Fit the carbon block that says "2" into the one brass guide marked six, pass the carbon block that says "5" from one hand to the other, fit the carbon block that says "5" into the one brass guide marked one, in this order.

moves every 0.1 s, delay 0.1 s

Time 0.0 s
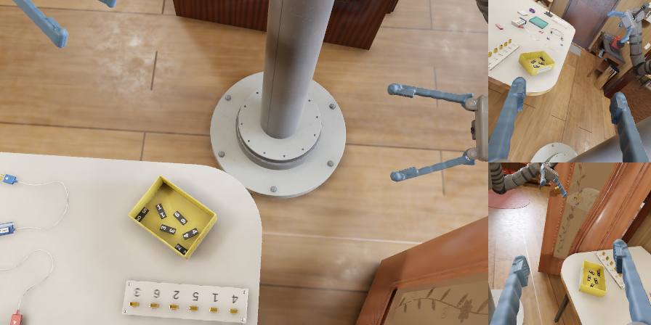C572 R440660365582527449462460417124e411696457 L559674320405531508498468595124e645702378

hold
R501500498500499504500
R502500496499497511500
R506504486499494520500
R510511474498491528500
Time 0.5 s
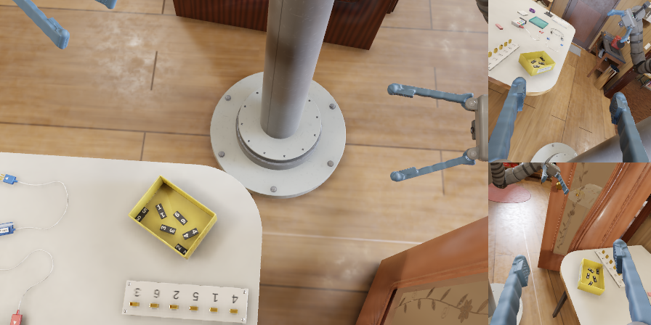C572 R440660364581533451467457416124e409694457 L559674320405531508498468595124e645702378

R514521461499489531500e466458461
R517529453499488531500e473463449
R519534448499488528500e483472441
R520536446499489525460e492479438
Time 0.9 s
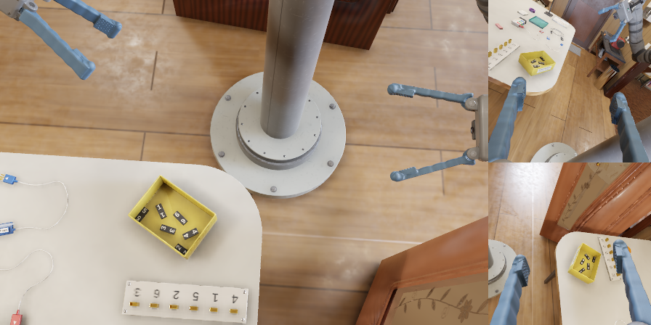C572 R445667351571558461494449414124e398681446 L559674320405531508498468595124e645702378

R521538446500489523460e500484436
R521539446500489521460
R521540446501489520460
R521540446501489520460
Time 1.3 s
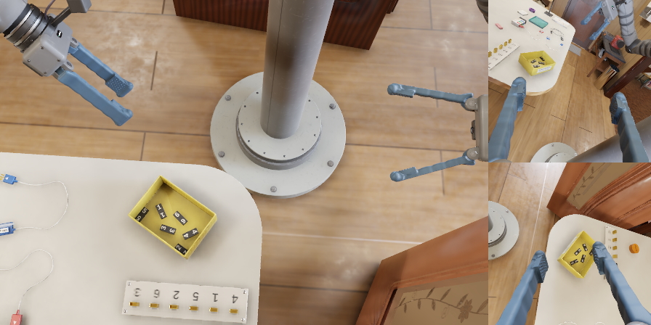C572 R452680334559575470519452415061e396675425 L559674320405531508498468595124e645702378

R521541447502489519460
R521541448502488519472
R520542449503487519500e529486438
R520543449503486519500
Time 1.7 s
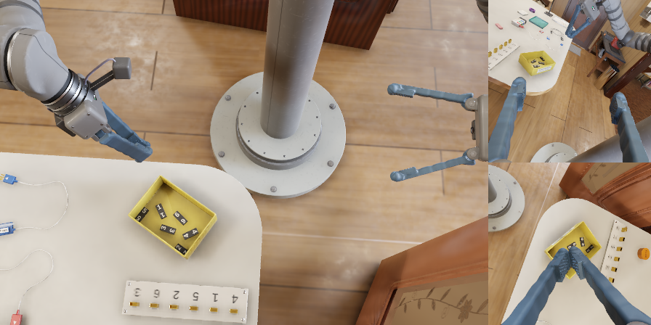C572 R458693316545587480540461417000e401670404 L559674320405531508498468595124e645702378

R520544449504485520500
R519545451505484520500
R518545454507481522500
R516544459508479523500e560466438
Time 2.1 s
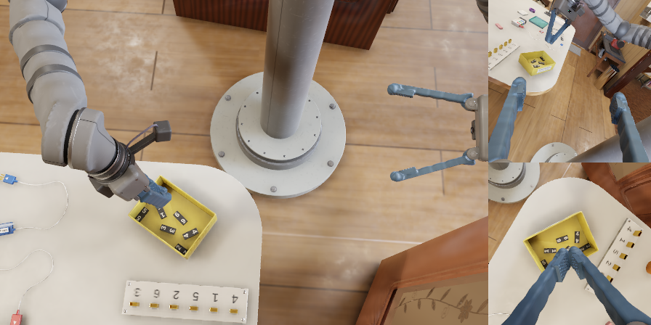C572 R464708300528596492561476425000e413663383 L559674320405531508498468595124e645702378

R512537469508480522500e558464447
R506526480507484518500e549471462
R502515489505489512500
R500507495
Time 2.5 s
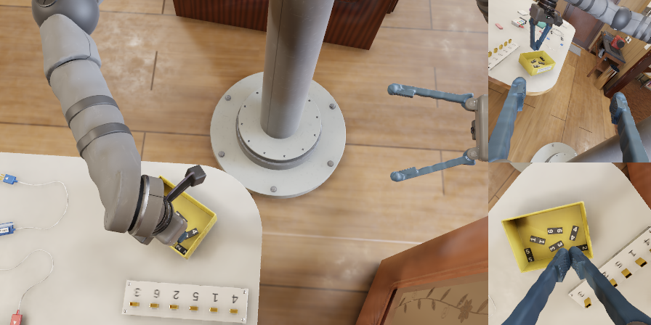C572 R468720290505600506579500439000e432653364 L559674320405531508498468595124e645702378

hold
hold
hold
R500502499
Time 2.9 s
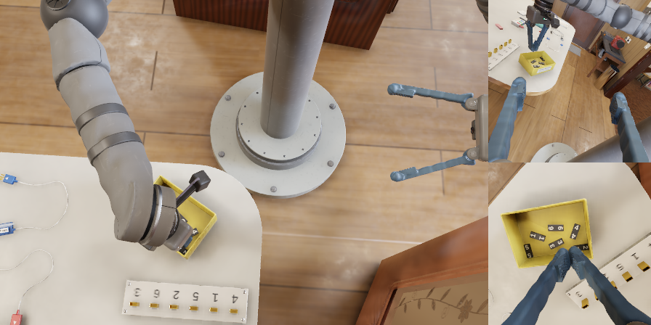C572 R468721289502600508581503441000e436651362 L559674320405531508498468595124e645702378

R500512499
R501523498
R501533497
R501538497
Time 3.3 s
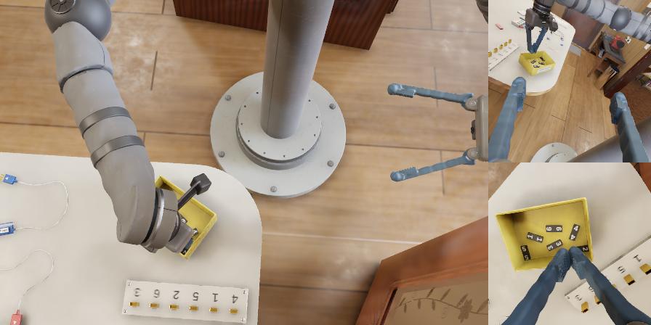C572 R468725289502600508581503441000e437652361 L559674320405531508498468595124e645702378

R501536497
R501530498
R500519498
hold
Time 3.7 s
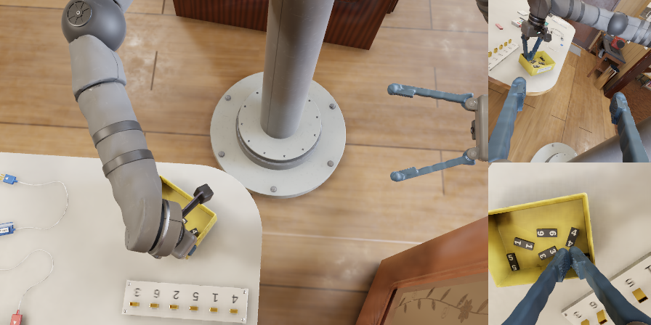C572 R468736288502600508581503441000e441658361 L559674320405531508498468595124e645702378

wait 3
R500500500
R500501500
R500502500
R500503500
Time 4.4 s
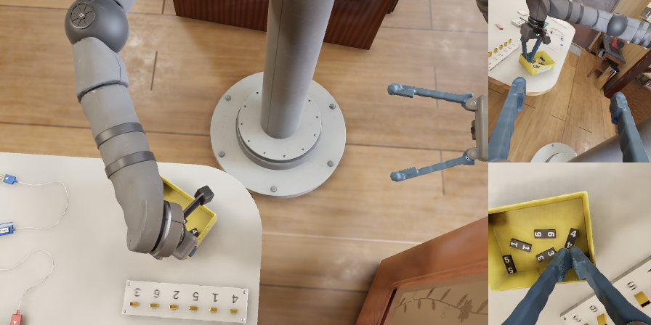C572 R468738288502600508581503441000e442659361 L559674320405531508498468595124e645702378

R500503500
R500503500
R500503500
R500503500
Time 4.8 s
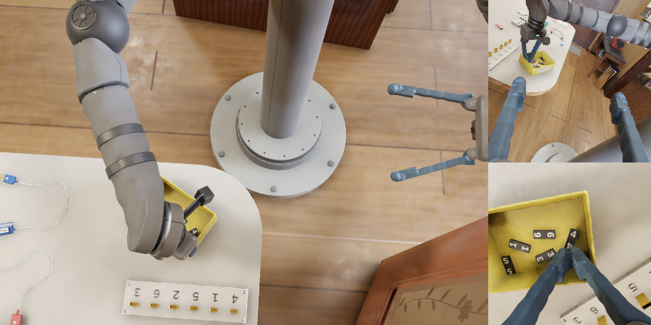C572 R468739288502600508581503441000e443660361 L559674320405531508498468595124e645702378

R500503500
R500503500
R501503500
R500504500
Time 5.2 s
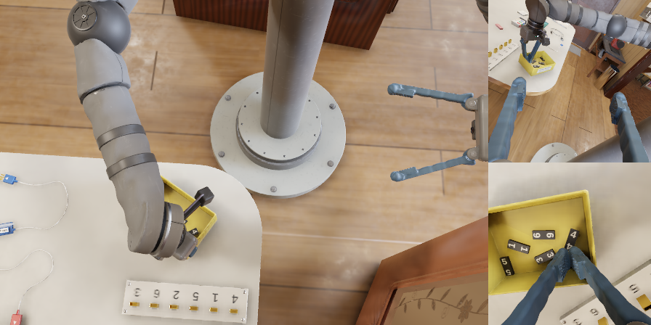C572 R468740287502600507581503441000e443660361 L559674320405531508498468595124e645702378

R500500500
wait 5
R501500499
R501500497500500501500
R502501497
R501501499
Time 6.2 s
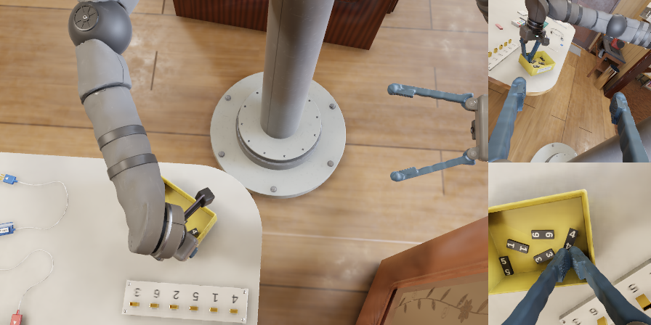C572 R468740287501600508581503441000e443660361 L559674320405531508498468595124e645702378

R497502503
R493501507
R490501510
R490501511
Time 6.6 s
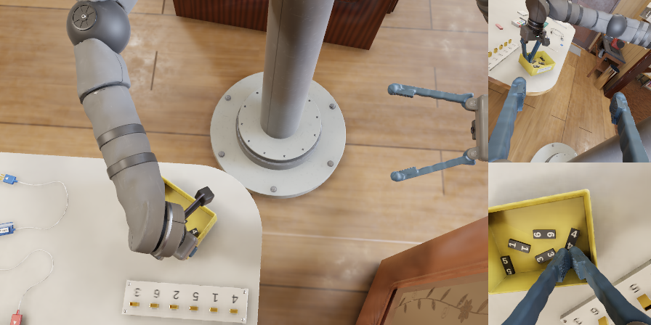C572 R467740288501600507581504441000e443660361 L559674320405531508498468595124e645702378

R493499508
R497497504
R504497495
R510498489
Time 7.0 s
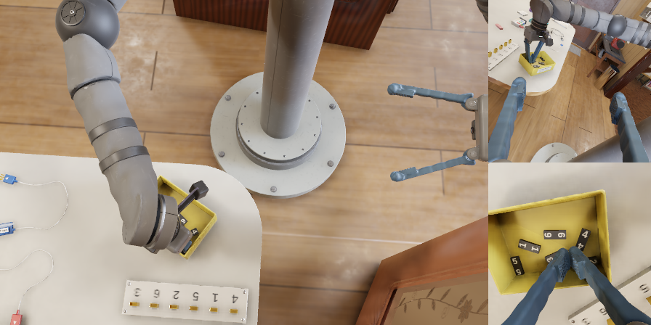C572 R465739290501600507581504441000e438660363 L559674320405531508498468595124e645702378

R511500488
R508502492
R504503496
R501503499
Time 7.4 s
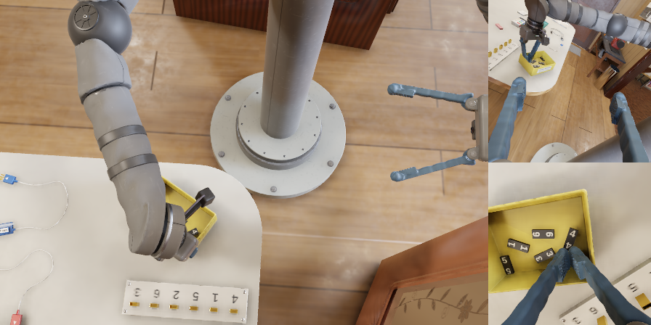C572 R468739287501600508581504441000e444659361 L559674320405531508498468595124e645702378

R496502504
R491501510
R486502514
R486501515
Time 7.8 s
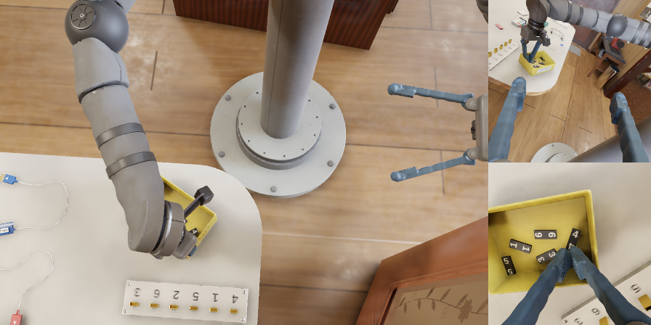C572 R467740288501600507581504441000e442660361 L559674320405531508498468595124e645702378

R490499511
R496497505
R506497494
R515497484
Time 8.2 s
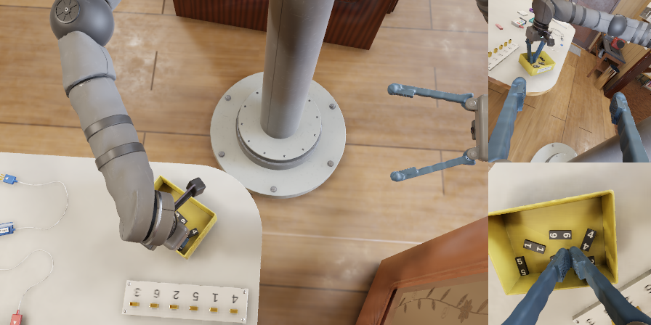C572 R464739292501600507581504441000e436660364 L559674320405531508498468595124e645702378

R516500483
R511502488
R505503495
R501503499
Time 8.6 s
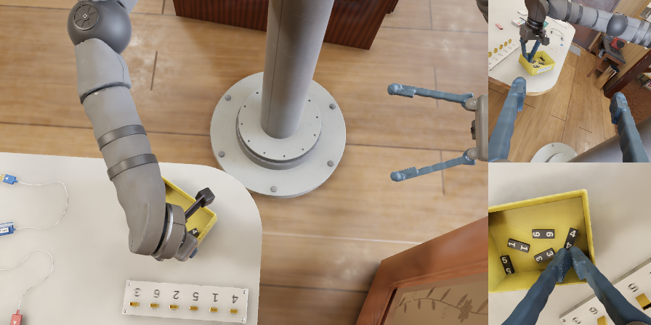C572 R468739287501600508581504441000e443659360 L559674320405531508498468595124e645702378

R494502506
R488501513
R482502518e471506515
R481501519e471506516
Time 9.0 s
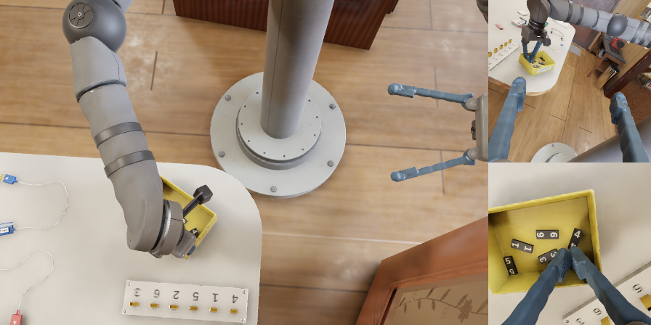C572 R466740289501600507581504441000e441659362 L559674320405531508498468595124e645702378

R486499514
R493497507501501500510
R501495498
R506494491500500500527
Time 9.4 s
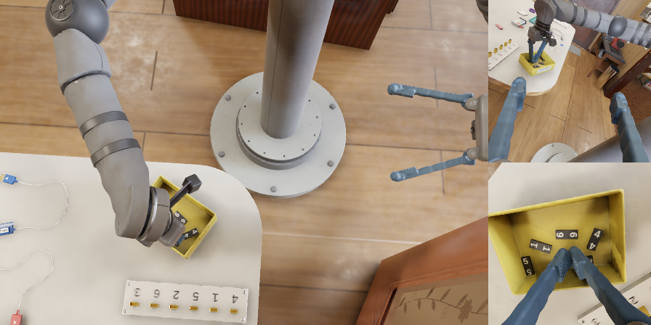C572 R462739293501600507581504441000e433661366 L559674320405531508498468595124e645702378

R506495490
R503497492500500500500
R501498496
hold
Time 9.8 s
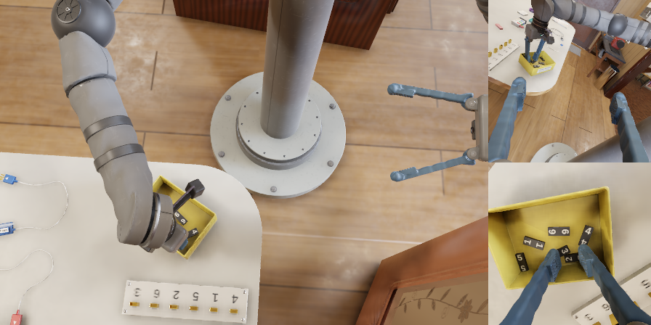C572 R464738290501600508581504441027e437659364 L559674320405531508498468595124e645702378

hold
hold
R498503501501500499500
R497505502
R498506501
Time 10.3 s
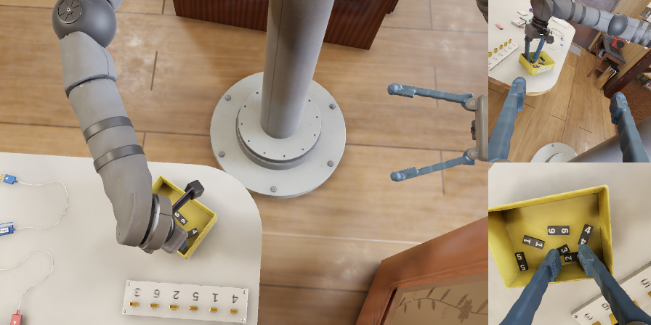C572 R463738290501600508581504441027e437659363 L559674320405531508498468595124e645702378

R501504499
R503502497501500500500
R505502496
R506502496
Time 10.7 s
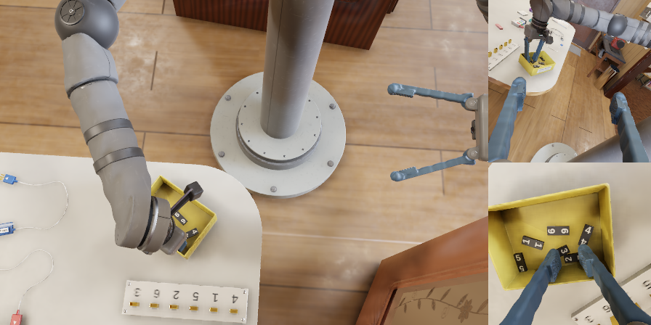C572 R464739290502600509581504441027e438660363 L559674320405531508498468595124e645702378

R506502496
R504502498
hold
hold
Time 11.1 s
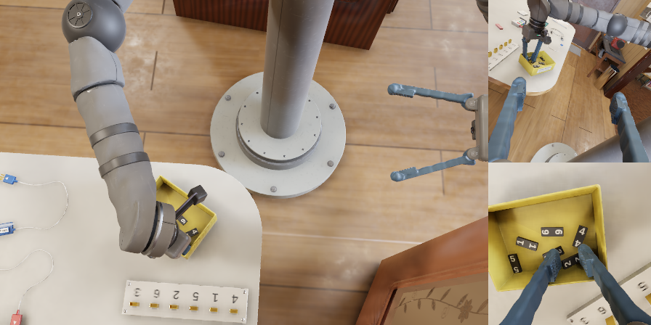C572 R465739289502600510581504441027e441659362 L559674320405531508498468595124e645702378

R501500500500500500473
hold
hold
hold
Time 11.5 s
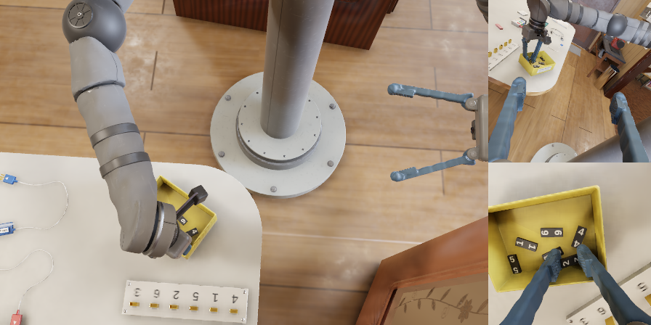C572 R465739289502600509581504441012e441660362 L559674320405531508498468595124e645702378

hold
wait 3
R501489501
R501476501
R498461499499504500500
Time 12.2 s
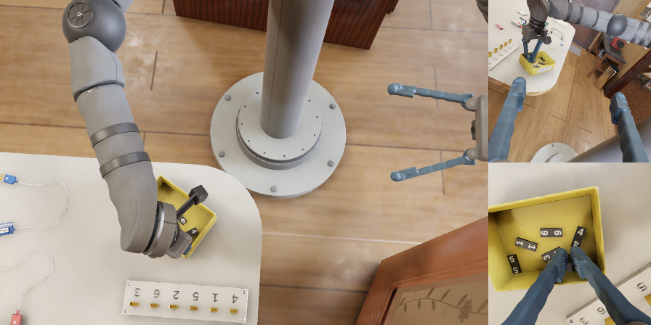C572 R466739289502600510581504441003e441659362 L559674320405531508498468595124e645702378

R491455497499509500500
R476465487499518500500
R463483478499524500500
R460511475499524500500
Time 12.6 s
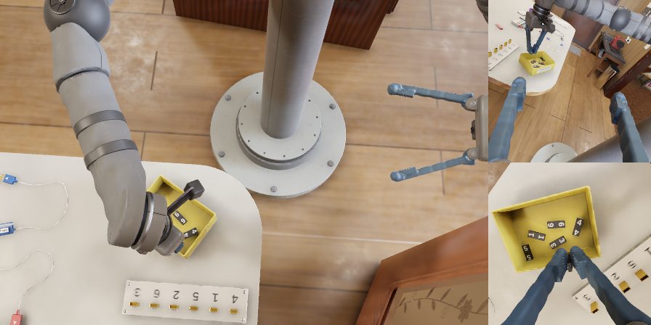C572 R463726288502600508575503434003e436652362 L559674320405531508498468595124e645702378

R465532478498520500500
R478542487498513500500
R488541493
R495531497499502501500
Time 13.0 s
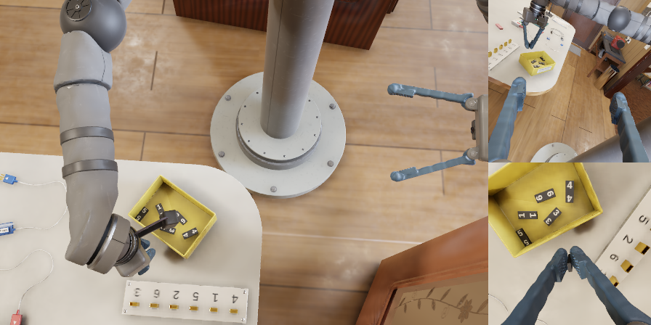C572 R451732281506600507557502418003e444654359 L559674320405531508497468595124e645702378

R498521499
R499511499
R500505500500500501519
hold
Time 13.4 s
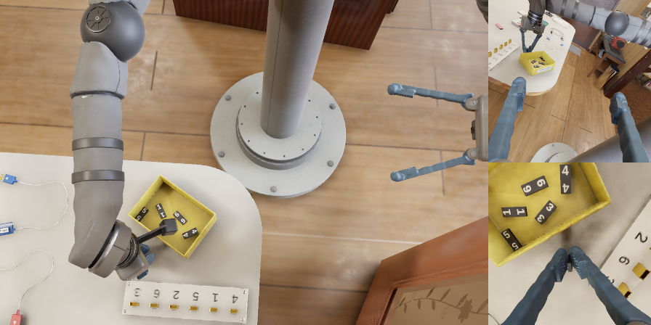C572 R450740280505600506555502417003e450657358 L559674320405531508498468595124e645702378

hold
hold
hold
hold
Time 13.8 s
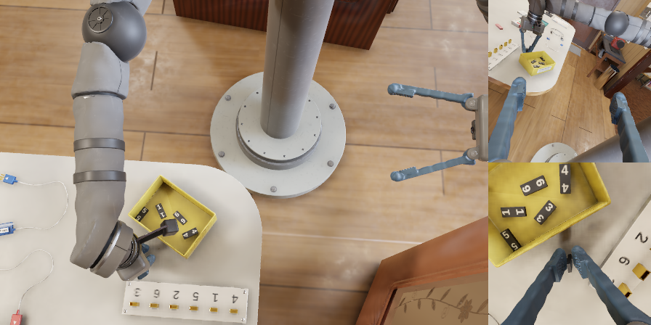C572 R450741280504600506555502417019e450657358 L559674320405531508498468595124e645702378

R500499500
R500495500500503499500
R500491500499509498500
R500492499499519497500
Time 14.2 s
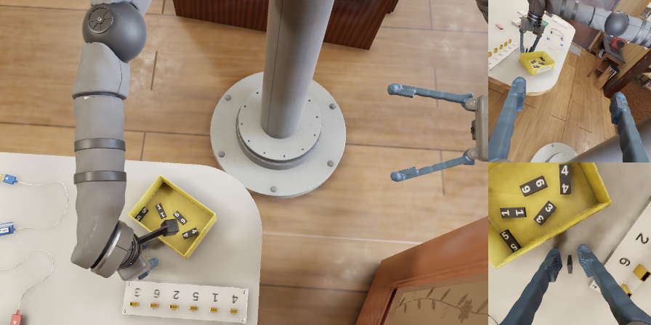C572 R450741280504600506555502416025e450657358 L559674320405531508498468595124e645702378

R500495499499528495500e480507509
R500497499499535494500
R500498499498539493500
R499498499498541493500
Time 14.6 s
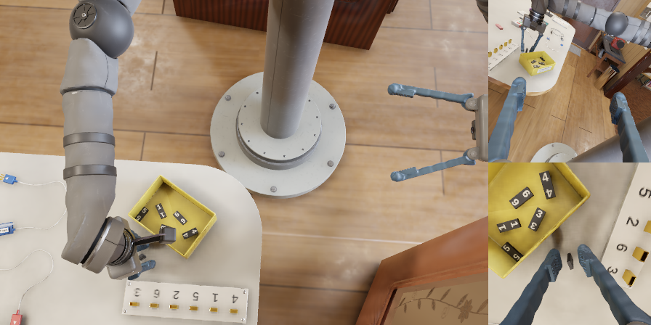C572 R450739280510599502530499405025e444659360 L559674320405531508498468595124e645702378

R499499499498542493500
R499498499498542493500
R499498499498542493500
R499498499498542493500e480521521
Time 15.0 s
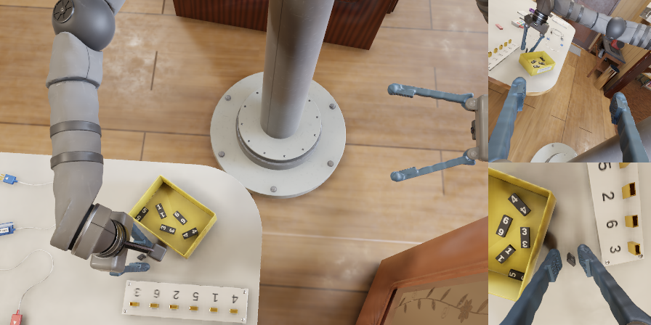C572 R450738279517598492477497403025e432665368 L559674320405531508498468595124e645702378

R499499499498542493500
R499498498498541493500
R498498498498538494500
R499499499498531495500e489510514
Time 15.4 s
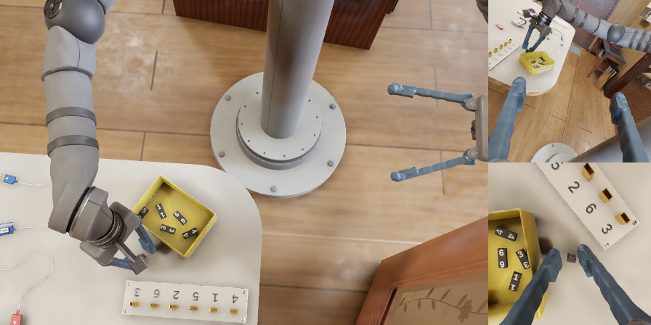C572 R449737279518597483439498421025e428670373 L559674320405531508498468595124e645702378

R499500499499523496500e491506510
R499499499499514497500
R500500500
hold
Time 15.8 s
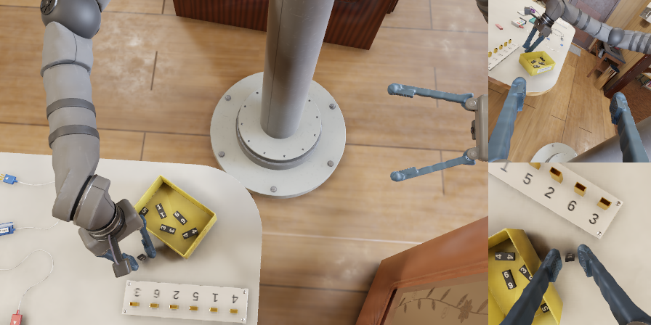C572 R449737279517595476418500443025e425673377 L559674320405531508498468595124e645702378

hold
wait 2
R499500501500500500475
hold
hold
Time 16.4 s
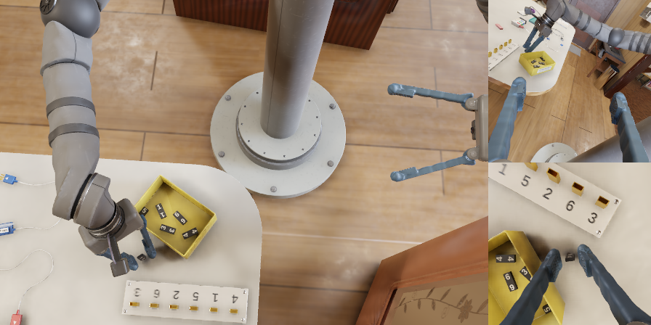C572 R449737279517595475417500445025e425673377 L559674320405531508498468595124e645702378

hold
hold
hold
hold
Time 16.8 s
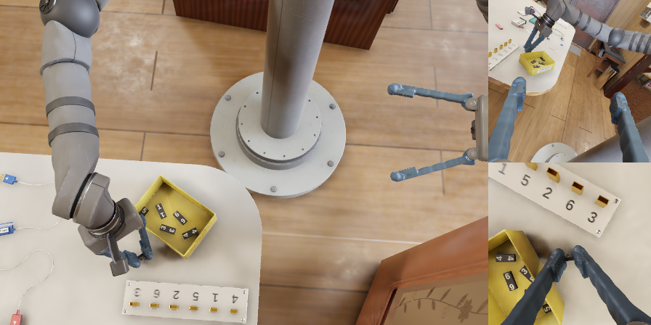C572 R449737279517595475417500445011e425673378 L559674320405531508498468595124e645702378

hold
R500489500
R500477499500502500500
R502465493501510501500
R505461485502520501500e503474484
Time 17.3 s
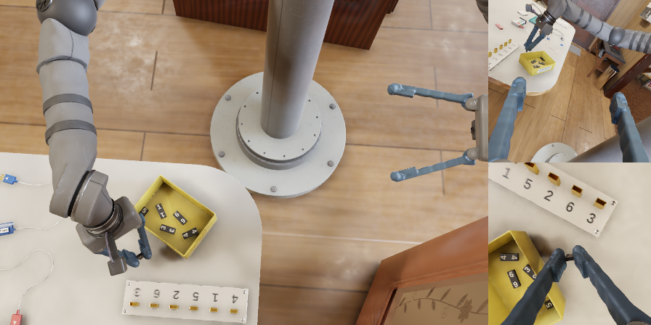C572 R449733279517595475416500446011e424672378 L559674320405531508498468595124e645702378

R512464470502530501500e517467472
R516471458501535501500e532462463
R518484453500537501500e545468461
R516498455499535501500e551476465
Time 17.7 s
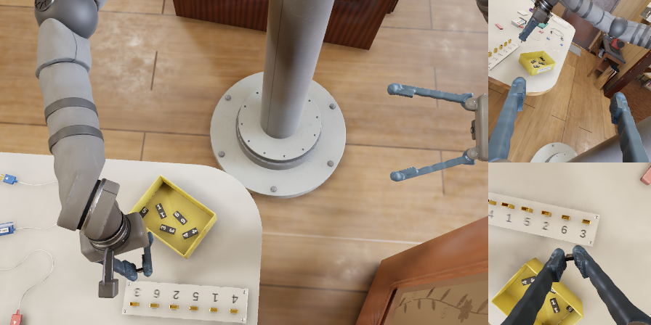C572 R453722269508596473403501476011e428662370 L559674320405531508498468595124e645702378

R512510468498527501500e543488476
R507517480498518501500e530498486
R503515490
R501509496499504500500
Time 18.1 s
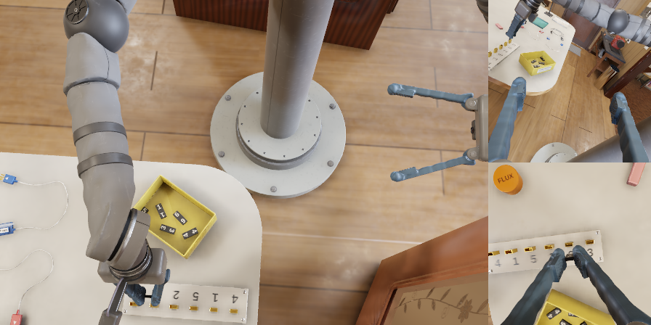C572 R456724258499596471400500506011e443656360 L559674320405531508498468595124e645702378

R500504498499501500500
hold
hold
R500500500
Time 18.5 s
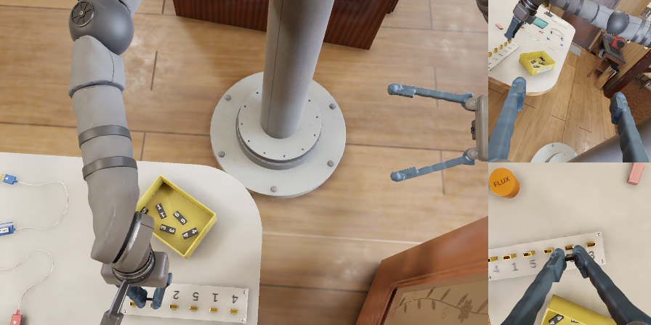C572 R456726258498595470400500508011e445657359 L559674320405531508498468595124e645702378

R500501500499500499500
R500502498498500498500
R500504496496500496500
R500504495495500495500
R500505495495500495500
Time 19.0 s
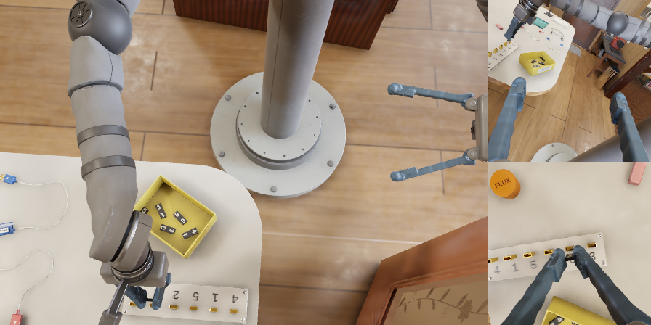C572 R456727257500595468400502507011e444658360 L559674320405531508498468595124e645702378

R500505495495500495500
R500506496
R500506497498500497500
R500505499
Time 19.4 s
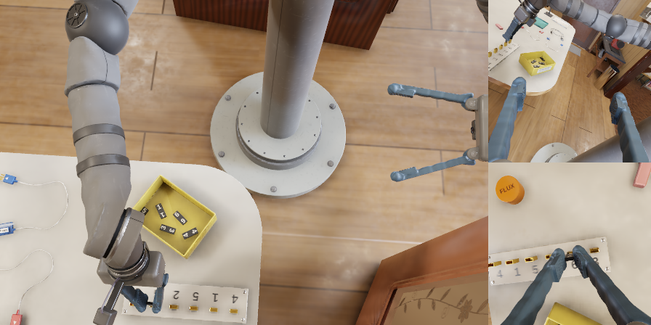C572 R456728256505593464401508507011e442661362 L559674320405531508498468595124e645702378

hold
hold
R500501500
hold
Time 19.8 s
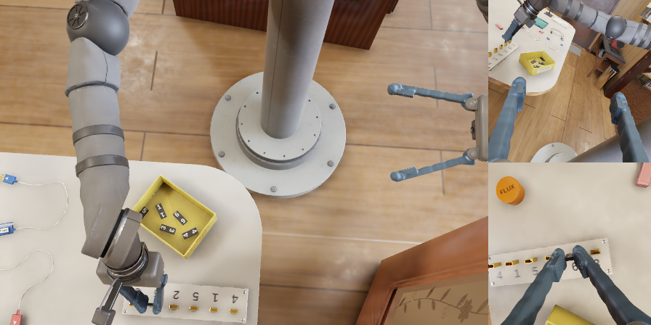C572 R456729255506593463401510507011e442662362 L559674320405531508498468595124e645702378

hold
hold
R499501501
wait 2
R499501501
R499501501500500501500
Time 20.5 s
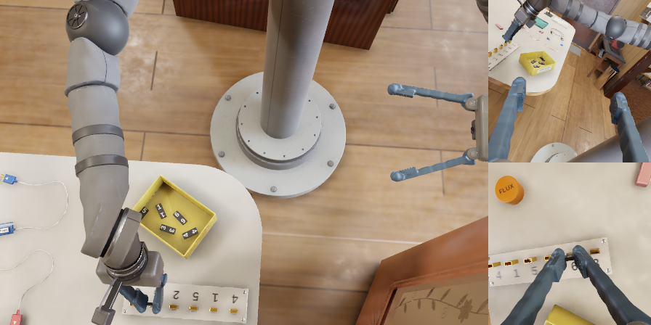C572 R456730255506593463401510507011e442662362 L559674320405531508498468595124e645702378

R500501501502500502500
R501501500505500504500
R501501498507500506500
R502500498508500506500
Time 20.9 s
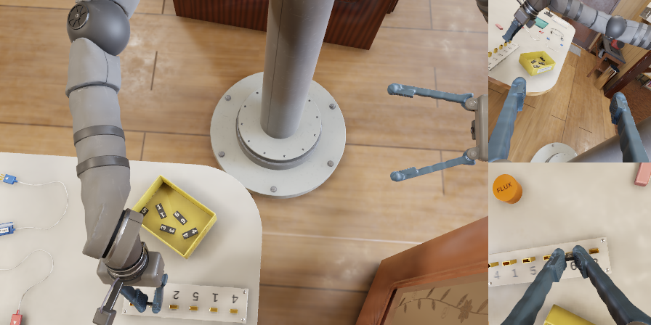C572 R456730256505593465401508507011e443661361 L559674320405531508498468595124e645702378

hold
R501500499503500503500
hold
hold
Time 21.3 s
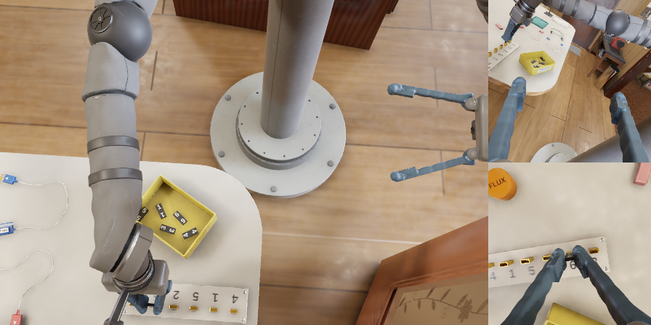C572 R456730255499596471400502508011e453656357 L559674320405531508498468595124e645702378

hold
hold
R500504500
R500508500
R501511500
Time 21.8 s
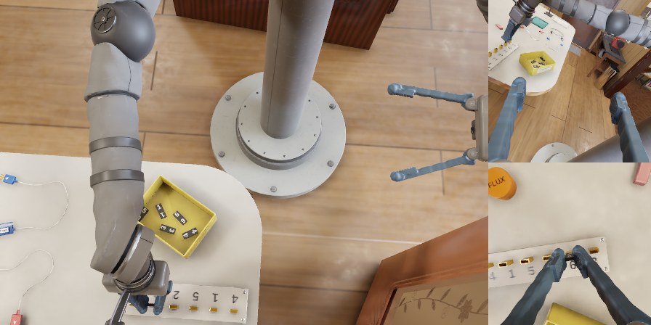C572 R456730255499596472400501507011e454656356 L559674320405531508498468595124e645702378

R501511500
R500509500
R500506500
hold
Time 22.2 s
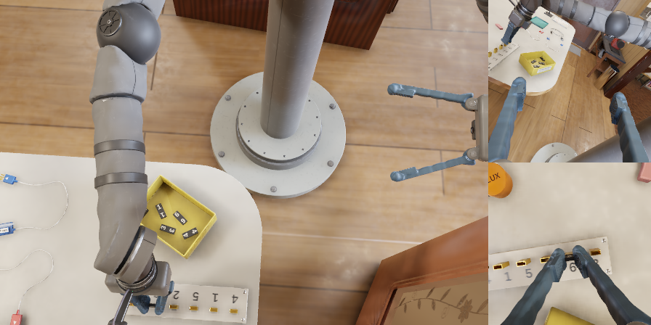C572 R456734255499596472400501507011e456657356 L559674320405531508498468595124e645702378

hold
hold
R500501500500500500511
hold
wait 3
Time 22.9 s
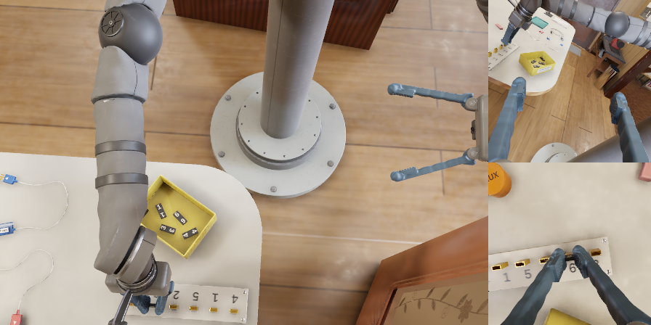C572 R456735255499596472400501507013e457658356 L559674320405531508498468595124e645702378

hold
R500498499
R500489499
R500478501500499500500
R499469511502492501500
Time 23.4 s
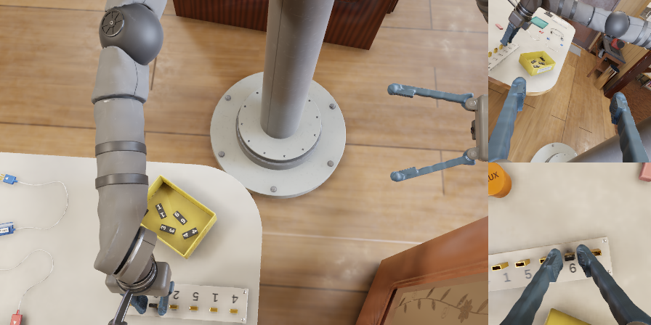C572 R457734255499596472400501508022e457657356 L559674320405531508498468595124e645702378

R497467525505483503500
R495470542507475504500
R494475555509470504478
R493482564509468503500
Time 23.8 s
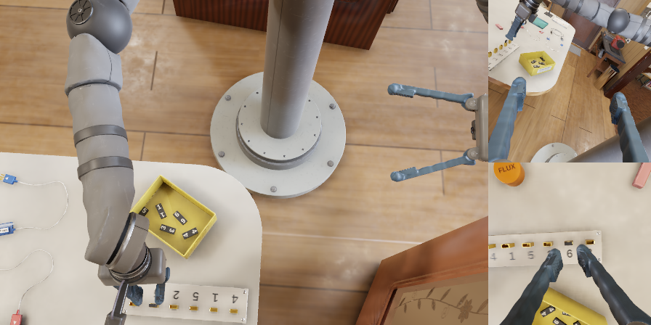C572 R456723261500597475400498493022e442655360 L559674320405531508498468595124e645702378

R493489568510468503500
R493494570510467502500
R493497569510466501500e456494532
R494502562509466500500
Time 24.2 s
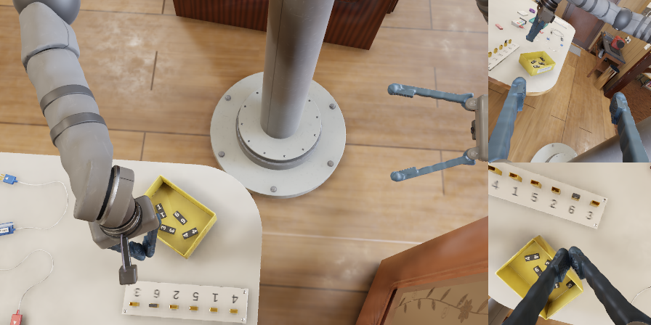C572 R454718282503599484410496457000e422652371 L559674320405531508498468595124e645702378

R495506552509466499500
R497509536508471499500
R498508521506478499500
R499506510504486499500
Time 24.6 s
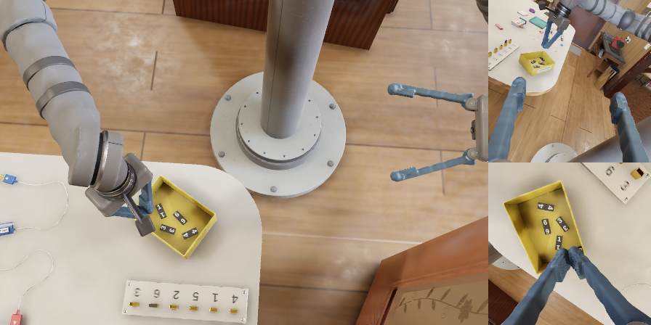C572 R452720300506600495432500427000e412650379 L559674320405531508498468595124e645702378

hold
hold
hold
hold
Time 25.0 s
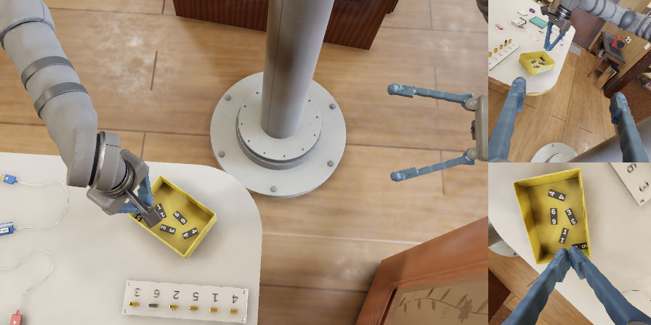C572 R452721303508600499441503419000e412650379 L559674320405531508498468595124e645702378

R499512500
R499525500
R499536501500501500500
R499540500
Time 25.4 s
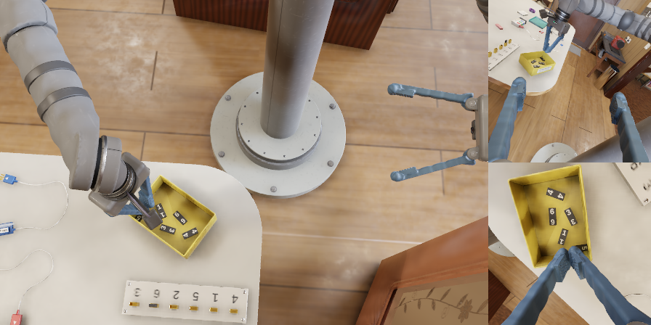C572 R452726303508600499441504419000e412651379 L559674320405531508498468595124e645702378

R498537500
R498531500
R498520500
hold
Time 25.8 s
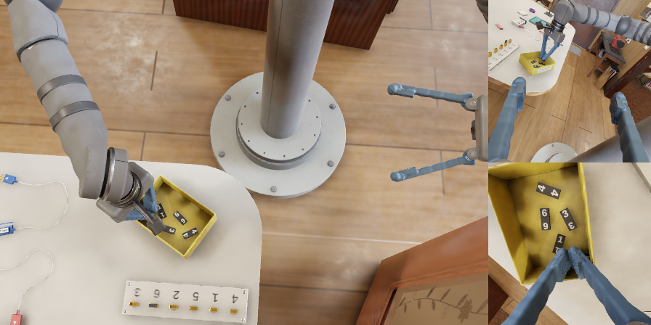C572 R451737303508600499441504420000e414658379 L559674320405531508498468595124e645702378

hold
hold
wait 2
R500501500
R500502500
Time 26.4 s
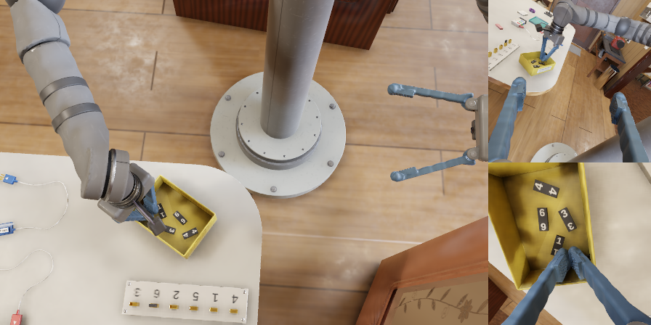C572 R451739303508600499441504420000e414659380 L559674320405531508498468595124e645702378

R500503500
R500504500
R500504500
R500500500
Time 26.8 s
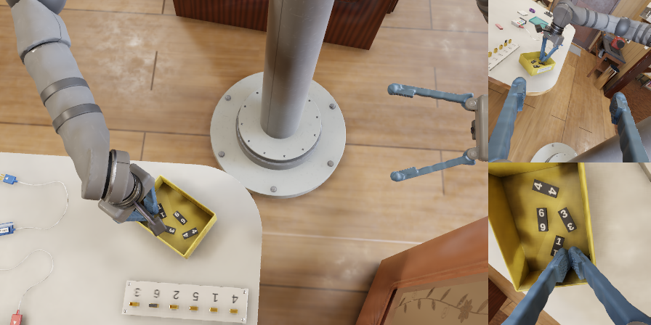C572 R451740303508600499441503420000e415660380 L559674320405531508498468595124e645702378

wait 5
R499500499
R497500498
hold
R499501499
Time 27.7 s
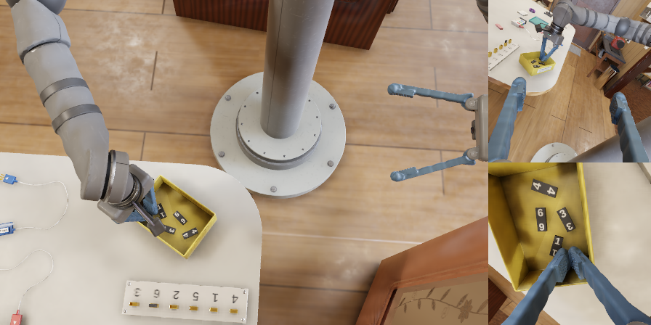C572 R451740303508600499441504420000e415660379 L559674320405531508498468595124e645702378

R503501503
R507501507
R510501510
R510501510
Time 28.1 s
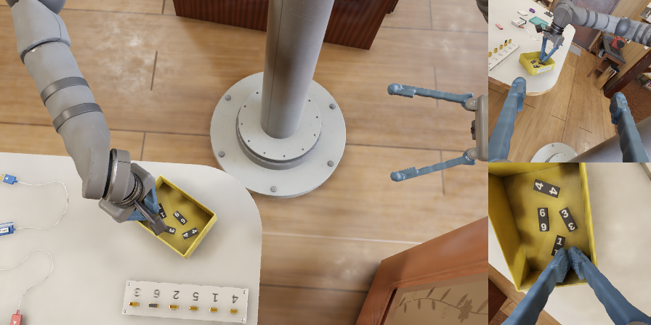C572 R452740304508600499441503420000e414660380 L559674320405531508498468595124e645702378

R508499507
R503497503
R495497496
R489497490
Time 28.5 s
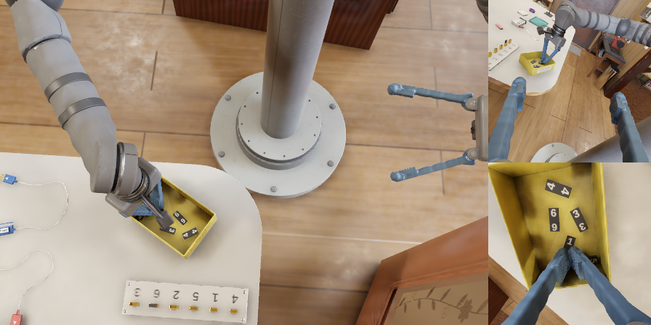C572 R454739306508600499441503420000e414660381 L559674320405531508498468595124e645702378

R489500489
R492502492
R496503496
R499503499
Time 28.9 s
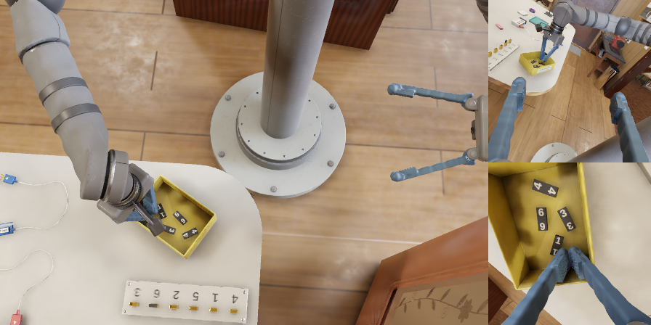C572 R451739303508600499441504420000e414659379 L559674320405531508498468595124e645702378

R504502504
R509501508
R513501511
R514501512
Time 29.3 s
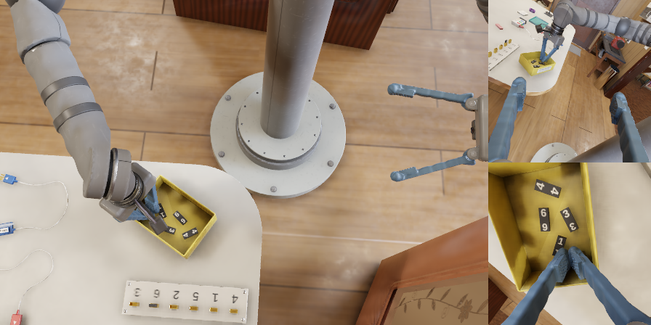C572 R452740304508600499441503420000e414660380 L559674320405531508498468595124e645702378

R510499509
R504497504
R493497495
R485497487
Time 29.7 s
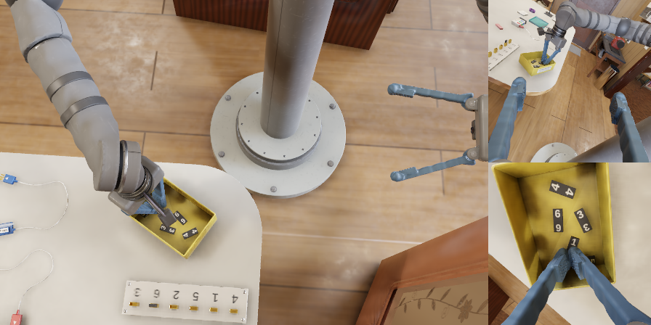C572 R455739306508600499441503420000e413660381 L559674320405531508498468595124e645702378

R485500487
R489502490
R495503495
R499503499
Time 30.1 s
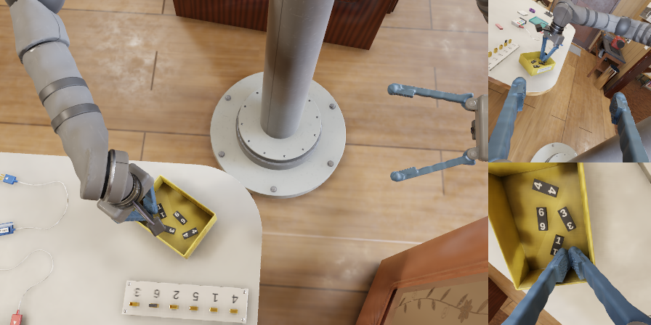C572 R451739303508600499441504420000e414659379 L559674320405531508498468595124e645702378

R506502505
R512501511
R517501515
R517501516
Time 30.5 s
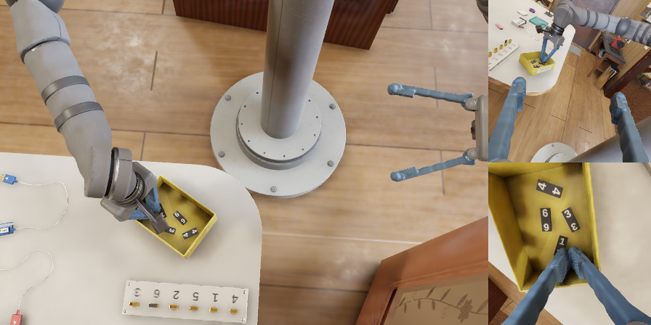C572 R453740304508600499441503420000e414659380 L559674320405531508498468595124e645702378

R513499512
R506497507500500500510
R498495501
R492494497500500500527
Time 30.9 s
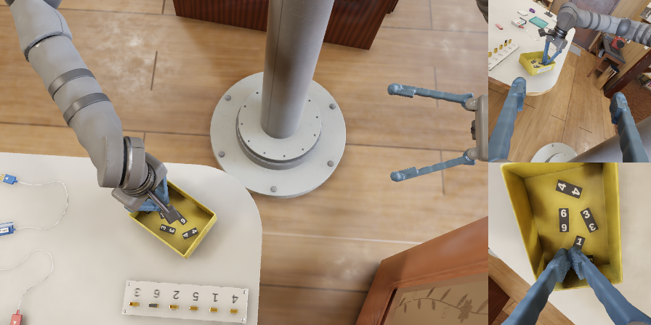C572 R457739308507600498441503420000e413660381 L559674320405531508498468595124e645702378

R492495496
R494496498
hold
hold
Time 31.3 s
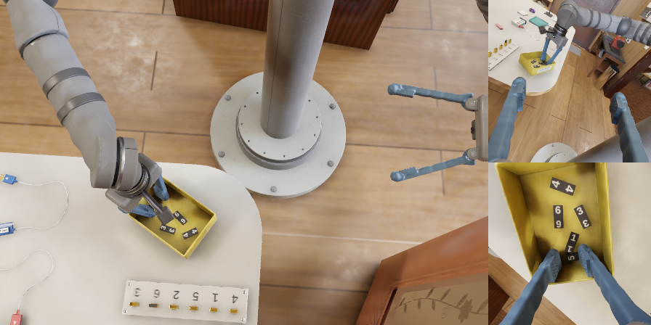C572 R454738307507600499441503420027e412659381 L559674320405531508498468595124e645702378

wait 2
R500503500500500499500
R500505500499500498500
R499506499
R498504498
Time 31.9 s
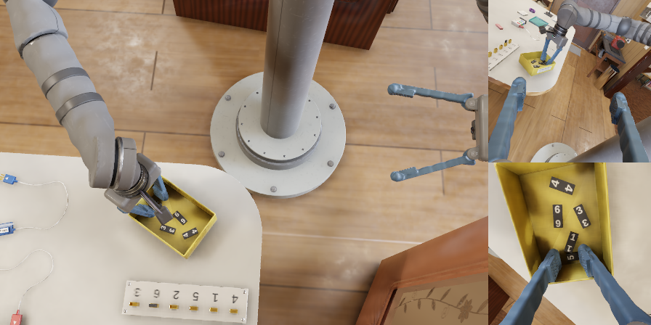C572 R454738307508600498441504420027e412659382 L559674320405531508498468595124e645702378

R497503496
R496502495
R495502494
R495502495
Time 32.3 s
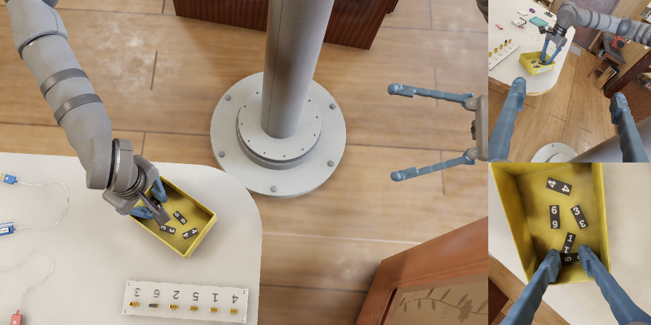C572 R453739306509600498441503420027e412659382 L559674320405531508498468595124e645702378

R497502496
hold
hold
hold
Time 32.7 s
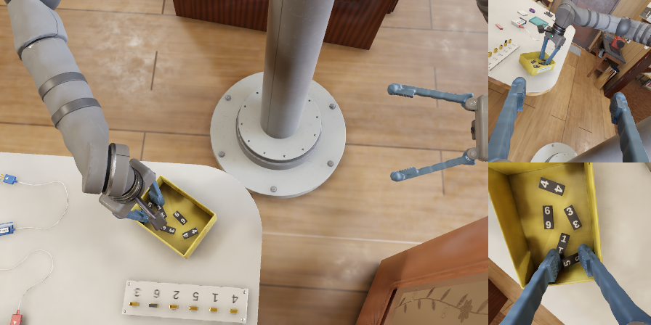C572 R452739305509600498441504420027e413659381 L559674320405531508498468595124e645702378

R500500500500500500490
R500500500500500500490
R500500500500500500490
R500500500500500500491
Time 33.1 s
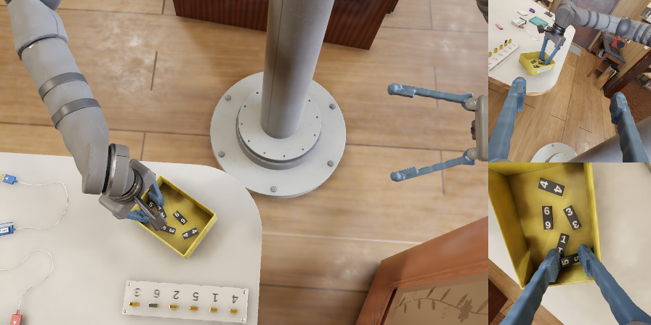C572 R452739305509600498441504420018e413659381 L559674320405531508498468595124e645702378

R500500501500500500491
R500500501500500500491
R500500500500500500492
R500500500500500500494
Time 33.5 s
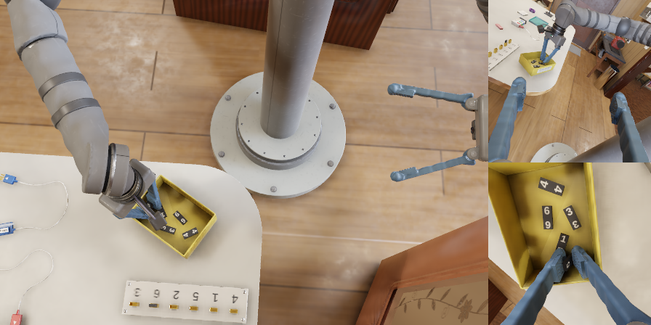C572 R452739305509600498441504420006e413659381 L559674320405531508498468595124e645702378

hold
hold
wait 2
R500501500499500501500
R500501500497500502500
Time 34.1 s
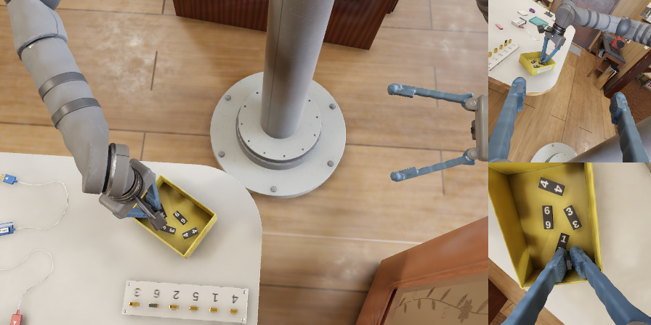C572 R452739305509600498441504420003e413659381 L559674320405531508498468595124e645702378

hold
R500501500498500501510
R500501500499500500508
R500501500500500500500
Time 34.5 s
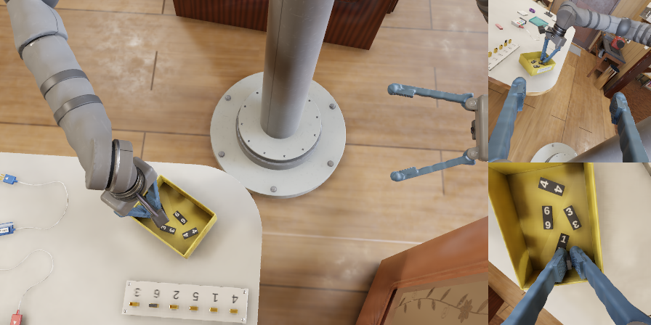C572 R452739305507600495441500420003e412659382 L559674320405531508498468595124e645702378

hold
hold
hold
R500499500
R500496500501500502500
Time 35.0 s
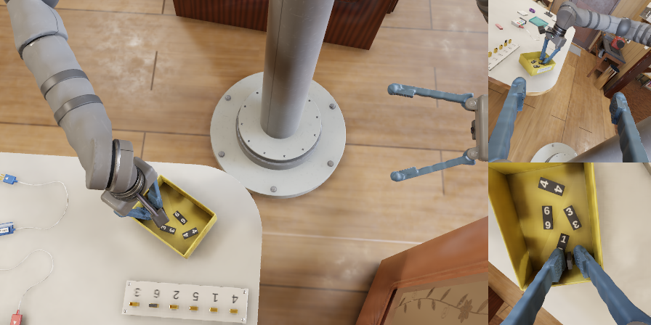C572 R452740305507600495441500420014e412660382 L559674320405531508498468595124e645702378

R500493500503500505500
R500491500504500506500
R500491499504500506500
R499493500503500504500
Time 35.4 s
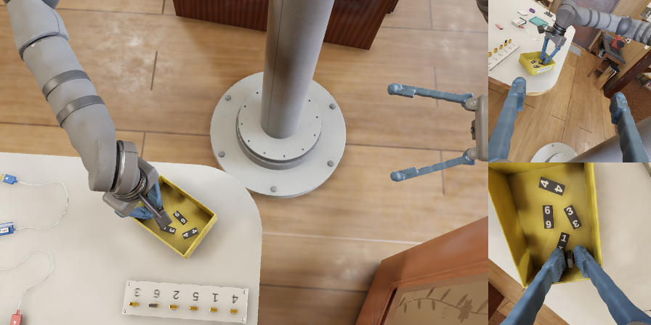C572 R452738305504600497441500420014e413657380 L559674320405531508498468595124e645702378

hold
hold
hold
hold
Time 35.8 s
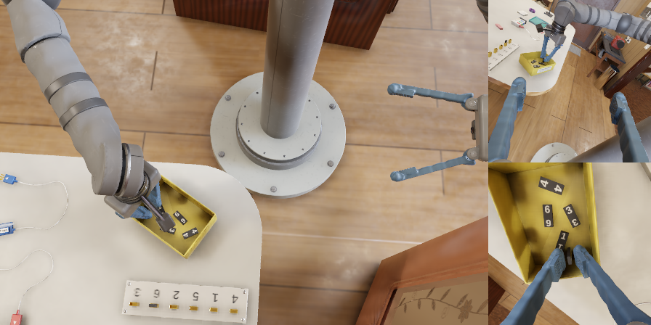C572 R452736305500600500441500420014e415655378 L559674320405531508498468595124e645702378

R500500500500500500486
hold
hold
hold
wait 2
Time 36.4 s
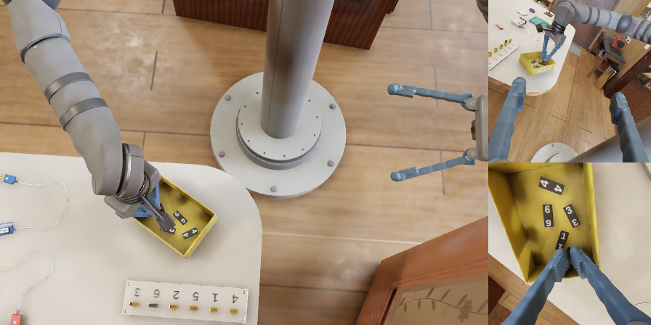C572 R452736305500600500441500420003e415655378 L559674320405531508498468595124e645702378

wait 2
R502489499 L489501499
R503476498e498490499 L476502498
R503459498499500499500 L459503495
R503448498497500496500 L448504491
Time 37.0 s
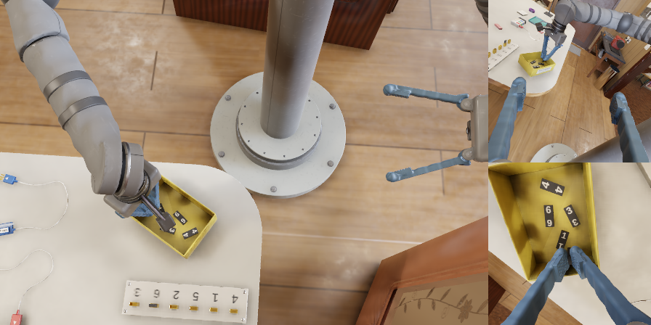C572 R452733304500600500441500420003e414654378 L556674320405531508498468595124e644703377

R504445498489501488500 L441505487e472511466
R504447498482502480500 L438506483502500500500e466511462
R504450498476503473500 L438507479509500502500
R503451497473504470500 L438507476517500503500
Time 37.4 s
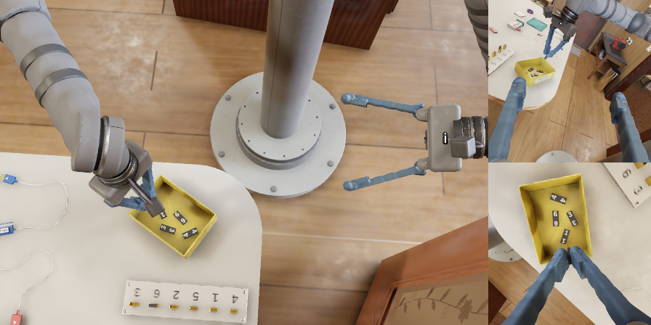C572 R454716304510599490440498420003e407649384 L538676316405531509498467595124e636706366

R504452497473504469500 L439507473523501503500
R504453497473504468500 L439507472527502503460e444508462
R504456497473503468500 L440507471529502503460e441506464
R504459496472503468500 L440507471530503502460e440503467
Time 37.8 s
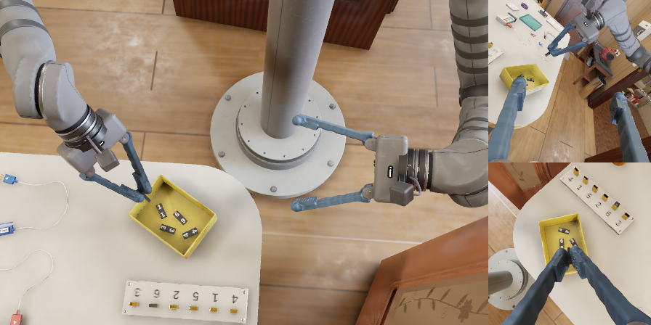C572 R455700303540583461435495424003e397658404 L518678308405525517501447585124e620709353

R505463496472503467500 L440507471530504501500e440498468
R506467495473503467500 L440508470531505500500e440494469
R506473493474503468500 L441507472532505499460
R505479492475503470500 L443507475532506498460
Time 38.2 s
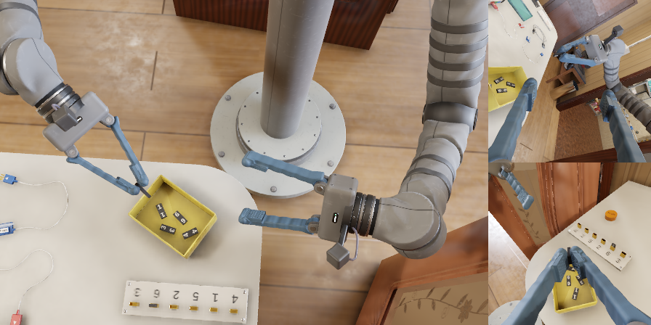C572 R458687302563548439432496427003e396672420 L498680298406515529506421561084e600709341

R504487493479502474500 L446506479532507497460
R502493494484502480500 L450505483532508497460
L456503490531508496460
R501499498495501494500 L462502496529508496470
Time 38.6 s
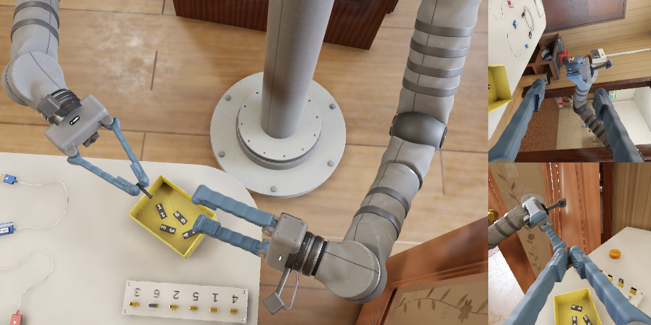C572 R460681299571512431430499428003e405689426 L480682291409505541508404528060e582703332

L469501502522507496500
L475500506515505497500
L484500506508503498500
L492500504
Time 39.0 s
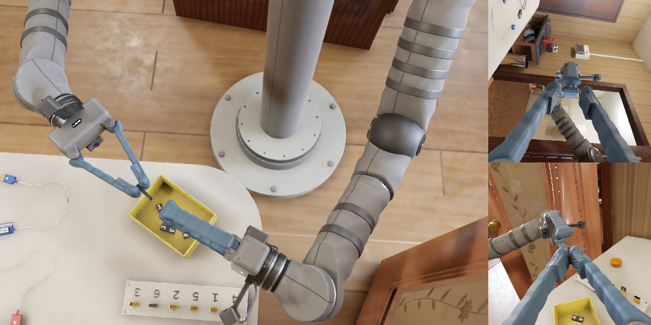C572 R460681299571505430430500429003e408693427 L469683290413496549505400500030e570698328

R500501500 Le495502503
hold
hold
hold
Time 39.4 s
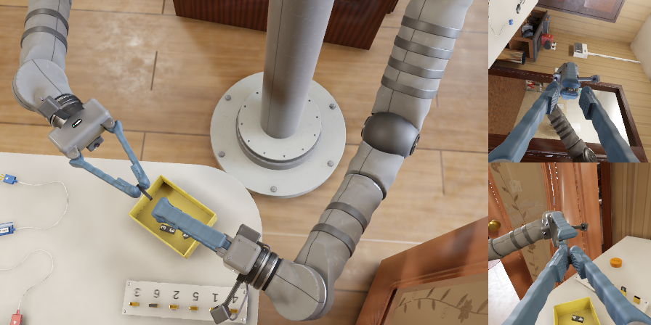C572 R460681299571505430430500429003e408693427 L467683292414495550504400496030e568698329

hold
L495498505499498499500
L490496510498497498497
L488496512
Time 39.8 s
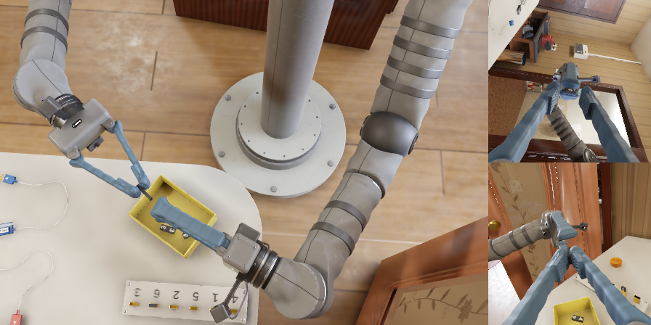C572 R460681299571505430430500429003e408693427 L466683292413496549503400497030e567698329

L489497511499498499494
L490498509
L491499508
L494500506
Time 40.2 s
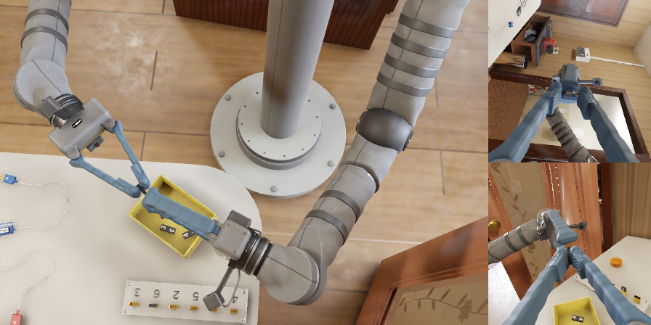C572 R460681299571505430430500429003e408693427 L462682296412498547502400498024e566700332

hold
L499500501
hold
L500500500499500500476
L500500500
hold
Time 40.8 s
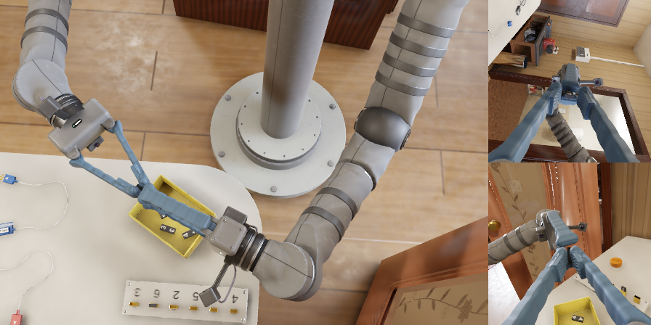C572 R460681299571505430430500429003e408693427 L461682297412497547502400498024e566701333

hold
hold
hold
hold
hold
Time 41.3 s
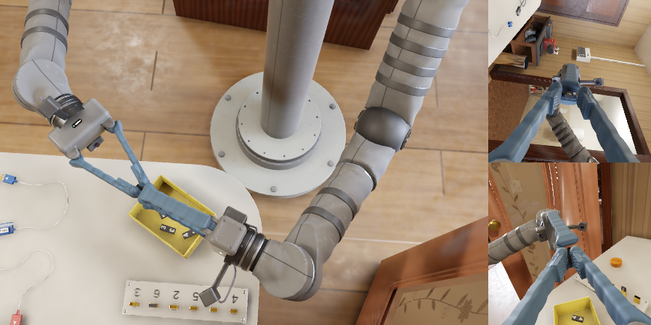C572 R460681299571505430430500429003e408693427 L461682297412498547502400499017e566701333

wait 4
R500500500500500500518
hold
hold
hold
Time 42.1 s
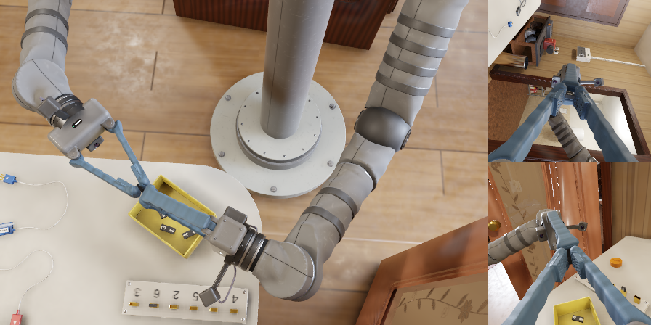C572 R460681299571505430430500429008e408693427 L461682297412498547502400499011e566701333

hold
hold
R495499504
R488499512
R479499519503500503510 L501500499499500497500
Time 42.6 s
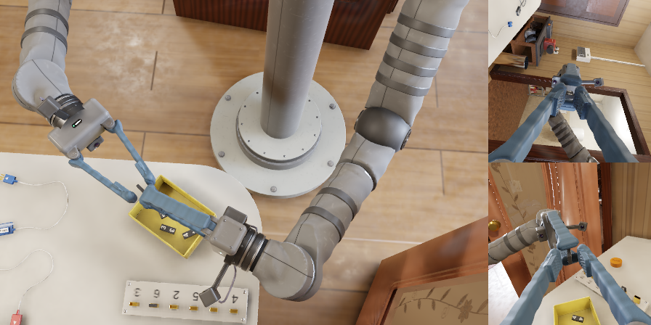C572 R460681299571505430430500429024e408693427 L461682297412498547502400499011e566701333

R474499523507500507500 L504502497497498492500
R471498525511500511521e471465520 L508505492494496485500
R469498526514500514500e469457519 L511510487491494476500
R468499526516500516531 L514516481488492470500
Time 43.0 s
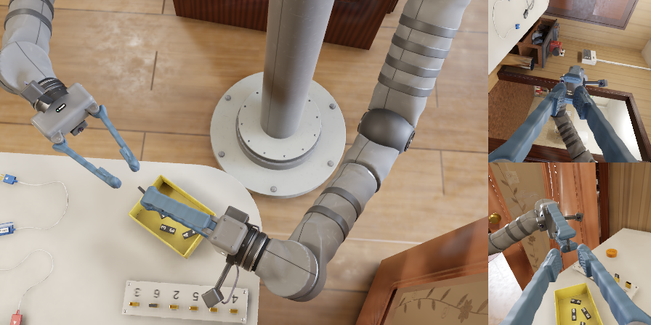C572 R452681306570514430429500429024e402686434 L462682296411506546494400502011e568700331

R467499525516500516500 L516521474486490467500
R471499522514500514505 L519527469486489466500e519471471
R476499518512500512500 L521531464485489465500e514467471
R484500513508499508500 L523535460485489465500
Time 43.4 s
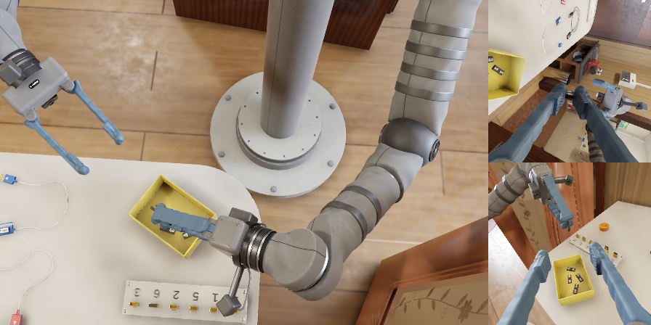C572 R442680314565538434429500429060e393671439 L467689289416543533460410513011e575693322

L524537457485488465500
R497500503502500502500 L525539456484488465500
L525540457484487465500e500455474
L524540458484487466500e496450475
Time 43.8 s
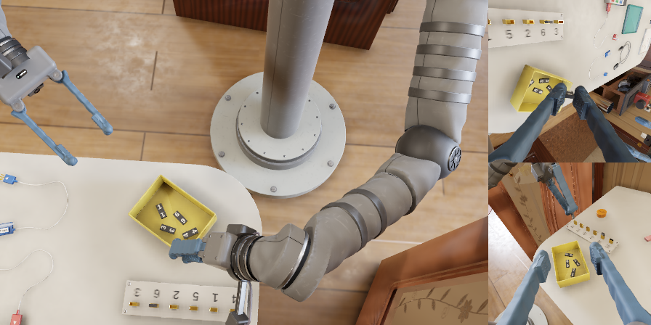C572 R438681318563547438430500429060e390666440 L474701275437576513426435519011e577681314

L524540460483487466500e489448477
L522539464483487467500e478451483
L520536470483488468500e467457490
L516532476486490473500e465466496
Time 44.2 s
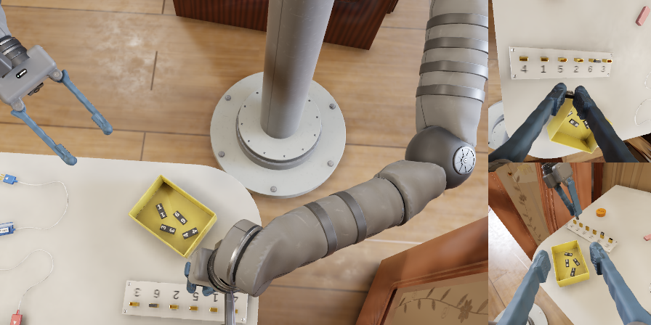C572 R438680318562547438429500429060e390666440 L481715262471595490405472516011e574665306

L511527483489493481500e471478499
L507520489493495489500e481488501
R500500500 Le491495501
hold
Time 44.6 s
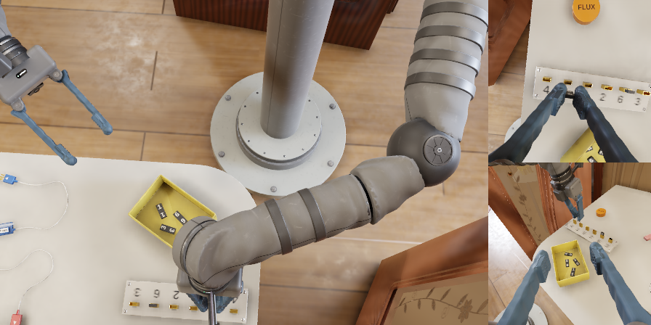C572 R438680318562547438429500429060e390666440 L486724256497597475400498508011e564656305

hold
hold
L499502499499501498500
L499504498497501497500e493495501
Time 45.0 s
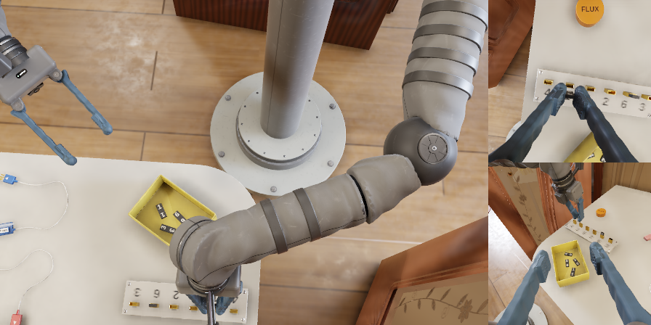C572 R438680318562547438429500429060e390666440 L486726255498596474400500507011e563656305

L499505497495500496500e491493501
L499505496494500495500e490493501
L499505496495500495500e489494502
L499505496495500496500e490495502
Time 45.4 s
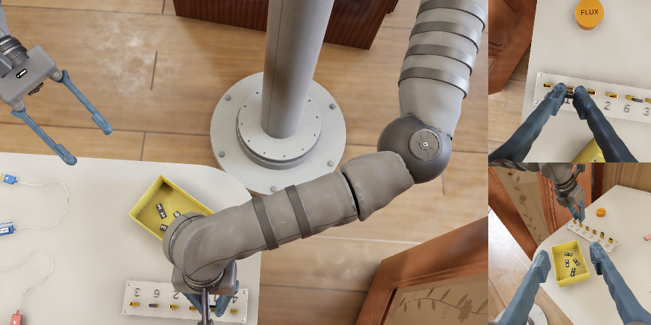C572 R438680318562547438429500429060e390666440 L486727254503595469400505507011e561654306

L499506497497500497500e492495501
L500506499e495497501
L500505500e498498500
hold
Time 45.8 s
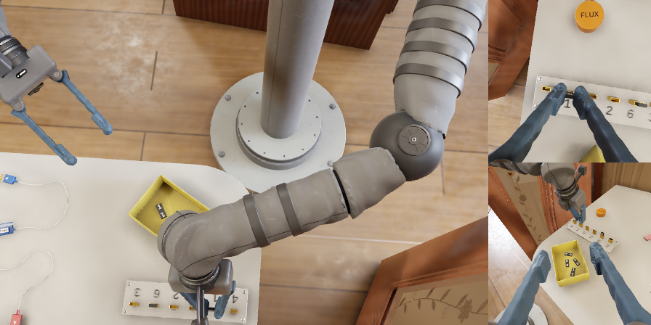C572 R438680318562547438429500429060e390666440 L485729253506594466401509507011e558652306

L500501500
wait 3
L499501501
Le498495499
hold
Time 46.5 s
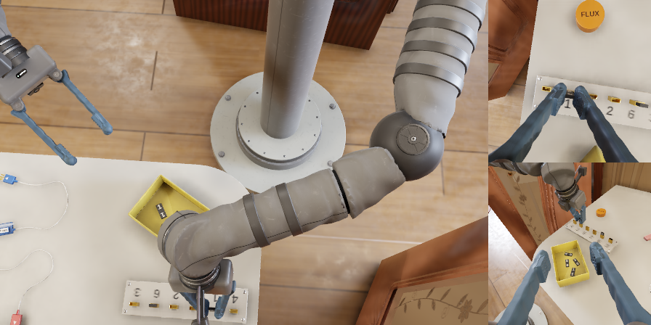C572 R438680318562547438429500429060e390666440 L485729253506594465401509507011e557652306

L499501501
hold
L499500500502500502500
L500500500505500504500
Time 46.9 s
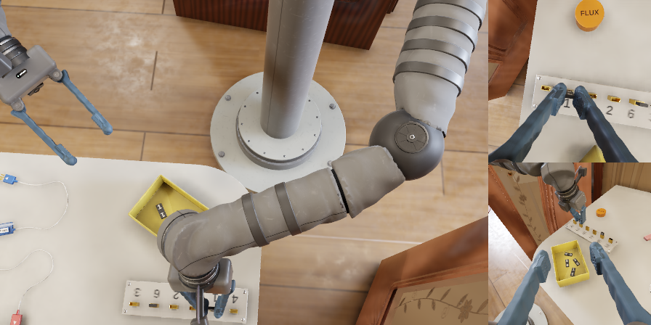C572 R438680318562547438429500429060e390666440 L485730253506594466401509507011e557651306

L501501499507500506500
L501501498507500506500
L501502498505500504500
hold
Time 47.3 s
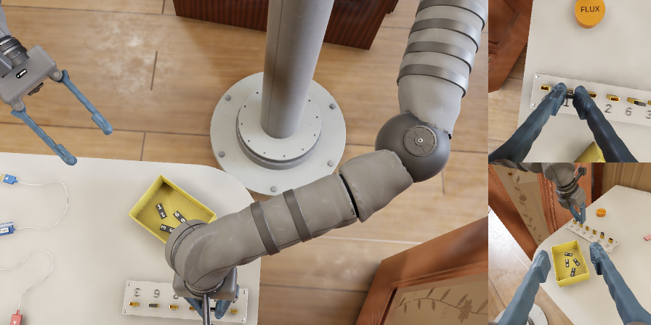C572 R438680318562547438429500429060e390666440 L485730253500596473400503508011e559652306

hold
hold
hold
L500504500
L500508500
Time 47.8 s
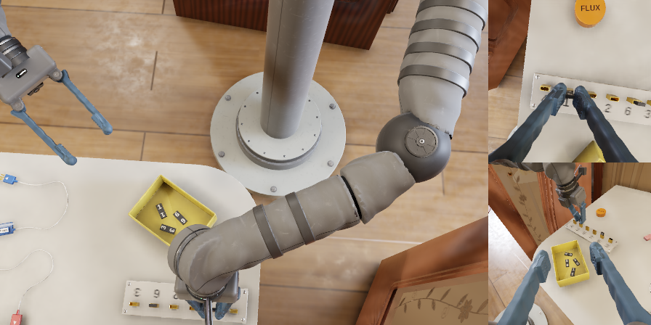C572 R438680318562547438429500429060e390666440 L485730253499597474400501508011e560652306

L500511500
L500511500
L500509500
L500506500
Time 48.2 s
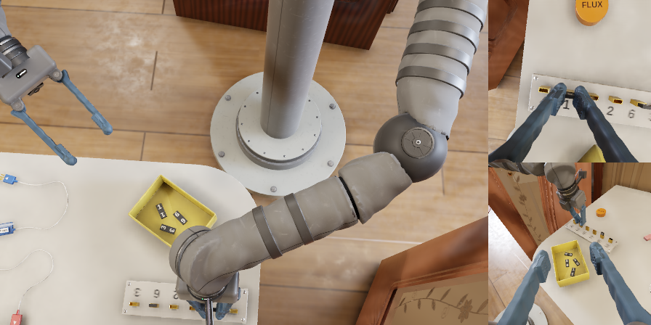C572 R438680318562547438429500429060e390666440 L485734253499597474400501508011e559654306

L500504500
hold
hold
L500501500500500500511
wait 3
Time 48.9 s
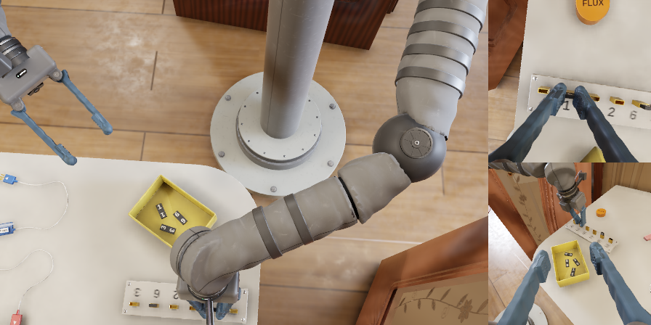C572 R438680318562547438429500429060e390666440 L485735253499597474400501508011e559655306

hold
hold
L500495500
L500485500
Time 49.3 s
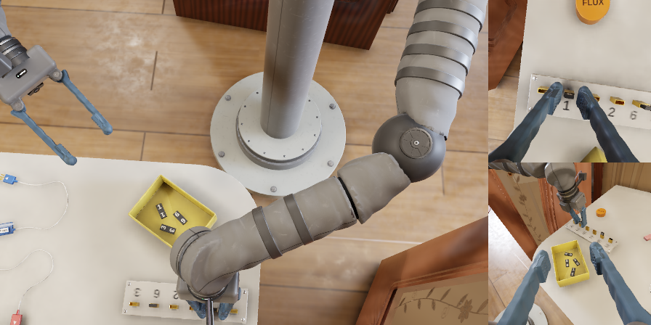C572 R438680318562547438429500429060e390666440 L485735253499597474400501508022e559655306

L501472501500500502500
L503460504500501504500
L507454510499502508538
L511452517499503512500
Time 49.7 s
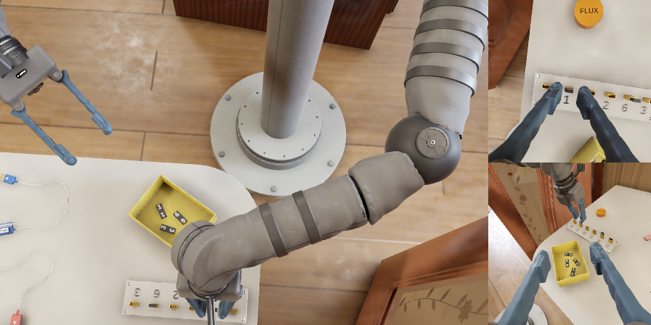C572 R438680318562547438429500429060e390666440 L486725254496596473400498508022e563651305

L514458521499504513500
L512466519499503511500
L508477514500502508500
L504488508
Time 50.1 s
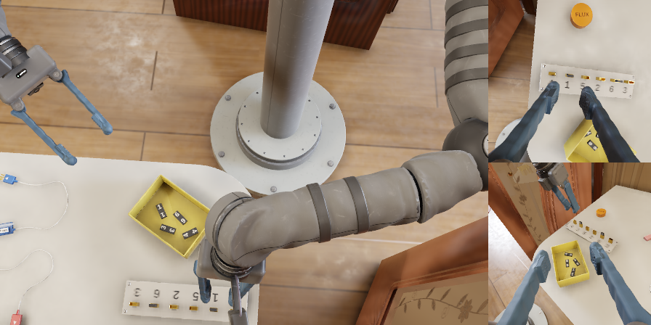C572 R438680318562547438429500429060e390666440 L490712260483594472402485512043e580646301

L502495503
hold
hold
hold
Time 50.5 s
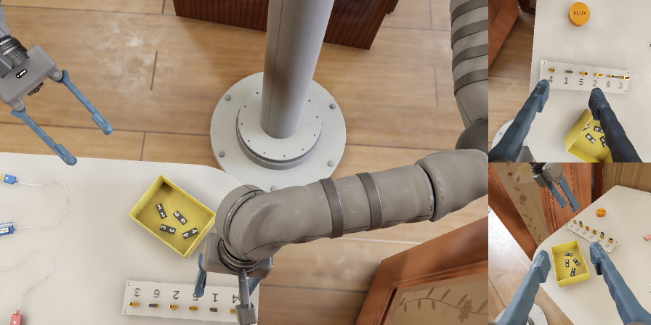C572 R438680318562547438429500429060e390666440 L491710261480594472402483512060e584646301

hold
hold
hold
hold
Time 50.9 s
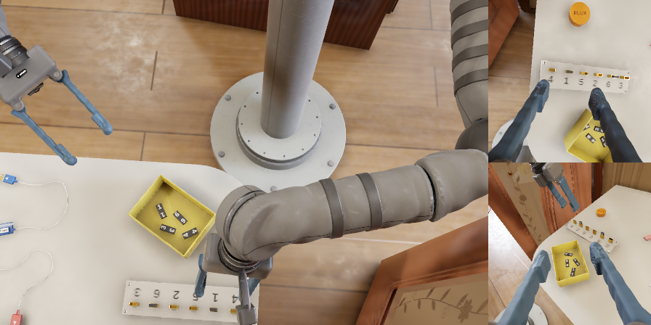C572 R438680318562547438429500429060e390666440 L491710261480594473402483512060e584646301

hold
hold
hold
hold
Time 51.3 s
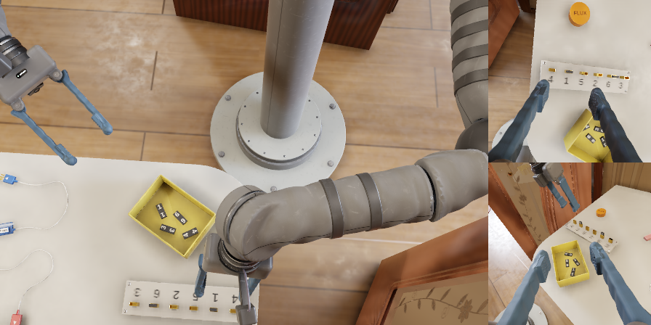C572 R438680318562547438429500429060e390666440 L491710261480594473402483512060e584646301

done
